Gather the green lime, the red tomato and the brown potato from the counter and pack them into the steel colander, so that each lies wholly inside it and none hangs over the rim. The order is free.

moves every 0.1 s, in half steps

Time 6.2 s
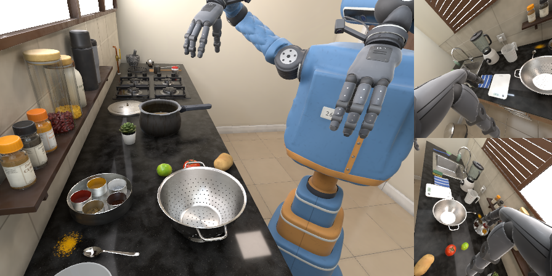C529 R502530450500600500445500417096t517487622i529606624m506607625r482607621e533506542 L570542361500600500555500583096t517513622i529394623m506393625r482393621e656512353

R504498501 L504498501
hold
R504502499502496501500
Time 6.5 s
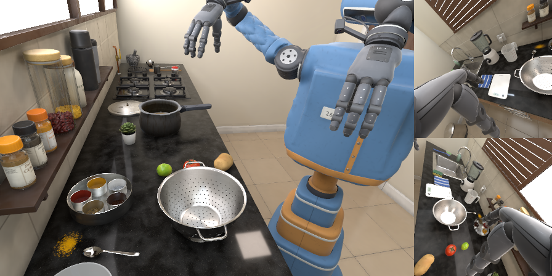C529 R502530450500600500445500417096t517487622i529606624m506607625r482607621e533506542 L570542361500600500555500583096t517513622i529394623m506393625r482393621e656512353

R505510495504492501500
R506520493506486500500e476518488
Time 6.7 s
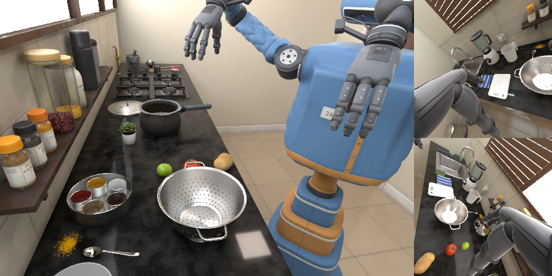C529 R502532449500600502448502415096t517487622i529606624m506607625r482607621e532506542 L570542361500600500555500583096t517513622i529394623m506393625r482393621e656512353

R506528491508480500500e467528485
R506536487508474500500e461534482
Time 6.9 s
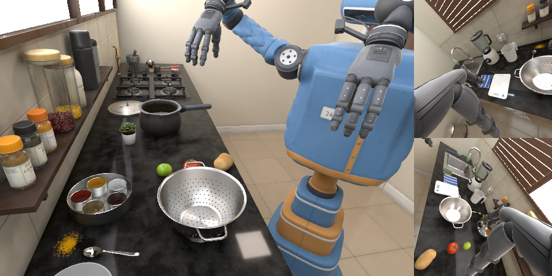C529 R502535448500600505456505411096t517487622i529606624m506607625r482607621e529509540 L570542361500600500555500583096t517513622i529394623m506393625r482393621e656512353

R508544486511468499500e459540477
R510552486511464499500e455550474
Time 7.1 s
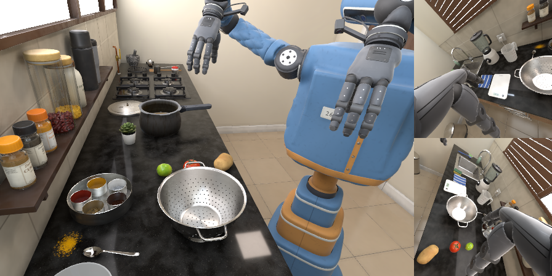C529 R503541447500600509467509406096t517487622i529606624m506607625r482607621e525514538 L570542361500600500555500583096t517513622i529394623m506393625r482393621e656512352

R512558487511462499500e455560474
R514564487509458498500e458568472
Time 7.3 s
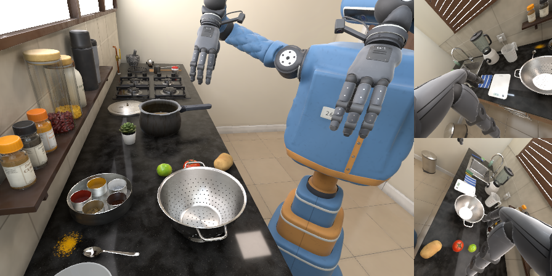C529 R503548445499599513482513402096t517487622i529606623m506607625r482607621e520520535 L570542361500600500555500583096t517513622i529394623m506393625r482393621e656512353

R515570490507456498500e461578469
R517572492505454495500e465586468
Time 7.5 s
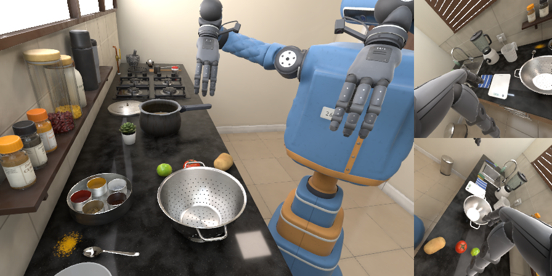C529 R505556444497599515499515401096t517487622i529606623m506607625r482607621e515529532 L570542361500600500555500583096t517513622i529394623m506393625r482393621e656512352

R518574494503452495500e473590470
R519578497501454496500e484594475
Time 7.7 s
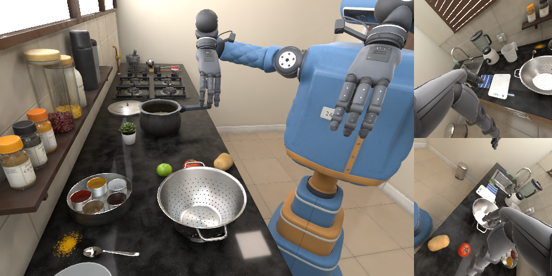C529 R506564443497599516517516403096t517487622i529606623m506607625r482607621e512539529 L570542361500600500555500583096t517513622i529394623m506393625r482393621e656512353

R520580501499456496500e493600480
R523580506497456495500e503600482
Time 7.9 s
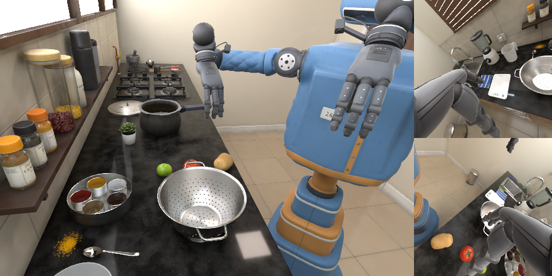C529 R508574443496599514534515407096t517487622i529606623m506607625r482607621e511550526 L570542361500600500555500583096t517513622i529394623m506393625r482393621e656512353

R525578507493458494500e512598485
R528578510492462492500e522598487
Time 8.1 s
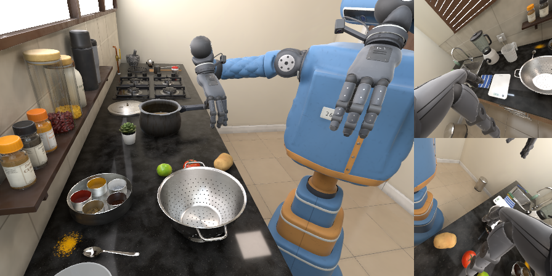C529 R511583444497599511548511413096t517487622i529606623m506607625r482607621e513562525 L570542361500600500555500583096t517513622i529394623m506393625r482393621e656512353

R530574512492464492500e530592489
R529570514491468494500e536586491
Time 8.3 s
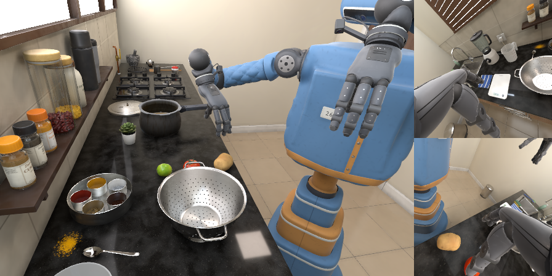C529 R514591445499600507559506420096t517487622i529606623m506607625r482607621e516572524 L570542361500600500555500583096t517513622i529394623m506393625r482393621e656512352

R529566514489472493500e539578494
R529560516489476493500e540570496
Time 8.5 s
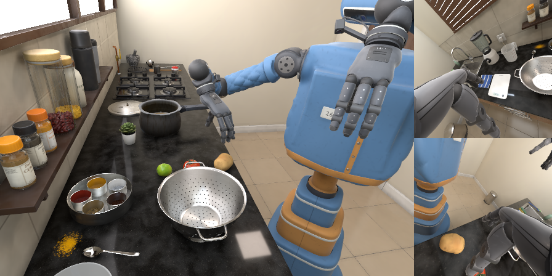C529 R517598446501600503567501426096t517487622i529606623m506607625r482607621e521581523 L570542361500600500555500583096t517513622i529394623m506393625r482393621e656512352

R529552516491480496500e542562497
R527546515493482496500e540552496
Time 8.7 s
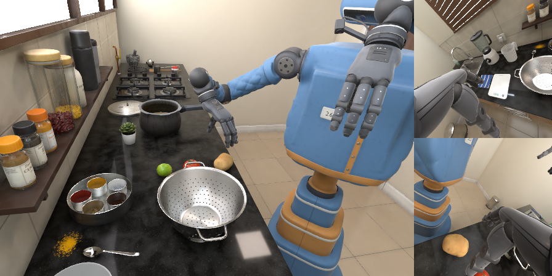C529 R520604448503600499572497431096t517487622i529606623m506607625r482607621e526588523 L570542361500600500555500583096t517513622i529394623m506393625r482393621e656512353

R525540515493486494500e537542500
R521532514493490496500e531532500
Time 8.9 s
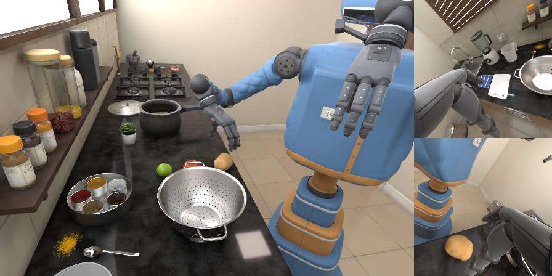C529 R522609449505600496576494435096t517487622i529606623m506607625r482607621e530593523 L570542361500600500555500583096t517513622i529394623m506393625r482393621e656512353

R518522511495492497500e525524500
R513514507497494497500e515516498
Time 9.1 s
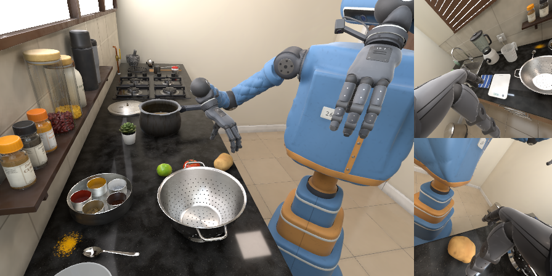C529 R524611450507600495577491437096t517487622i529606623m506607625r482607621e533596524 L570542361500600500555500583096t517513622i529394623m506393625r482393621e656512353

R507506504e507508498
hold
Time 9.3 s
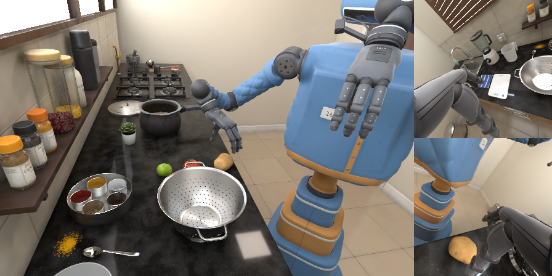C529 R524612450507600494578491438096t517487622i529606623m506607625r482607621e534597524 L570542361500600500555500583096t517513622i529394623m506393625r482393621e656512353

hold
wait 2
R506496502
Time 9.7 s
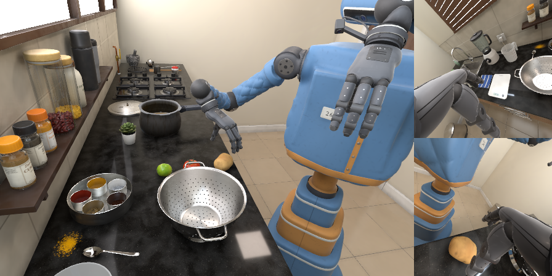C529 R524612450507600495578491438096t517487622i529606623m506607625r482607621e534597524 L570542361500600500555500583096t517513622i529394623m506393625r482393621e656512353

R506494502
hold
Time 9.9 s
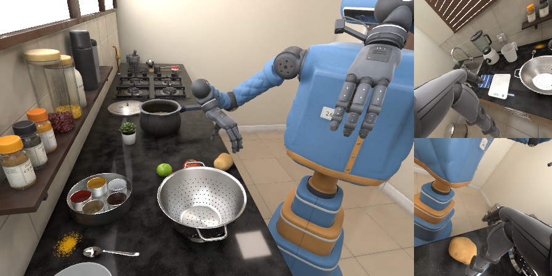C529 R524611450507600494578491438096t517487622i529606623m506607625r482607621e534597524 L570542361500600500555500583096t517513622i529394623m506393625r482393621e656512353

hold
hold
R504520501t500504501i500496501m500495500r500495500e501494511
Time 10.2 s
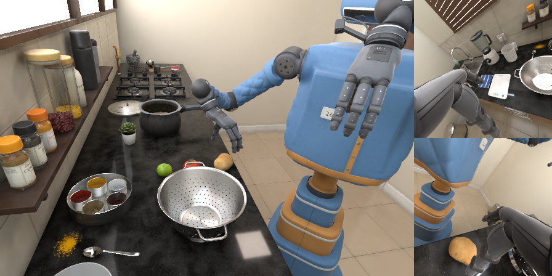C529 R524611450507600494578491438096t517487622i529606623m506607625r482607621e534597524 L570542361500600500555500583096t517513622i529394623m506393625r482393621e656512353

R503544503t500507502i499493501m500492500r501492500e505490522
R503558503t500502501i500497501m500499500r501494500e512500518
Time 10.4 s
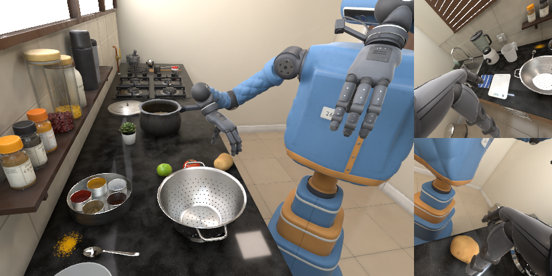C529 R524616451507600495578491438095t517491623i529601625m506602625r482602621e535596527 L570542361500600500555500583096t517513622i529394623m506393625r482393621e656512353

R503562503t500508502i500496501m500497500r501493500e519512507
R504558501t500506500i500495500m500495500r500497500e520516501
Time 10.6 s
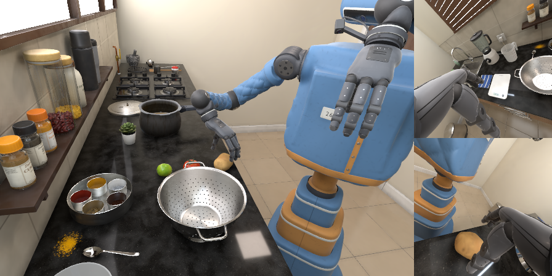C529 R524624451507600495578491438093t517492623i529601625m506602625r483598621e537597528 L570542361500600500555500583096t517513622i529394623m506393625r482393621e656512353

R502550501t500507500i499493500m500493500r501494500
R502542501t500507499i499491499m500490500r501490500
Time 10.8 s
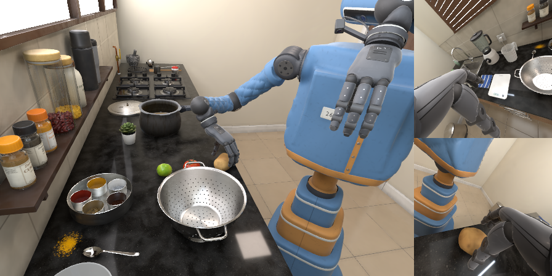C529 R524629451507600495578491438082t517498625i528595625m506597625r483596621e539599528 L570542361500600500555500583096t517513622i529394623m506393625r482393621e656512353

R502532501t500505499i499490500m500488500r501488500
R502516501t500506499i499489500m500488500r501488500
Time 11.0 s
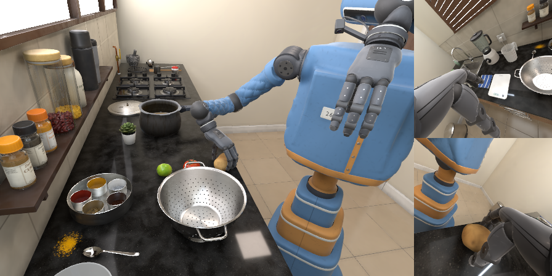C529 R524634451507600495578491438071t517502624i527589625m506590625r484587621e540600528 L570542361500600500555500583096t517513622i529394623m506393625r482393621e656512353

Rt500510500i499488500m500488500r501488500
Rt500511500i499494500m500488500r501489500
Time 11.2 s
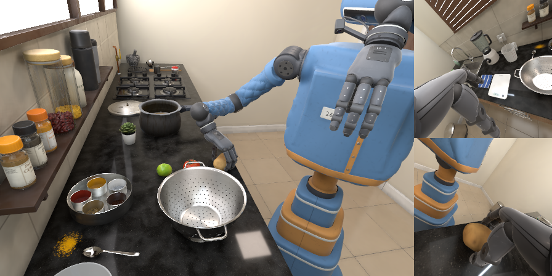C529 R524634451507600495578491438060t517507624i527582625m506583625r484580621e541600528 L570542361500600500555500583096t517513622i529394623m506393625r482393621e656512353

Rt500510500i500504500m500503500r500495500
Rt500503500i500498500m500500499r500500499
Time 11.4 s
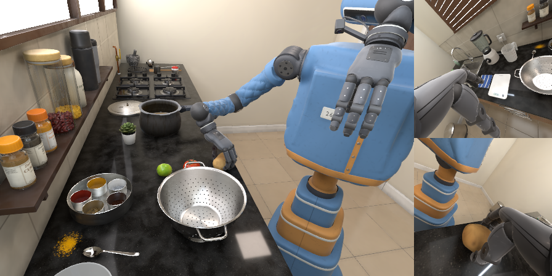C529 R524634451507600495578491438057t517509624i527582625m506582625r485576621e541600528 L570542361500600500555500583096t517513622i529394623m506393625r482393621e656512353

Rt500508500i499493499m500497499
R504496501t500511499i499490499m500493499r500497499
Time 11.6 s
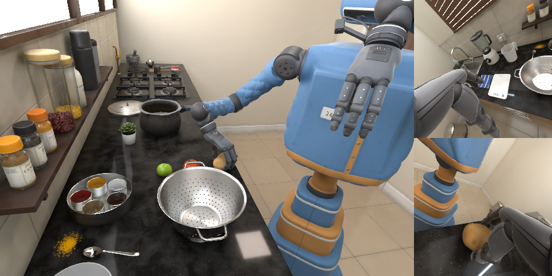C529 R524634451507600495578491438056t517509624i527581625m506583624r485577621e541600528 L570542361500600500555500583096t517513622i529394623m506393625r482393621e656512353

Rt500512499r500498500
R502492501t501514499i499491499m500493499
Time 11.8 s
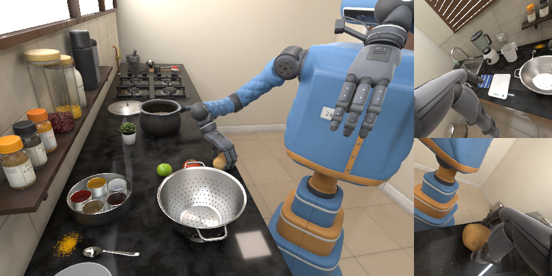C529 R524634451507600495578491438055t517509624i527580625m506582624r485576620e541600528 L570542361500600500555500583096t517513622i529394623m506393625r482393621e656512353

R502470499
R501444496r500498500
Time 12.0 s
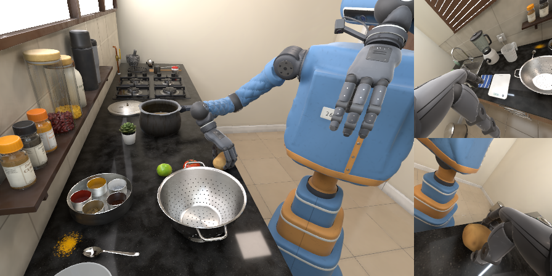C529 R524632451507600494578491438055t517509624i527580625m506581624r485576621e540599528 L570542361500600500555500583096t517513622i529394623m506393625r482393621e656512353

R499422489500502500500
R495410478500506500500
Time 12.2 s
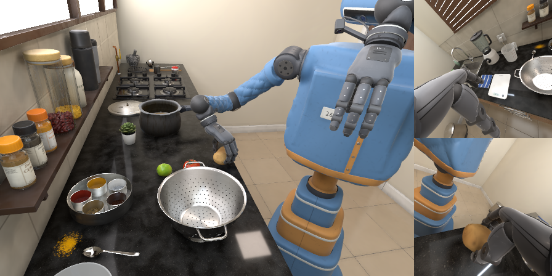C529 R524627450507600494578491438055t517509624i527580625m506581624r485576621e537597527 L570542361500600500555500583096t517513622i529394623m506393625r482393621e656512353

R490412466500518500500
R487420457500530500500
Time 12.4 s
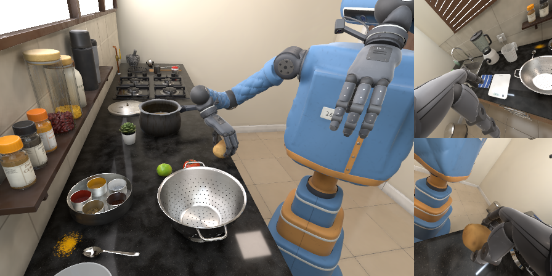C529 R523615446507600494573491433055t517509624i527580625m506581624r485576621e533595524 L570542361500600500555500583096t517513622i529394623m506393625r482393621e656512353

R486432453500536500500e473492468
R486444453500536500500
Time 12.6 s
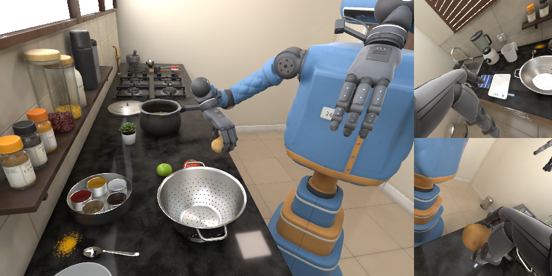C529 R521607441506600494564492423055t517509624i527580625m506581624r485576621e529594521 L570542361500600500555500583096t517513622i529394623m506393625r482393621e656512353

R486456451500536500500
R486464451500536500500
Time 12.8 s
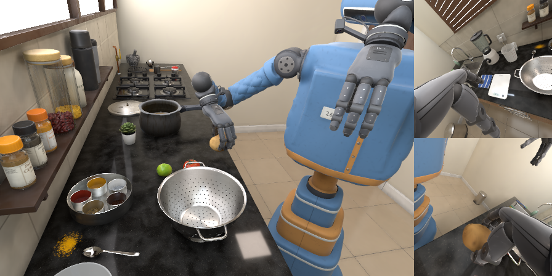C529 R519604437505600493556492417055t517509624i527580625m506581624r485576621e527593518 L570542361500600500555500583096t517513622i529394623m506393625r482393621e656512353

R486470451500536500500
R486472451499536502500
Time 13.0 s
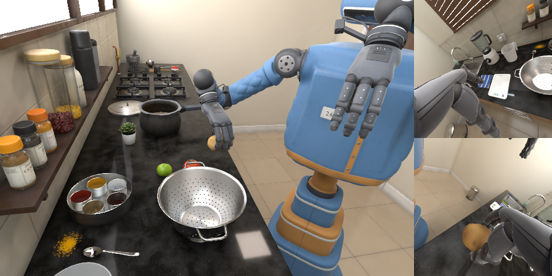C529 R517600430504600493541492409055t517509624i527580625m506581624r485576621e525592515 L570542361500600500555500583096t517513622i529394623m506393625r482393621e656512353

R487476449499536502500
R487480449500536500500
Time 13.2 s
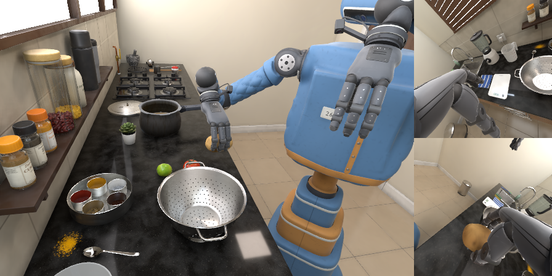C529 R515598424503600493528493404055t517509624i527580625m506581624r485576621e523591512 L570542361500600500555500583096t517513622i529394623m506393625r482393621e656512353

R485484448500536500500e489504456
R485486448500536500500
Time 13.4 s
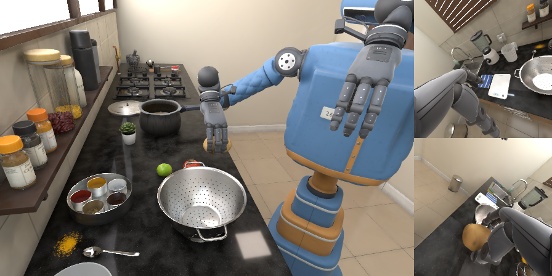C529 R513596418502600493515493401055t517509624i527580625m506581624r485576621e521592507 L570542361500600500555500583096t517513622i529394623m506393625r482393621e656512353

R485486446499536502500
R484488444499536502500
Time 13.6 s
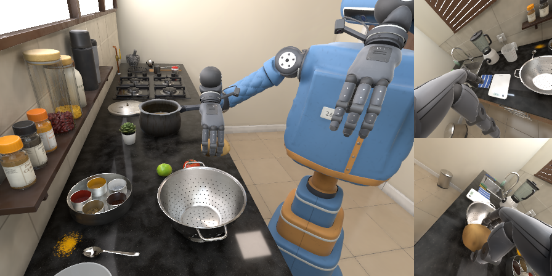C529 R511595412501600493501493400055t517509624i527580625m506581624r485576621e520592502 L570542361500600500555500583096t517513622i529394623m506393625r482393621e656512353

R483492440500536500500
R481494437500536500500
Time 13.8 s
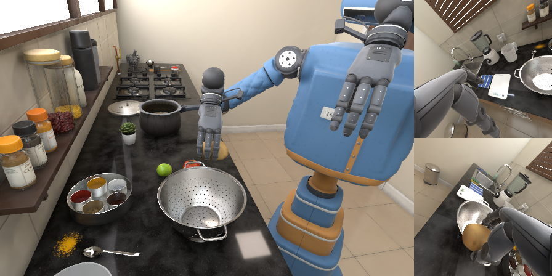C529 R508595406500600494487494401055t517509624i527580625m506581624r485576621e519592495 L570542361500600500555500583096t517513622i529394623m506393625r482393621e656512353

R479496430498536501500
R476500425498534501500
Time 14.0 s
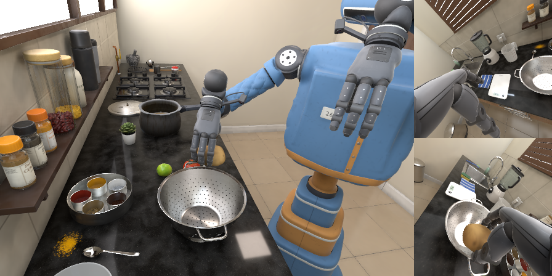C529 R506595400499600494477494403055t517509624i527580625m506581624r485576621e519592488 L570542361500600500555500583096t517513622i529394623m506393625r482393621e656512353

R477504424499526502500
R478506426499518502500
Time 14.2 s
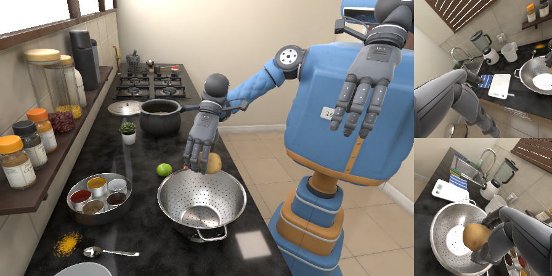C529 R503596390498600494464493407055t517509624i527580625m506581624r485576621e520591480 L570542361500600500555500583096t517513622i529394623m506393625r482393621e656512353

R481510437t500515498r500498500
R486512453
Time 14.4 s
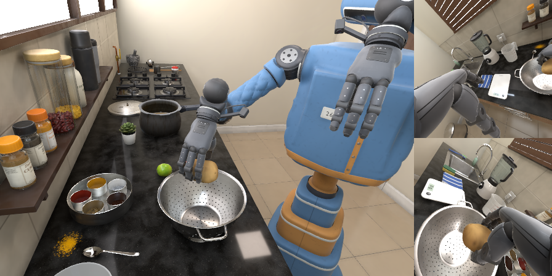C529 R500597382497600494460493409055t517509624i527580625m506581624r485576621e521591473 L570542361500600500555500583096t517513622i529394623m506393625r482393621e656512353

R494508476500500500500
hold
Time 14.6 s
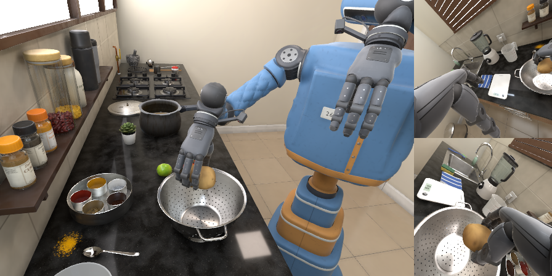C529 R499598379497600494460493409055t517509623i527580625m506581624r485576621e521590471 L570542361500600500555500583096t517513622i529394623m506393625r482393621e656512353

R504498501
hold
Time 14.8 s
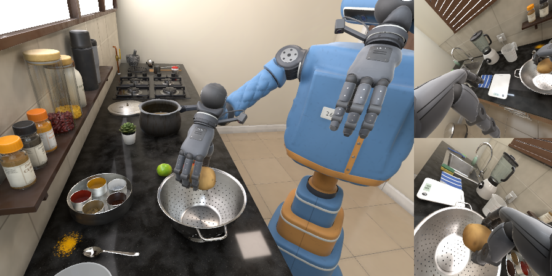C529 R499599379497600494460493409055t517509623i527580625m506581624r485576621e521590471 L570542361500600500555500583096t517513622i529394623m506393625r482393621e656512353

R502500501
R502518501
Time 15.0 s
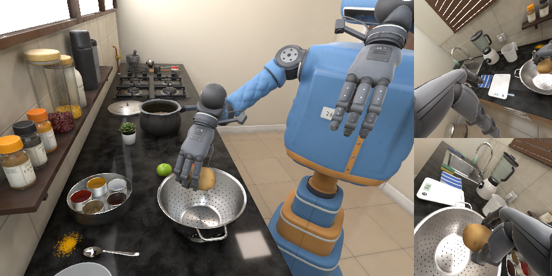C529 R499599379497600494460493409055t517509623i527580625m506581624r485576621e521591471 L570542361500600500555500583096t517513622i529394623m506393625r482393621e656512353

R504542501
R504560501
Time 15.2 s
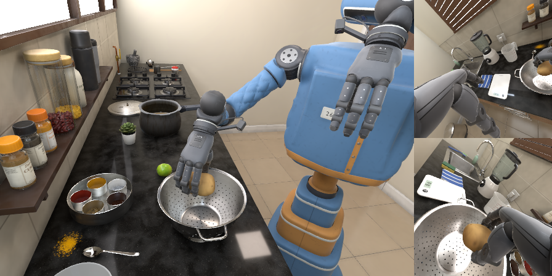C529 R499605379498600494460493409055t517509623i527580625m506581624r485576621e522592472 L570542361500600500555500583096t517513622i529394623m506393625r482393621e656512353

R501568502
R501568502
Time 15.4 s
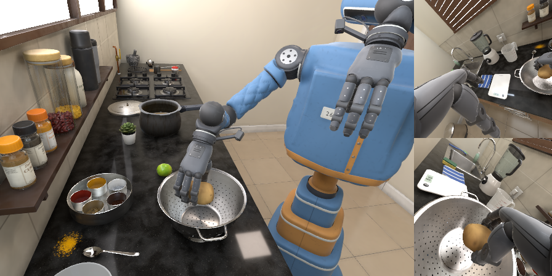C529 R499614379498600494460493409055t517509623i527580625m506581624r485576621e524595474 L570542361500600500555500583096t517513622i529394623m506393625r482393621e656512353

R504564501
R504554501
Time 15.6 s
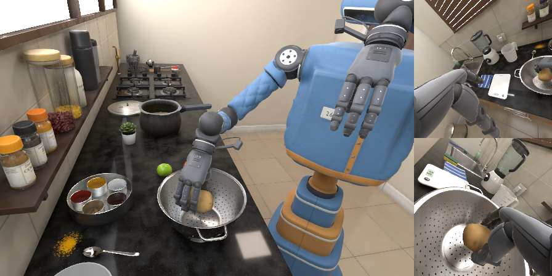C529 R499619379498600494460493409055t517509623i527580625m506581624r485576621e526598476 L570542361500600500555500583096t517513622i529394623m506393625r482393621e656512353

R504544501
R502530501
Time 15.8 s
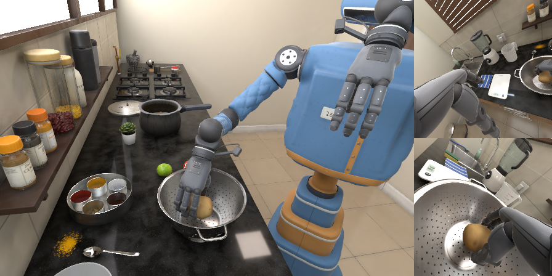C529 R499626379498600494460493409055t517509623i527580625m506581624r485576621e527599477 L570542361500600500555500583096t517513622i529394623m506393625r482393621e656512353

R502522501
R502508501
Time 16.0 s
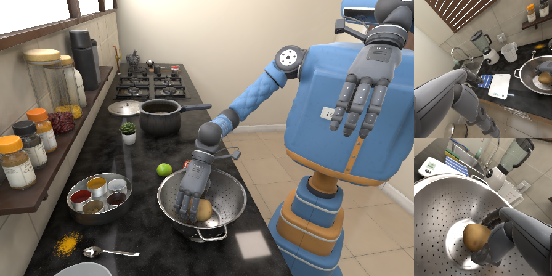C529 R499627379497600494460493409055t517509623i527580625m506581624r485576621e528600477 L570542361500600500555500583096t517513622i529394623m506393625r482393621e656512353

hold
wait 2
R504498501t501511500i500494500m500495500
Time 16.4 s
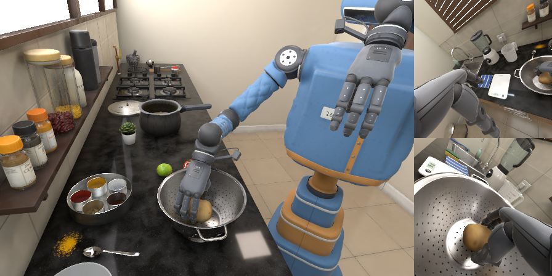C529 R499628379497600494460493409055t517509623i527580625m506581624r485576621e528600477 L570542361500600500555500583096t517513622i529394623m506393625r482393621e656512353

Rt500504500i500498500m500498500r500499500
R502498501t500499500i500501500m500501500r500501500
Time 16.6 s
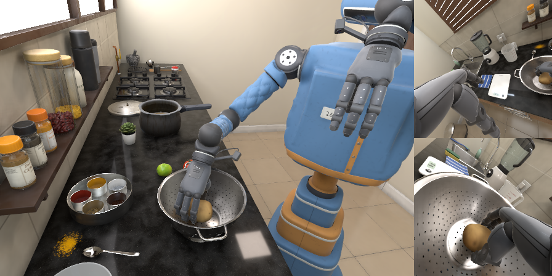C529 R499628379497600494460493409056t517508623i527580625m506581625r485576621e528600477 L570542361500600500555500583096t517513622i529394623m506393625r482393621e656512353

Rt500499500m500502500r500502500
Rt500499500i500502500m500502500r500503500
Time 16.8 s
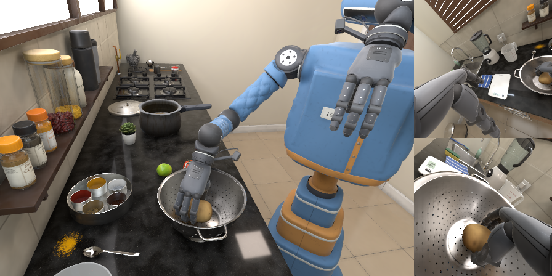C529 R499628379497600494460493409058t517507623i527581625m506582625r485577621e528600477 L570542361500600500555500583096t517513622i529394623m506393625r482393621e656512353

Rt500498500i500502500m500503500r500503500
Rt500495500i501507500m500506500r499507500
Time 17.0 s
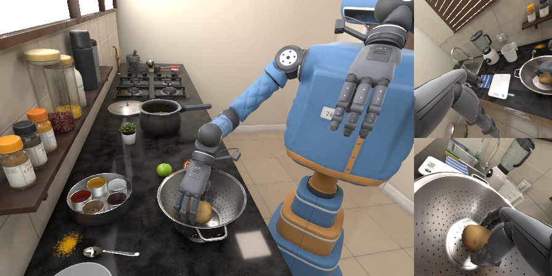C529 R499628379497600494460493409060t517506623i527582625m506583625r485578621e528600477 L570542361500600500555500583096t517513622i529394623m506393625r482393621e656512353

Rt500494500i501508500m500507500r499512500
Rt500497500
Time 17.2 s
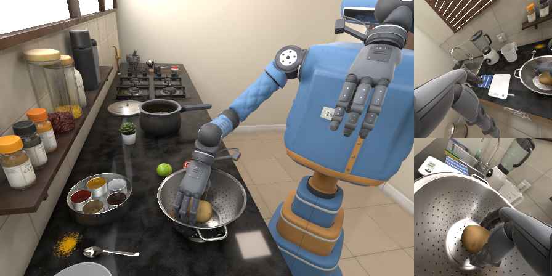C529 R499628379497600494460493409069t517503623i527588625m506588625r484585621e528600477 L570542361500600500555500583096t517513622i529394623m506393625r482393621e656512353

hold
R503492503t500501500
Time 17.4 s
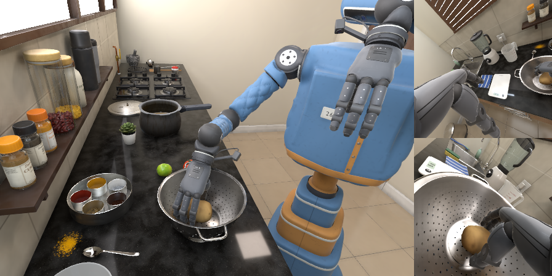C529 R499628379497600494460493409072t517502623i528590625m506590625r484590621e528600477 L570542361500600500555500583096t517513622i529394623m506393625r482393621e656512353

R503470503
R500442506
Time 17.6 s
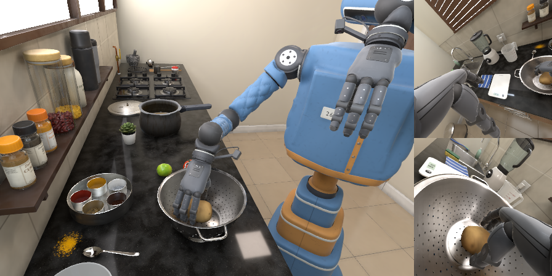C529 R499626379498600494460493409071t517502623i528590625m506590625r484590621e528600477 L570542361500600500555500583096t517513622i529394623m506393625r482393621e656512353

R494418513
R490406522t500498500i500503500m500503500r500503500
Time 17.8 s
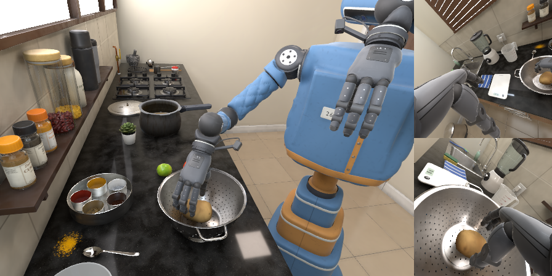C529 R498618380497600494460493409071t517502623i528590625m506590625r484590621e525597477 L570542361500600500555500583096t517513622i529394623m506393625r482393621e656512353

R481404540500508500500
R470414558500516500500
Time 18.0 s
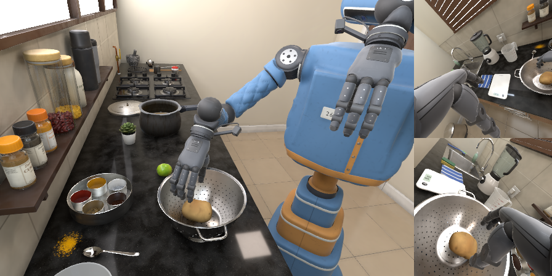C529 R496607384497600494458493410075t517501623i528592625m506592625r483592621e522594478 L570542361500600500555500583096t517513622i529394623m506393625r482393621e656512353

R462436575500520500500t500497500i500503500m500504500r500503500
R454460587500524500500i500502500m500502500
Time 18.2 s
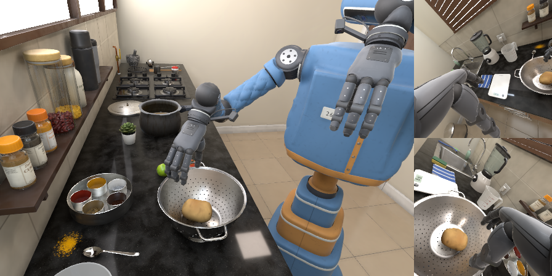C529 R492600392496600494451493413077t517500623i528594625m506594625r483594621e520592483 L570542361500600500555500583096t517513622i529394623m506393625r482393621e656512353

R450484594500528500500t500497500i500503500m500503500r500503500e496500563
R450504596499530502500
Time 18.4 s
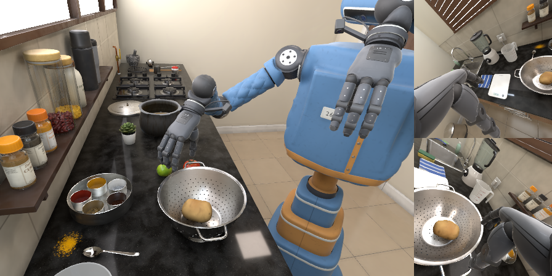C529 R486598402496600494442492419081t516498623i528595625m506595625r483595621e519591490 L570542361500600500555500583096t517513622i529394623m506393625r482393621e656512353

R451522592499530502500i500501500
R451532591500528500500
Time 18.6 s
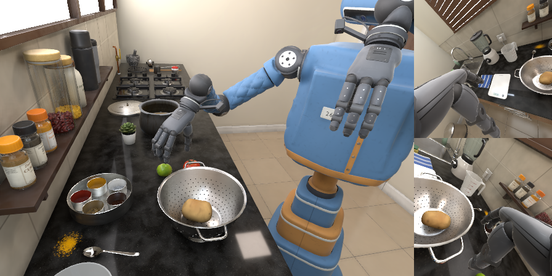C529 R480601412494600494433491426083t516497623i528596625m506596625r483596621e520592499 L570542361500600500555500583096t517513622i529394623m506393625r482393621e656512353

R457542584500526500500
R461546577499522502500
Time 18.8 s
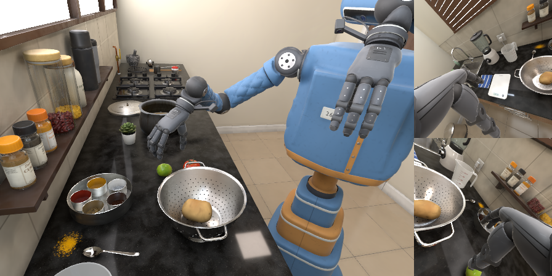C529 R475605422494600494426492433083t516497623i528596625m506597625r483596621e523593506 L570542361500600500555500583096t517513622i529394623m506393625r482393621e656512353

R467548564501516502500
R474548551502510501500
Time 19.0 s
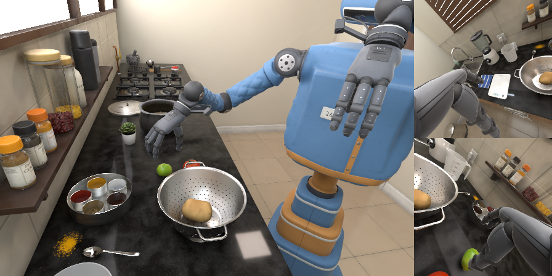C529 R471611429493600494422491438083t516497623i528596625m506597625r483596621e526595512 L570542361500600500555500583096t517513622i529394623m506393625r482393621e656512353

R484546535
R492538521
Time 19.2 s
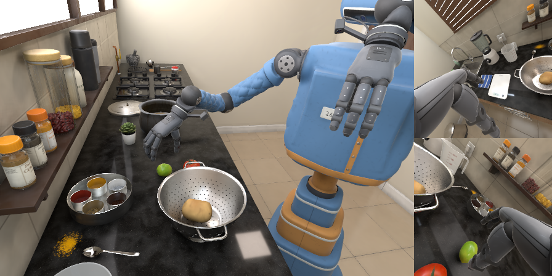C529 R469616433494600495421492439083t516497623i528596625m506597625r483596621e528596515 L570542361500600500555500583096t517513622i529394623m506393625r482393621e656512353

R497520510
R501504502
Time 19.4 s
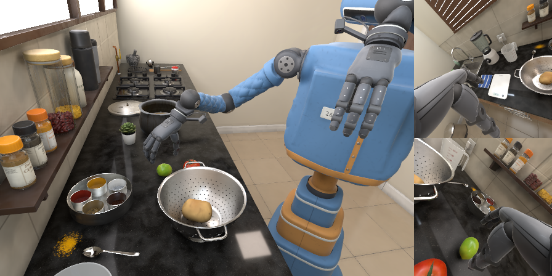C529 R468619434493600495421492439083t516497623i528596625m506597625r483596621e529596516 L570542361500600500555500583096t517513622i529394623m506393625r482393621e656512353

R502498501
hold
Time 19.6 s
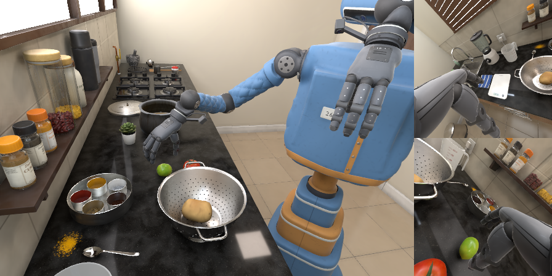C529 R468620434493600495421492439083t516497623i528596625m506597625r483596621e529597516 L570542361500600500555500583096t517513622i529394623m506393625r482393621e656512353

R504500501t500504500i500498500m500498500r500498500
R504518501t500504501i500499500m500500499r500496500
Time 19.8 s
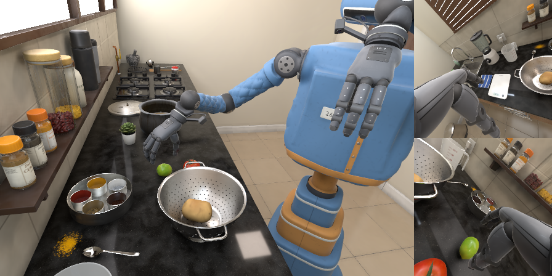C529 R468620434493600495421491439080t517499623i528595625m506596625r483595621e529597516 L570542361500600500555500583096t517513622i529394623m506393625r482393621e656512353

R504538501t500508501i500497501m500498500r500495500
R504548501t500504500i500496500m500496500
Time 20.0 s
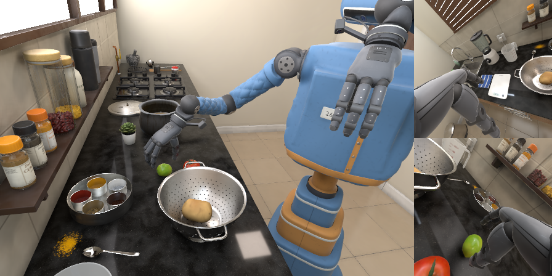C529 R468626435493600495421492439075t516503624i528594625m506595625r483592621e531598516 L570542361500600500555500583096t517513622i529394623m506393625r482393621e656512353

R502546501t500505499i499493499m500492500r501494500
R502540501t500508499i499491499m500488500r501490500
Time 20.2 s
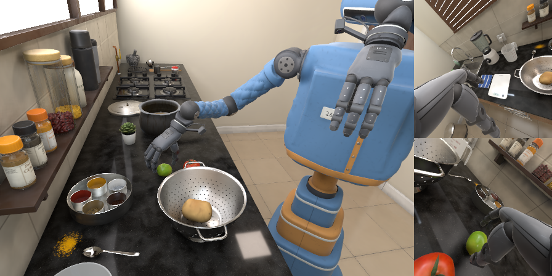C529 R468631434493600495421492439067t517506624i527589625m506590625r484589621e532600516 L570542361500600500555500583096t517513622i529394623m506393625r482393621e656512353

R504530501t500511500i499489500m500488500r501488500
R504516501t500512500i499487500m500488500r501488500
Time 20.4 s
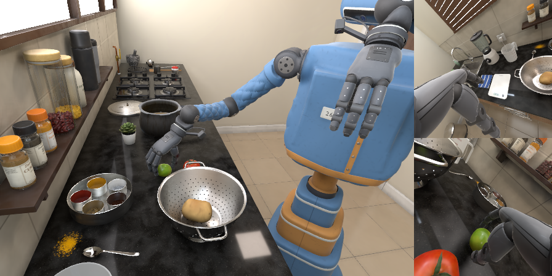C529 R468634435493600495421492439053t517512623i527582625m506582625r484581621e534601516 L570542361500600500555500583096t517513622i529394623m506393625r482393621e656512353

Rt500498500i499488500m500488500r501488500
Rt500499500i500501500m500500499r500496500
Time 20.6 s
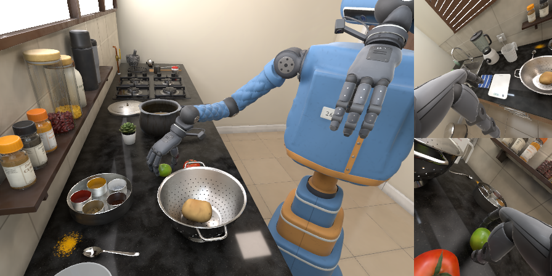C529 R468634434493600495421491439051t516510624i526577625m506577625r485573621e534601516 L570542361500600500555500583096t517513622i529394623m506393625r482393621e656512353

Rt501506500i500501500m500501500
Rt501513499i500500499m500502499
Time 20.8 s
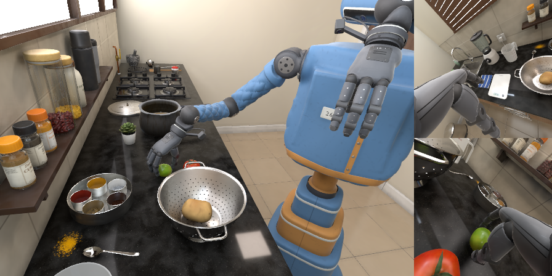C529 R468634435493600495421492439051t517512624i527580625m506580625r485574621e534601516 L570542361500600500555500583096t517513622i529394623m506393625r482393621e656512353

Rt501514499i500495499m500499500r500501500
Rt501510499i500493499m500497499
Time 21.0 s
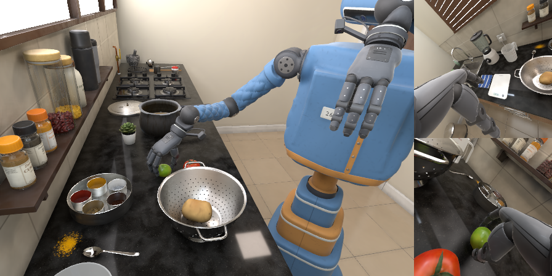C529 R468634435493600495421492439049t517515623i527580624m506581625r485575621e534601516 L570542361500600500555500583096t517513622i529394623m506393625r482393621e656512353

Rt501511499i499491499m500494499r500498500
R502492501
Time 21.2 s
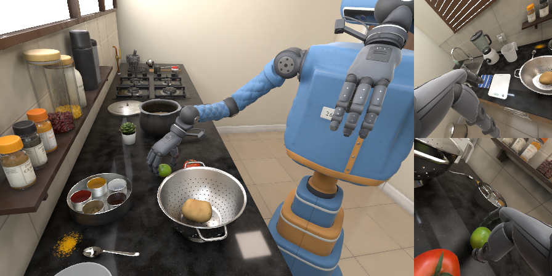C529 R468634434493600495421492439048t517515623i526579624m506580624r485574621e534601516 L570542361500600500555500583096t517513622i529394623m506393625r482393621e656512353

R502468499
R505440497
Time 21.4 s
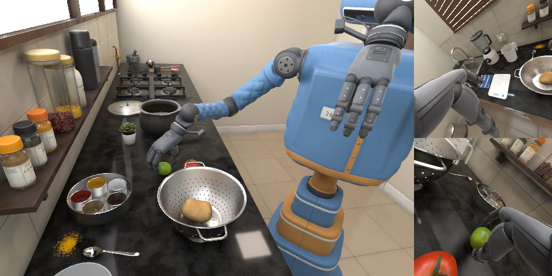C529 R468630434493600495421492439048t517515624i526579624m506579624r485573621e533600516 L570542361500600500555500583096t517513622i529394623m506393625r482393621e656512353

R509418490
R515406481500502500500
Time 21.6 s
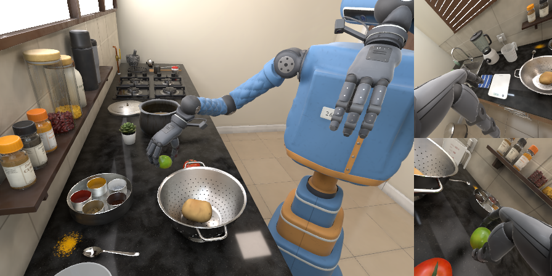C529 R469621433493600495421491439048t517515624i526579624m506579624r485573621e531598515 L570542361500600500555500583096t517513622i529394623m506393625r482393621e656512353

R521402466499506502500
R529406454499510502500
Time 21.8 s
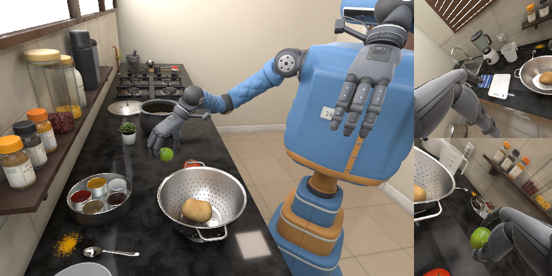C529 R471611429492600495419491442048t517515624i526579624m506579624r485573621e527596512 L570542361500600500555500583096t517513622i529394623m506393625r482393621e656512353

R537416439499512502500
R544428429498512501500
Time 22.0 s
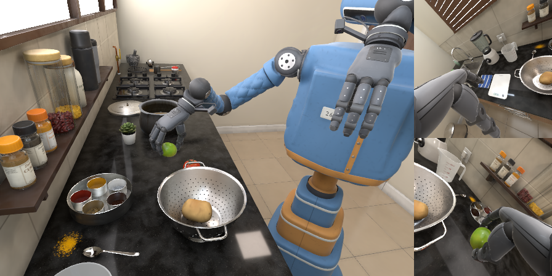C529 R475603422491600495417490446048t517515624i526579624m506579624r485573621e523595505 L570542361500600500555500583096t517513622i529394623m506393625r482393621e656512353

R550442420498514501500
R554454415499516502500
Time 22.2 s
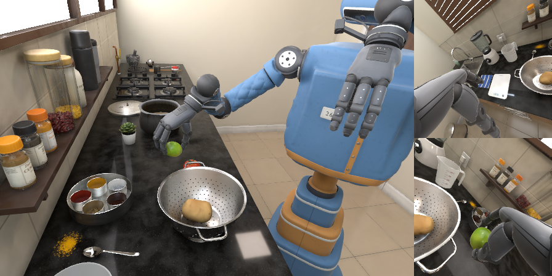C529 R480597413491599495414489451048t517515624i526579624m506579624r485573621e521594495 L570542361500600500555500583096t517513622i529394623m506393625r482393621e656512353

R555466409499516502500
R556476407498516501500
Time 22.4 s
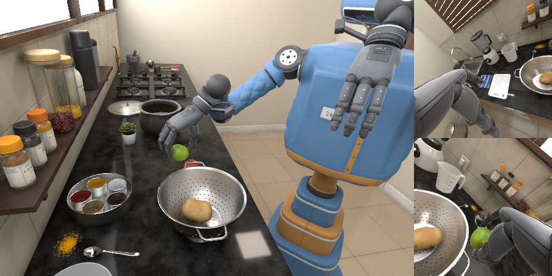C529 R486594402490599495411489456048t517515624i526579624m506579624r485573621e521594483 L570542361500600500555500583096t517513622i529394623m506393625r482393621e656512353

R557486408497514503500
R557492408497514503500
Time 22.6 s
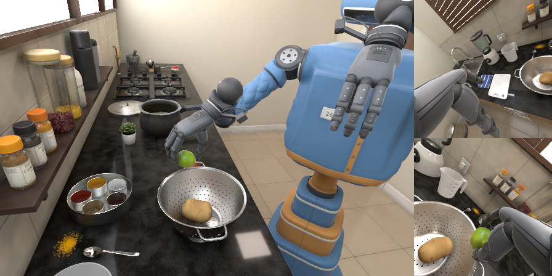C529 R492594392488599495409487461048t517515624i526579624m506579624r485573621e523594471 L570542361500600500555500583096t517513622i529394623m506393625r482393621e656512353

R557500408499512502500
R555506411499510502500
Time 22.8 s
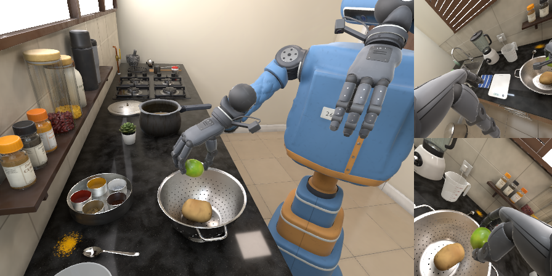C529 R498594382488599496407487465048t517515624i526579624m506579624r485573621e527593461 L570542361500600500555500583096t517513622i529394623m506393625r482393621e655512353

R550510420498508501500
R546512429
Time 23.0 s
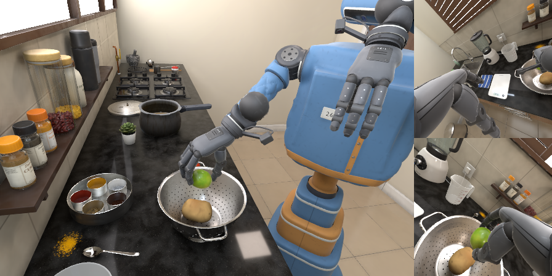C529 R503596373487599495406486468048t517515624i526579624m506579624r485573621e531592453 L571542361500600500555500583096t517513622i529394623m506393625r482393621e655512353

R538514442
R528516456500500500500
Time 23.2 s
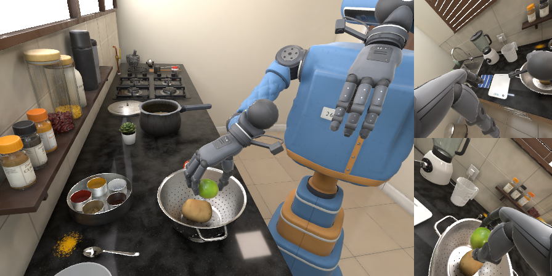C529 R506598367487599495406486468048t517515624i526579624m506579624r485573621e535591448 L571542361500600500555500583096t517513622i529394623m506393625r482393621e656512353

R517510475
hold
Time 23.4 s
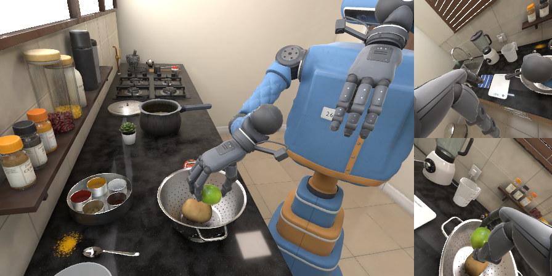C529 R508599365487599496406486468048t517515624i526579624m506579624r485573621e536591445 L571542361500600500555500583096t517513622i529394623m506393625r482393621e656512353

hold
hold
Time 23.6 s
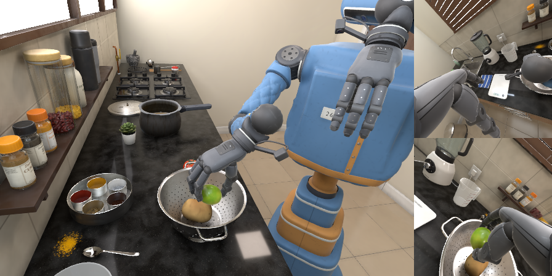C529 R508599365487599495406486468048t517515624i526579624m506579624r485573621e536591445 L571542361500600500555500583096t517513622i529394623m506393625r482393621e656512353

hold
Rt500511499
hold
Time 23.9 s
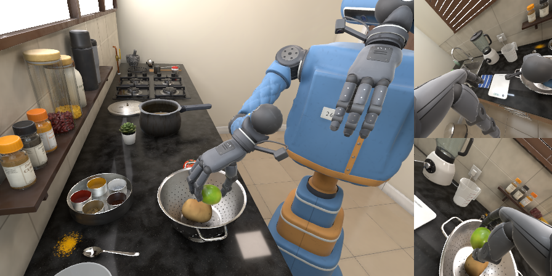C529 R508599365487599495406486468048t517515624i526579624m506579624r485573621e536591445 L571542361500600500555500583096t517513622i529394623m506393625r482393621e656512353

R499498502
hold
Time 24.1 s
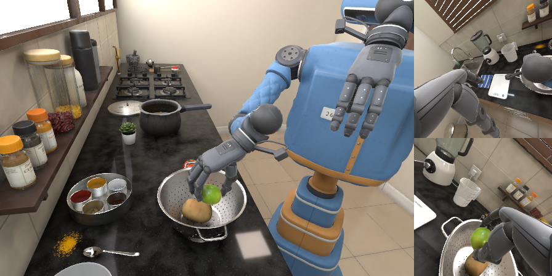C529 R507599365487599495406486468048t516514624i526578624m506579624r485573621e536591445 L571542361500600500555500583096t517513622i529394623m506393625r482393621e656512353

hold
hold
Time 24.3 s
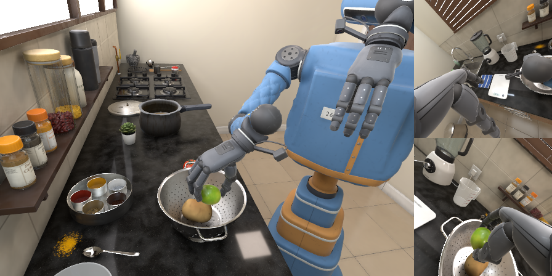C529 R507599365487599495406486468048t516514624i526578624m506579624r485573621e536591445 L571542361500600500555500583096t517513622i529394623m506393625r482393621e656512353

R501516502
R501540502
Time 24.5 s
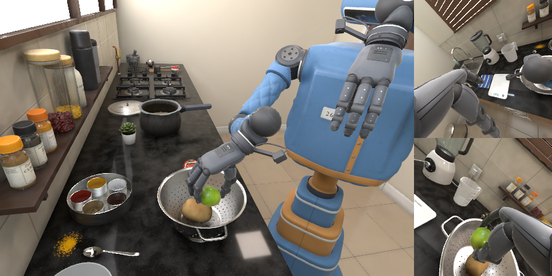C529 R507602365487599495406486468048t516514624i526578624m506579624r485573621e537592446 L571542361500600500555500583096t517513622i529394623m506393625r482393621e656512353

R501558502e506518516
R501562502e506518518
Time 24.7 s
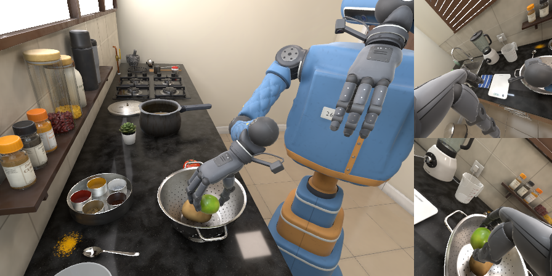C529 R507609365487599496406486468048t516514624i526578624m506579624r485573621e537594448 L571542361500600500555500583096t517513622i529394623m506393625r482393621e656512353

R503562503
R504556501
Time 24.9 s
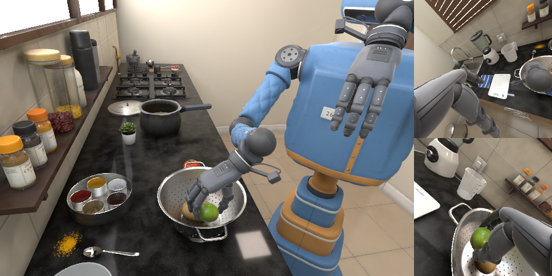C529 R507616365487599496406487468048t516514624i526578624m506579624r485573621e538596450 L571542361500600500555500583096t517513622i529394623m506393625r482393621e656512353

R502546501
R501538502
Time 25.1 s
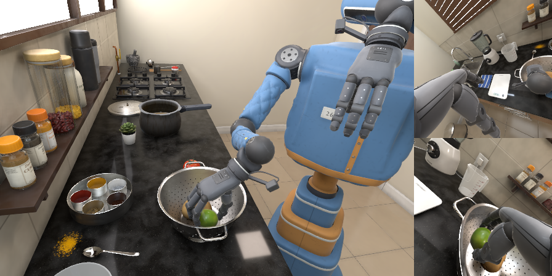C529 R507621365487599496406486468048t516514624i526578624m506579624r485573621e540598451 L571542361500600500555500583096t517513622i529394623m506393625r482393621e656512353

R501528502
R502522501
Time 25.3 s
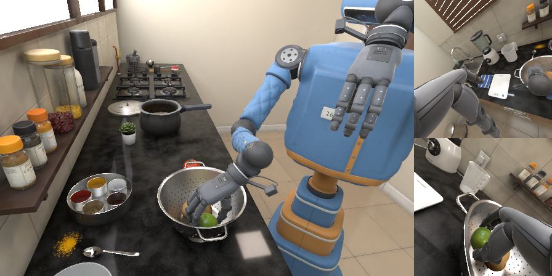C529 R507624365487599495406486468048t516514624i526578624m506579624r485573621e540599452 L571542361500600500555500583096t517513622i529394623m506393625r482393621e656512353

R502510501
hold
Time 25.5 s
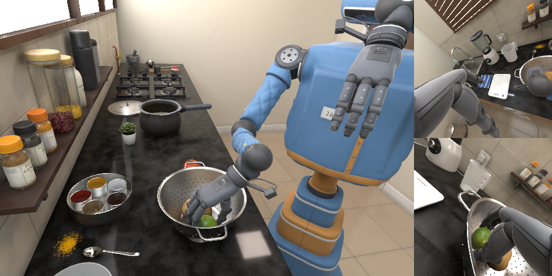C529 R507625365487599495406486468048t516514624i526578624m506579624r485573621e541600452 L571542361500600500555500583096t517513622i529394623m506393625r482393621e656512353

Rt502512499m500496500
hold
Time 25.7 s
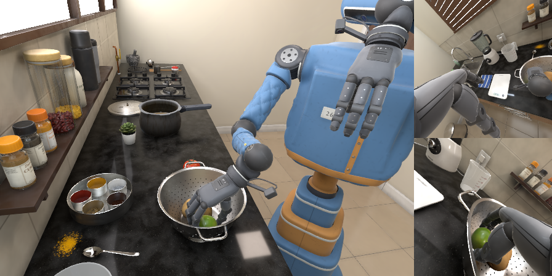C529 R507625365487599495406486468048t516515624i526578624m506579625r485573621e541600452 L571542361500600500555500583096t517513622i529394623m506393625r482393621e656512353

Rt501509499i500495500m500497500
R501498502t500503500i500498500m500499500
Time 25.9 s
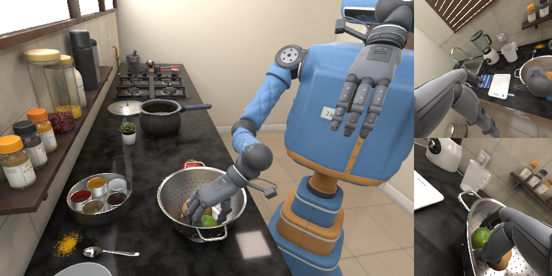C529 R507625365487599495406486468048t516515624i526579625m506579625r485573621e541600452 L571542361500600500555500583096t517513622i529394623m506393625r482393621e656512353

Rt499499500i500501500m500500499r500501500
Rt500498500m500501500r500502500
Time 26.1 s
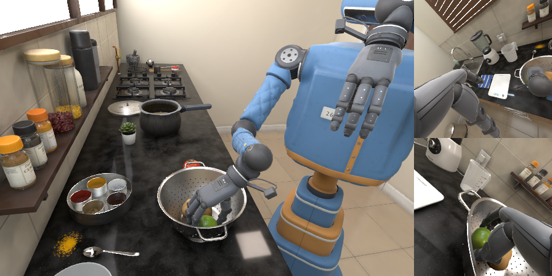C529 R507625365487599495406486468051t516513624i527580625m506580624r485573621e541600453 L571542361500600500555500583096t517513622i529394623m506393625r482393621e656512353

Rt500498500i500502500m500502500r500503500
Rt500498500i500502500m500503500r500503500
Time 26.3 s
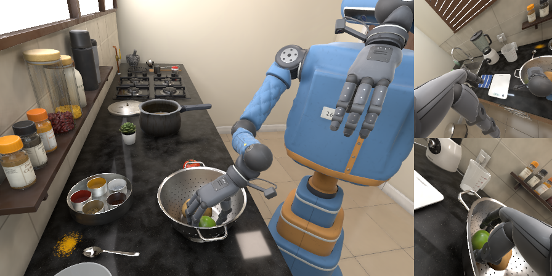C529 R507625365487599495406486468052t516512624i527580624m506581625r485575621e541600453 L571542361500600500555500583096t517513622i529394623m506393625r482393621e656512353

Rt500494500i501506500m500506500r499507500
Rt500493500i501507500m500507500r499513500
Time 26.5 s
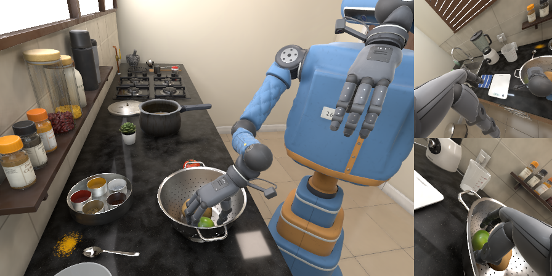C529 R507625365487599495406486468059t516509624i527584625m506585625r485579621e541600453 L571542361500600500555500583096t517513622i529394623m506393625r482393621e656512353

Rt501495500m500505500r499511500
Rm500502500
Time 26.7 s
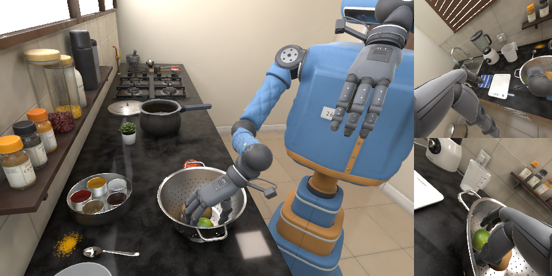C529 R507625365487599495406486468066t516506624i527587625m506588625r484587621e541600453 L571542361500600500555500583096t517513622i529394623m506393625r482393621e656512353

hold
R501494502
R502472507
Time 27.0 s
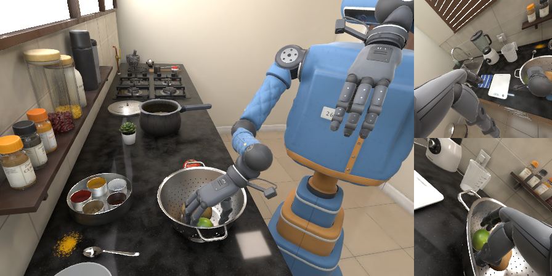C529 R507625365487599495406486468066t517505624i527588625m506588625r484588621e541600453 L571542361500600500555500583096t517513622i529394623m506393625r482393621e656512353

R500448516
R495432536
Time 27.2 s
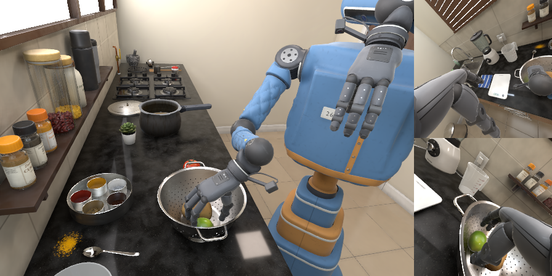C529 R507620367487599495406486468066t517505624i527588625m506588625r484588621e539599453 L571542361500600500555500583096t517513622i529394623m506393625r482393621e656512353

R490428555t500498500i500503500m500503500r500503500e467490524
R487432573500494500500
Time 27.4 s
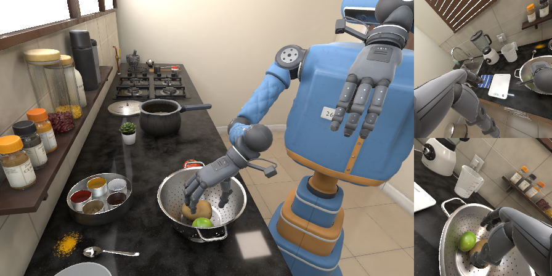C529 R506612372487599495406486468067t517505624i527588625m506589625r484589621e536599456 L571542361500600500555500583096t517513622i529394623m506393625r482393621e656512353

R486438585502486499500t500498500
R483446595502476499500t500496500i500503500m500503500r500503500
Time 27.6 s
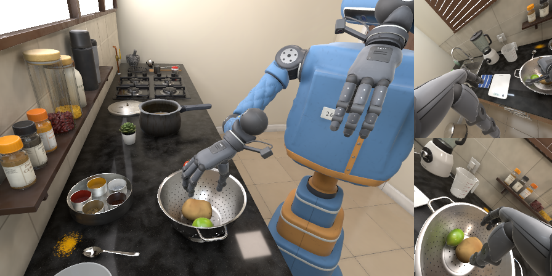C529 R504606381487599495408486464070t517504624i528590625m506591625r483591621e532598463 L571542361500600500555500583096t517513622i529394623m506393625r482393621e656512353

R482456599502470499500
R482466599503466497500t500495500i500505500m500504500r500504500
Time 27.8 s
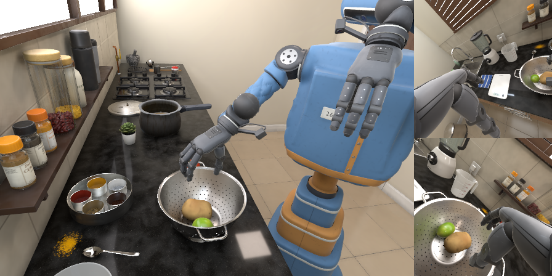C529 R502601392488599494412487453075t517501624i528592625m506593625r483593621e527598473 L571542361500600500555500583096t517513622i529394623m506393625r482393621e656512353

R482472599503464497500t500497500i500503500
R482480599502464499500t500495500i500505500m500505500r500505500
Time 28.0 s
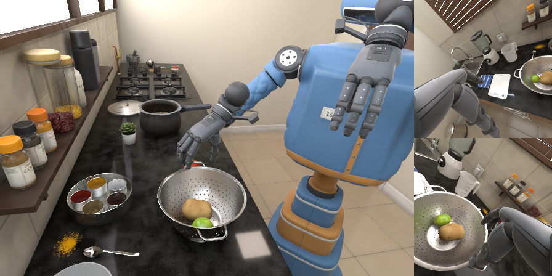C529 R500598402490599493420488442080t517498624i528595625m506595625r483595621e524597485 L570542361500600500555500583096t517513622i529394623m506393625r482393621e656512353

R482488599502464499500t500497500i500503500m500503500r500503500
R482500601503466497500t500497500i500503500m500504500r500504500
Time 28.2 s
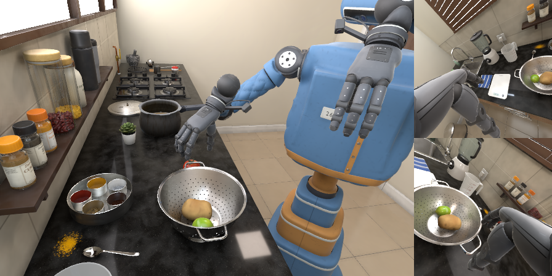C529 R498597413492599493428489431086t516496624i528598625m506597625r483597621e523595499 L570542361500600500555500583096t517513622i529394623m506393625r482393621e656512353

R484512601503466497500
R486526592501470498500
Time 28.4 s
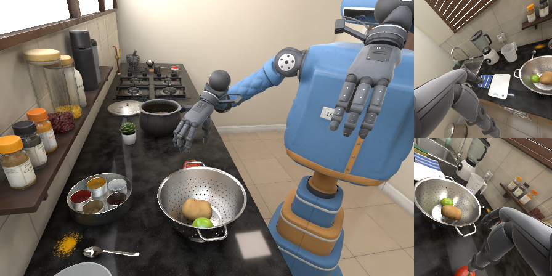C529 R496599424494600493438491422088t516494624i528599625m506599625r483599621e524593513 L570542361500600500555500583096t517513622i529394623m506393625r482393621e656512353

R487540579501476498500
R489552559502484499500
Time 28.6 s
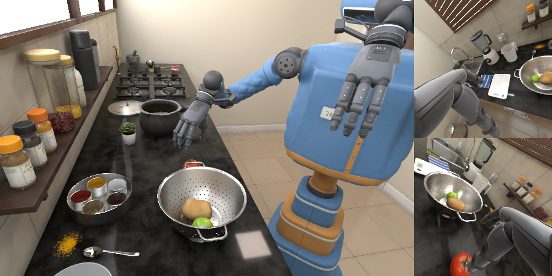C529 R494603433495600492446491417089t516494624i528599625m506600625r483600621e530593523 L570542361500600500555500583096t517513622i529394623m506393625r482393621e656512353

R494556538502490501500
R499552520
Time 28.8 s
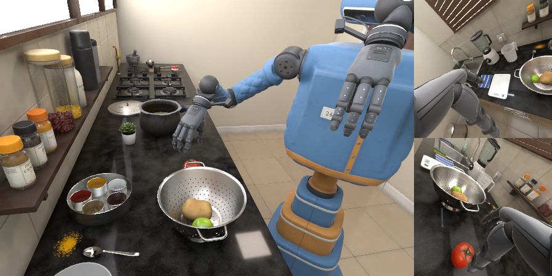C529 R493609437496600492449491414089t516494624i528599625m506600625r483600621e534595527 L570542361500600500555500583096t517513622i529394623m506393625r482393621e656512352

R501542511
R501524504
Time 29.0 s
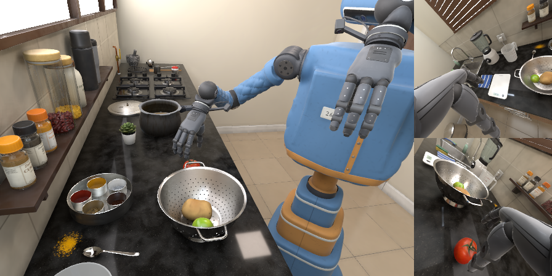C529 R493614438496600492449491414089t516494624i528599625m506600625r483600621e537597529 L570542361500600500555500583096t517513622i529394623m506393625r482393621e656512353

hold
R504498501
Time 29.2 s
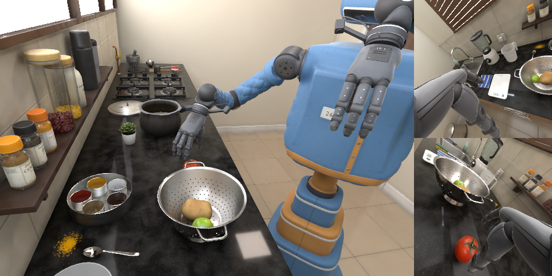C529 R493616439496600492449491414089t516494624i528599625m506600625r483600621e538597529 L570542361500600500555500583096t517513622i529394623m506393625r482393621e656512353

hold
R504500501t500502500i500497500m500498500r500498500
R502522501i500498501m500499500r500496500
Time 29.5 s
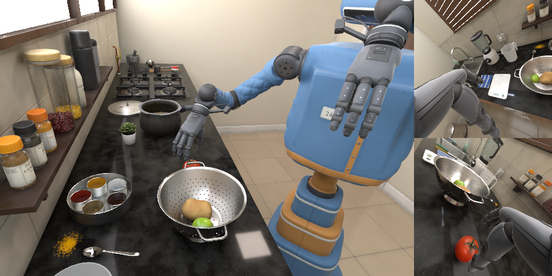C529 R493616439496600492449491414088t516495624i528598625m506599625r483599621e538597529 L570542361500600500555500583096t517513622i529394623m506393625r482393621e656512353

R502546501t500505501i500497501m500499500r501494500
R504558501t500503500i500496500m500496500r500497500
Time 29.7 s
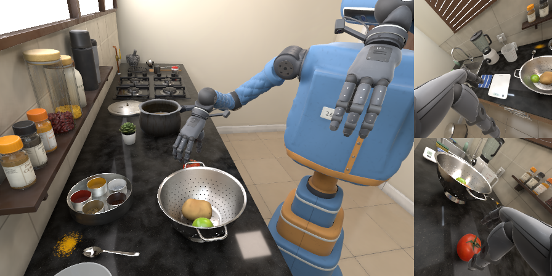C529 R493621439496600492449491414085t516497624i528597625m506599625r483596621e540599529 L570542361500600500555500583096t517513622i529394623m506393625r482393621e656512353

R504558501t500506500i499494500m500493500r500495500
R504550501t500509499i499491499m500488500r501490500
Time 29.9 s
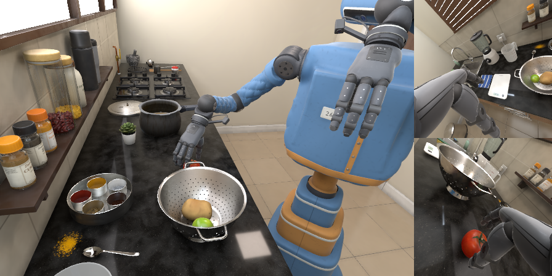C529 R493628439496600493449491414077t517500624i528593625m506595625r483594621e543600529 L570542361500600500555500583096t517513622i529394623m506393625r482393621e656512353

R502536501t500509500i499490500m500488500r501489500
R502518501t500509500i499490500m500488500r501489500
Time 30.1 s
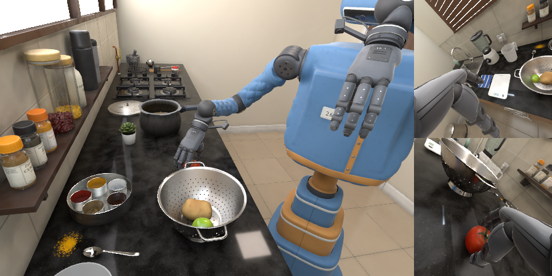C529 R493633439496600492449491414064t517506624i527586625m506587625r484586621e545602529 L570542361500600500555500583096t517513622i529394623m506393625r482393621e656512353

R502504501t500510500i499489500m500488500r501488500
Rt500505500i499489500m500488500r501490500
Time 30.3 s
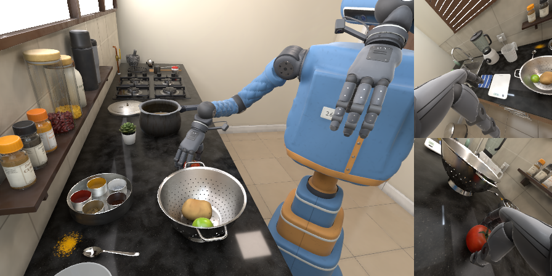C529 R493633438495600492449491414060t516507624i527584625m506583625r485579621e545602529 L571542361500600500555500583096t517513622i529394623m506393625r482393621e656512353

Rt500501500i500500499m500499500r500499500
Rt501507500i500498500m500499499r500502500
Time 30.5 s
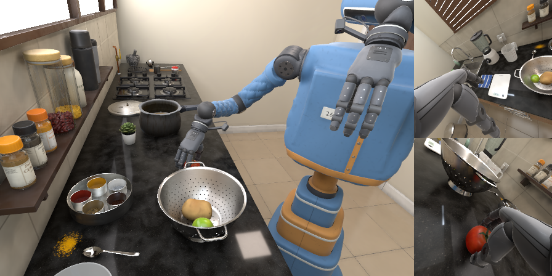C529 R493633438495600492449491414060t516504624i527582625m506581626r485575621e545602529 L570542361500600500555500583096t517513622i529394623m506393625r482393621e656512353

Rt501510500m500498499r500502500
Rt501509500i500496500
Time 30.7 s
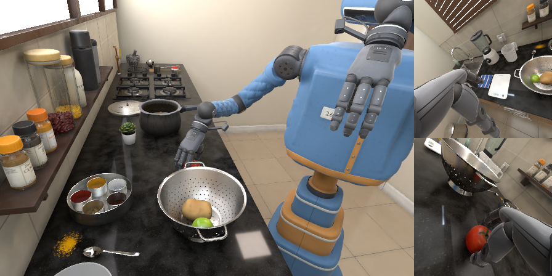C529 R493633438495600492449491414061t517506624i527584625m506582625r485577621e545602529 L570542361500600500555500583096t517513622i529394623m506393625r482393621e655512353

hold
R504496501
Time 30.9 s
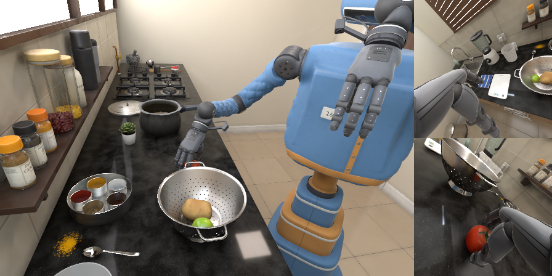C529 R493633438495600492449491414060t517506624i527583625m506582625r485577621e545602529 L570542361500600500555500583096t517513622i529394623m506393625r482393621e655512353

R504474501
R502448499
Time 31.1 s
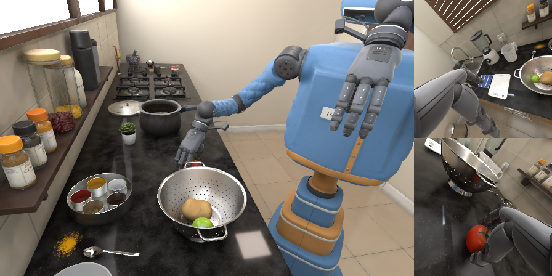C529 R493632439496600493449491414060t517506624i527583625m506582625r485577621e544601529 L570542361500600500555500583096t517513622i529394623m506393625r482393621e655512353

R504422491
R508408486
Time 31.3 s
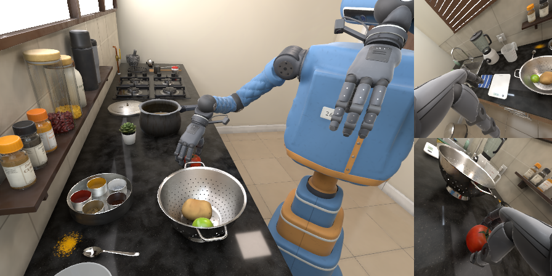C529 R493624438496600492449491414060t517506624i527583625m506582625r485577621e541599529 L570542361500600500555500583096t517513622i529394623m506393625r482393621e656512353

R511400476
R514400462500502500500
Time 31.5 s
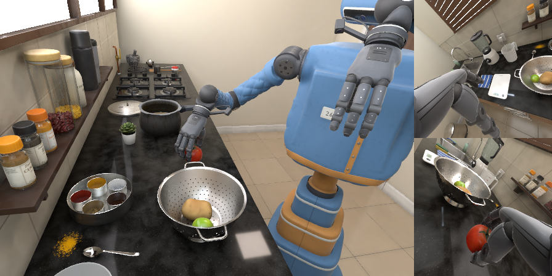C529 R494614435495600492449491414060t517506624i527583625m506582625r485577621e535596526 L570542361500600500555500583096t517513622i529394623m506393625r482393621e656512353

R520408447498504501500e443478443
R525420436e444482429
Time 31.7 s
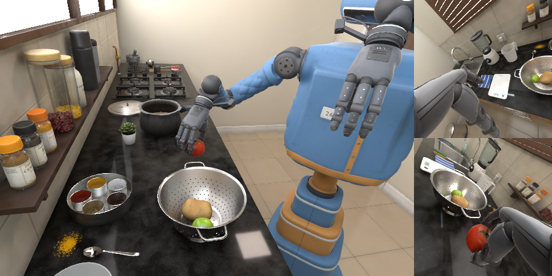C529 R496604430495600492448490415060t517506624i527583625m506582625r485577621e529594520 L570542361500600500555500583096t517513622i529394623m506393625r482393621e656512353

R528434425498504501500
R530444417498504501500
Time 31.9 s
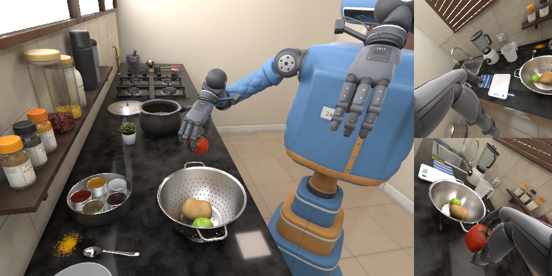C529 R498597421494599492447490416060t517506624i527583625m506582625r485577621e523592512 L570542361500600500555500583096t517513622i529394623m506393625r482393621e656512352

R532458409496504501500
R533472405496504501500
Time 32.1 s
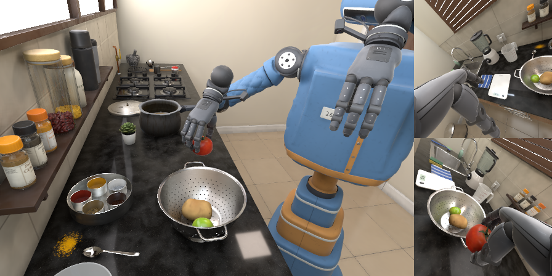C529 R501592412494599491445489417060t517506624i527583625m506582625r485577621e519591501 L570542361500600500555500583096t517513622i529394623m506393625r482393621e656512353

R534484401498504501500
R534492401498504501500
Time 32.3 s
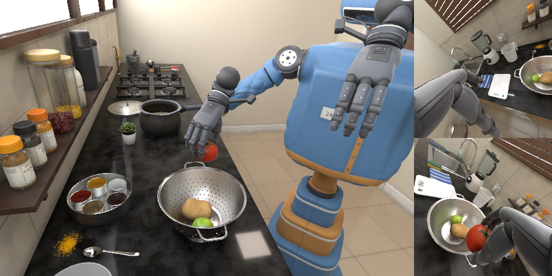C529 R505591401493599490444488418060t517506624i527583625m506582625r485577621e519591489 L570542361500600500555500583096t517513622i529394623m506393625r482393621e656512353

R536500404496502501500
R534506410495502503500
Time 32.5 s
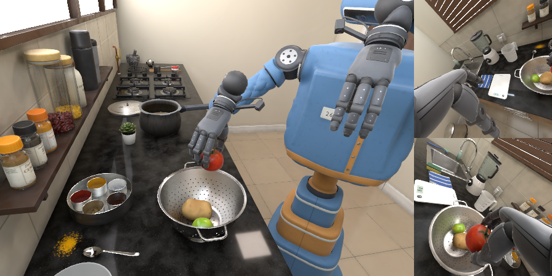C529 R508591390493599490443488419060t517506624i527583625m506582625r485577621e520592479 L570542361500600500555500583096t517513622i529394623m506393625r482393621e656512353

R530512417498502501500
R528516427
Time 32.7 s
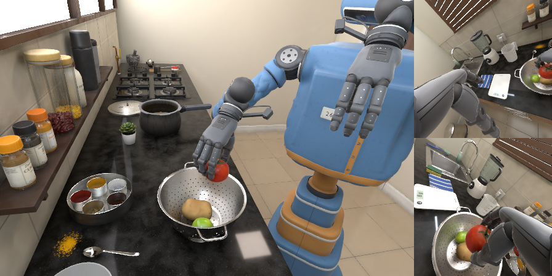C529 R511593381492599489442487419060t517506624i527583625m506582625r485577621e523592470 L570542361500600500555500583096t517513622i529394623m506393625r482393621e656512353

R524518440
R518518455
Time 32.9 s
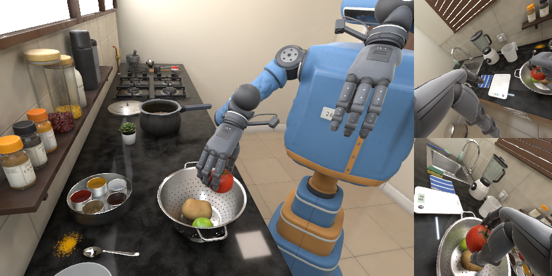C529 R513595375493599489442487419060t517506624i527583625m506582625r485577621e525593465 L571542361500600500555500583096t517513622i529394623m506393625r482393621e656512353

R511510476
hold
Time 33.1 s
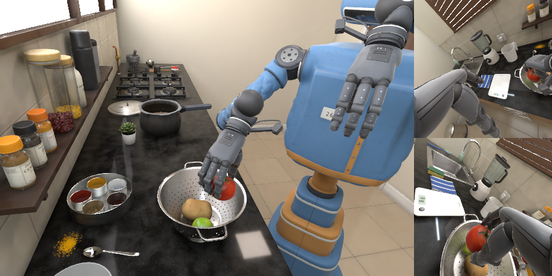C529 R515597370493599489442487419060t517506624i527583625m506582625r485577621e526593462 L571542361500600500555500583096t517513622i529394623m506393625r482393621e656512353

hold
hold
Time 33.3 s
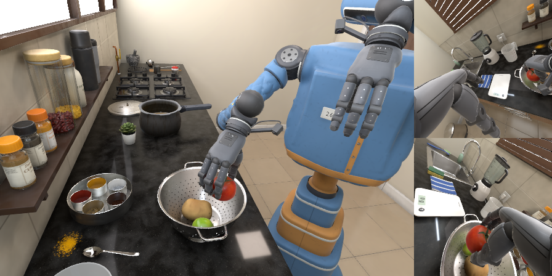C529 R515597370492599489442486419060t517506624i527583625m506582625r485577621e526593462 L571542361500600500555500583096t517513622i529394623m506393625r482393621e656512353

R501524502
R502550501
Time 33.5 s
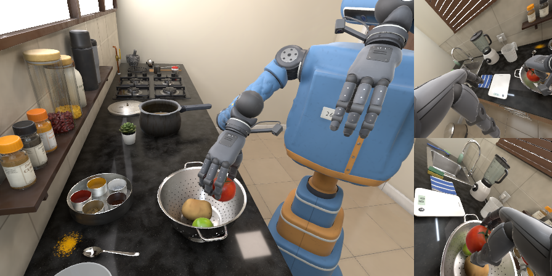C529 R515599370493599489442486419060t517506624i527583625m506582625r485577621e527594463 L571542361500600500555500583096t517513622i529394623m506393625r482393621e656512353

R504566501
R502568501
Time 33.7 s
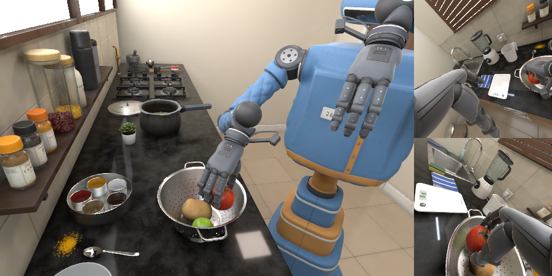C529 R515607370493599489443487419060t517506624i527583625m506582625r485577621e528597466 L571542361500600500555500583096t517513622i529394623m506393625r482393621e656512353

R501564502
R501552502
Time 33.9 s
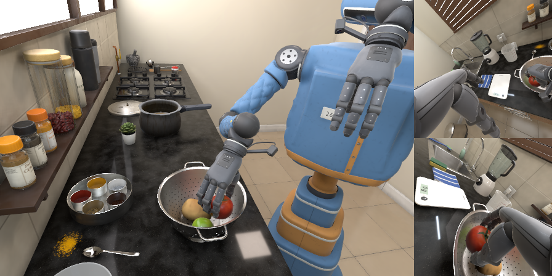C529 R515614370493599489443487419060t517506624i527583625m506582625r485577621e530599468 L571542361500600500555500583096t517513622i529394623m506393625r482393621e656512353

R504538501
R504526501
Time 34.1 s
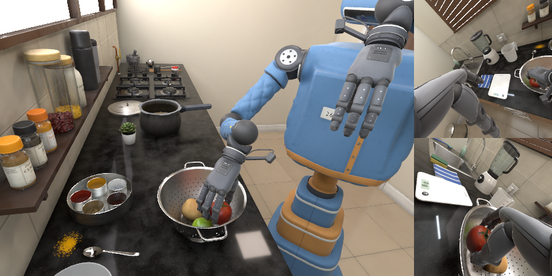C529 R515619370492599489442487419060t517506624i527583625m506582625r485577621e531601470 L570542361500600500555500583096t517513622i529394623m506393625r482393621e656512353

R504512501
R501502502
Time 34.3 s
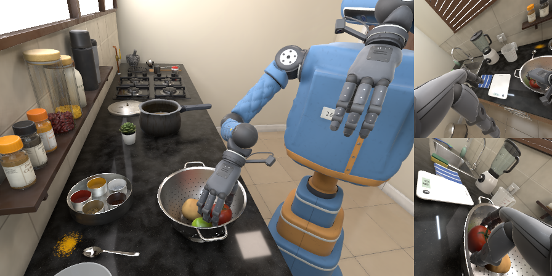C529 R515621370492599489443486419060t517506624i527583625m506582625r485577621e532602470 L571542361500600500555500583096t517513622i529394623m506393625r482393621e656512353

hold
hold
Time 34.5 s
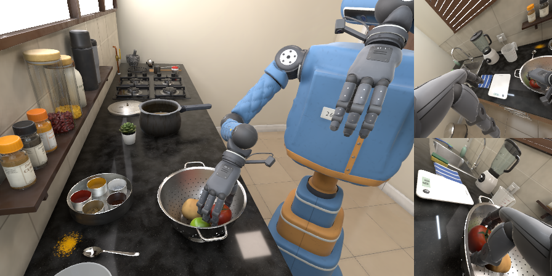C529 R515621370493599489442487419060t517506624i527583625m506582625r485577621e532602470 L570542361500600500555500583096t517513622i529394623m506393625r482393621e656512353

R502496501
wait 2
R502494499
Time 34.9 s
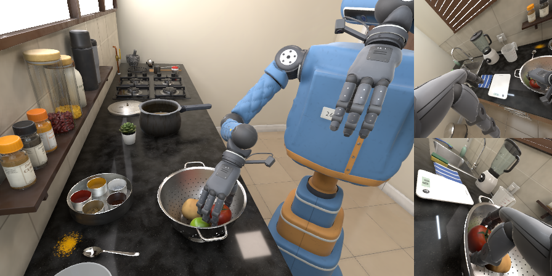C529 R515621370493599489442487419060t517506624i527583625m506582625r485577621e532602470 L571542361500600500555500583096t517513622i529394623m506393625r482393621e656512353

hold
R504496501
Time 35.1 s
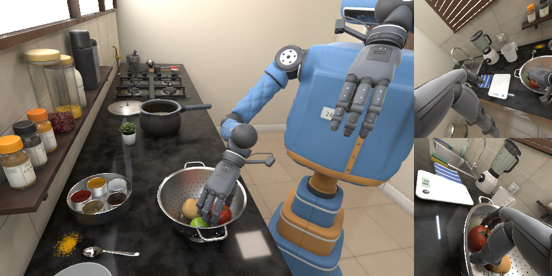C529 R515621370493599489442486419060t517506624i527583625m506582625r485577621e532602470 L570542361500600500555500583096t517513622i529394623m506393625r482393621e656512353

hold
hold
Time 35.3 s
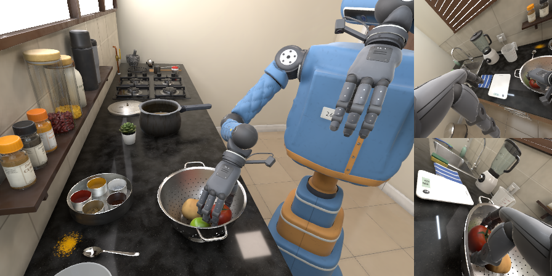C529 R515621370492599489442486419060t517506624i527583625m506582625r485577621e532602470 L570542361500600500555500583096t517513622i529394623m506393625r482393621e656512353

R502498501t500506500i500498500m500498499r500501500
R502500501t500501500i500503500m500503500r499508500
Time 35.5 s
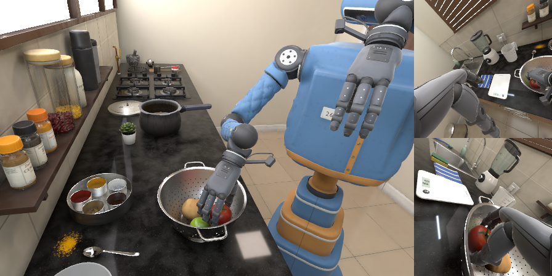C529 R515621370493599489442486419060t517506624i527583625m506582625r485577621e532602470 L571542361500600500555500583096t517513622i529394623m506393625r482393621e656512353

Rt500495500i501508500m500509500r499515500
Rt500494500i501509500m500511500r499515500
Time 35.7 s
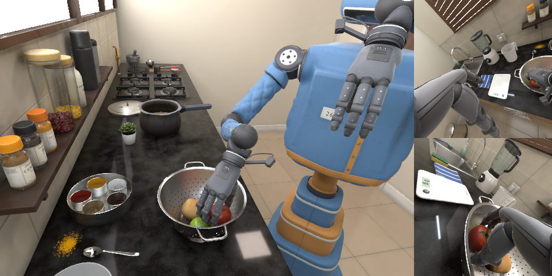C529 R515621370493599489442486419065t517505624i527587625m506586625r484585622e532602470 L571542361500600500555500583096t517513622i529394623m506393625r482393621e656512353

Rt500494500i501507500
hold
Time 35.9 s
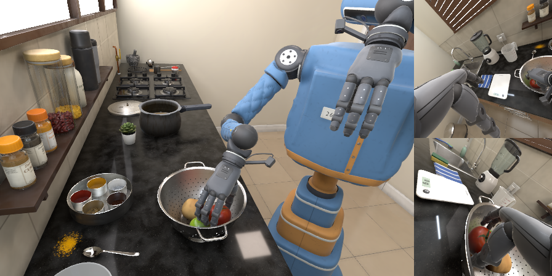C529 R515621370493599489443486419074t517501624i528592625m506592625r483592622e532602470 L571542361500600500555500583096t517513622i529394623m506393625r482393621e656512353

hold
R502492501
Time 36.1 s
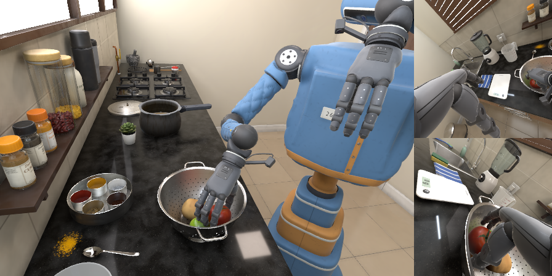C529 R515621370493599489442487419078t516499624i528594625m506594625r483594622e532602470 L571542361500600500555500583096t517513622i529394623m506393625r482393621e656512353

R501468502
R503440505
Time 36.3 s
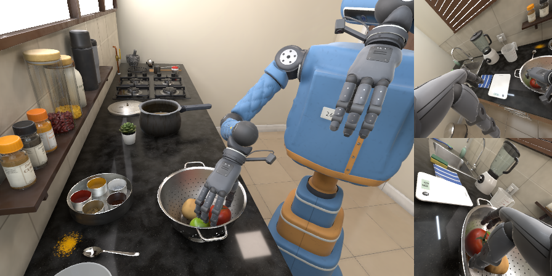C529 R515617370492599489442486419078t516499624i528594625m506594625r483594622e531601469 L571542361500600500555500583096t517513622i529394623m506393625r482393621e656512353

R503420513
R504408526t500497500i500503500m500503500r500504500
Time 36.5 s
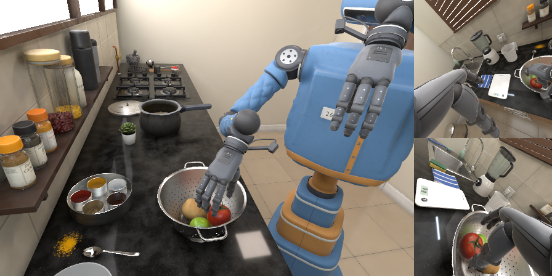C529 R515608372492599488442486419079t516499624i528594625m506594625r483594622e530599468 L571542361500600500555500583096t517513622i529394623m506393625r482393621e656512353

R503404544t500496500i500504500m500504500
R503408559t500498500m500503500
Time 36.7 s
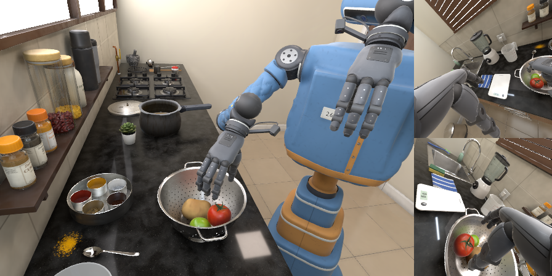C529 R515598377492599488442486419085t516496624i528597625m506597625r483597622e527596468 L571542361500600500555500583096t517513622i529394623m506393625r482393621e656512353

R504416569t501495500i500503501m500506500r499506499
R507424576t501497500i500503500m500503500r500503499
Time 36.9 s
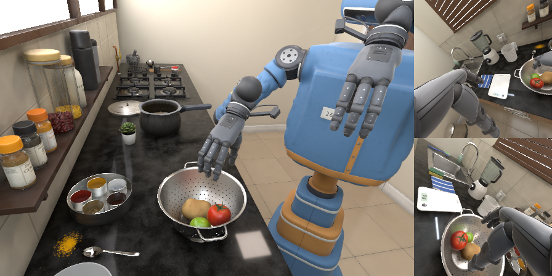C529 R515589385492599488442486419090t517493624i528599625m506600625r483600621e524594470 L571542361500600500555500583096t517513622i529394623m506393625r482393621e656512353

R505436574t501493499i501507499m500507500r499507500
R504446569t500495498i501506498m500506499e473476530
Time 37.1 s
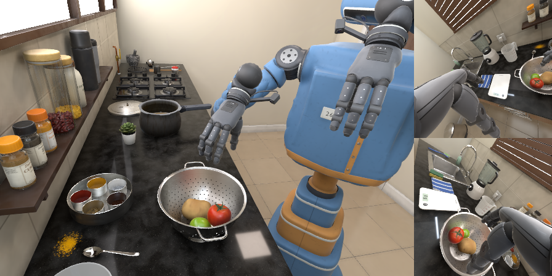C529 R516583393492599488443486419096t517490623i529603624m506604625r482604621e521592473 L571542361500600500555500583096t517513622i529394623m506393625r482393621e656512353

R505456561m500505500r500505500e465464538
R504464549m500502500e464458542
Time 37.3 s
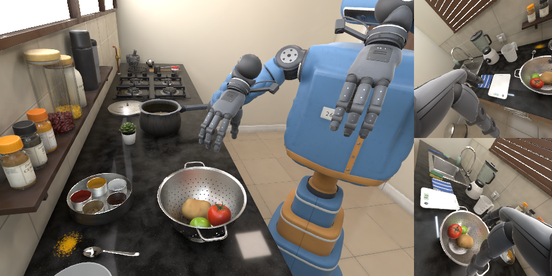C529 R516579399492599488443486419096t517487622i529605623m506607625r482606621e518588478 L570542361500600500555500583096t517513622i529394623m506393625r482393621e656512353

R503478528i500501500e476470527
R504490509
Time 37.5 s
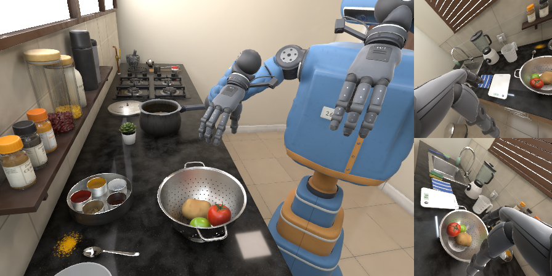C529 R516577401492599488442486419096t517487621i529606623m506607625r482607621e515585481 L570542361500600500555500583096t517513622i529394623m506393625r482393621e656512353

R504498501
hold
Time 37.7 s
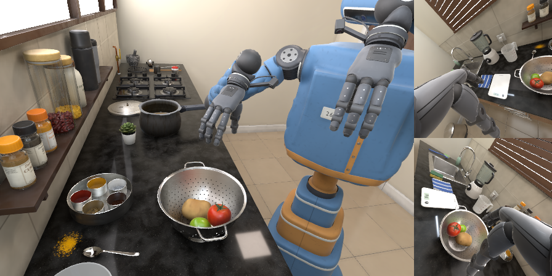C529 R516577401493599489442486419096t517487621i529606623m506607625r482607621e515584481 L570542361500600500555500583096t517513622i529394623m506393625r482393621e656512353

hold
hold
R504498501499500502500
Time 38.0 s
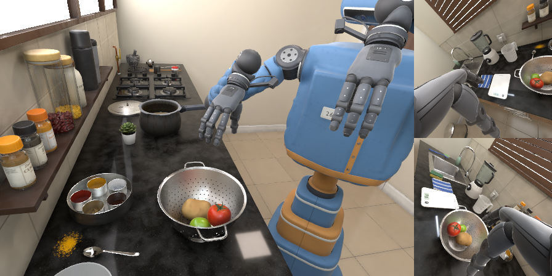C529 R516577401492599489442486419096t517487621i529606623m506607625r482607621e515584481 L570542361500600500555500583096t517513622i529394623m506393625r482393621e656512353

hold
hold
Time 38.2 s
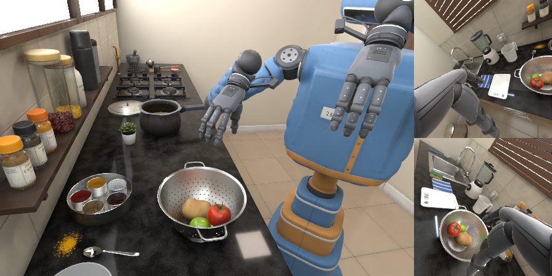C529 R516577401492599488443486419096t517487621i529606623m506607625r482607621e515585482 L570542361500600500555500583096t517513622i529394623m506393625r482393621e656512353

hold
hold
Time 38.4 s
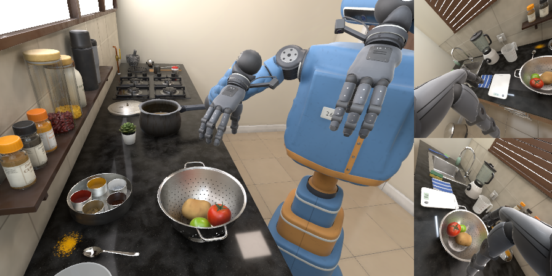C529 R516577401492599488443486419096t517487621i529606623m506607625r482607621e515585482 L570542361500600500555500583096t517513622i529394623m506393625r482393621e656512353

hold
hold
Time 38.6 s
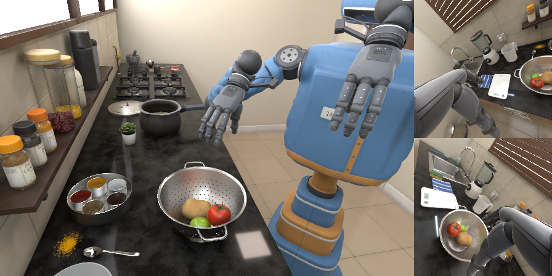C529 R516577401492599488443486419096t517487621i529606623m506607625r482607621e515585482 L570542361500600500555500583096t517513622i529394623m506393625r482393621e656512353

hold
hold
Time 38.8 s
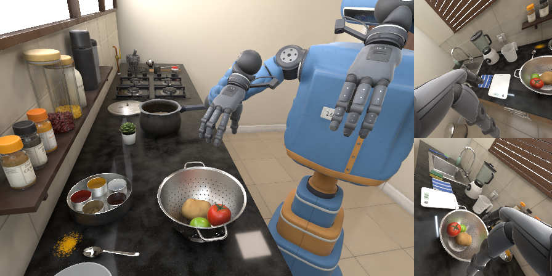C529 R516577401492599488443486419096t517487621i529606623m506607625r482607621e515585482 L570542361500600500555500583096t517513622i529394623m506393625r482393621e656512353

done
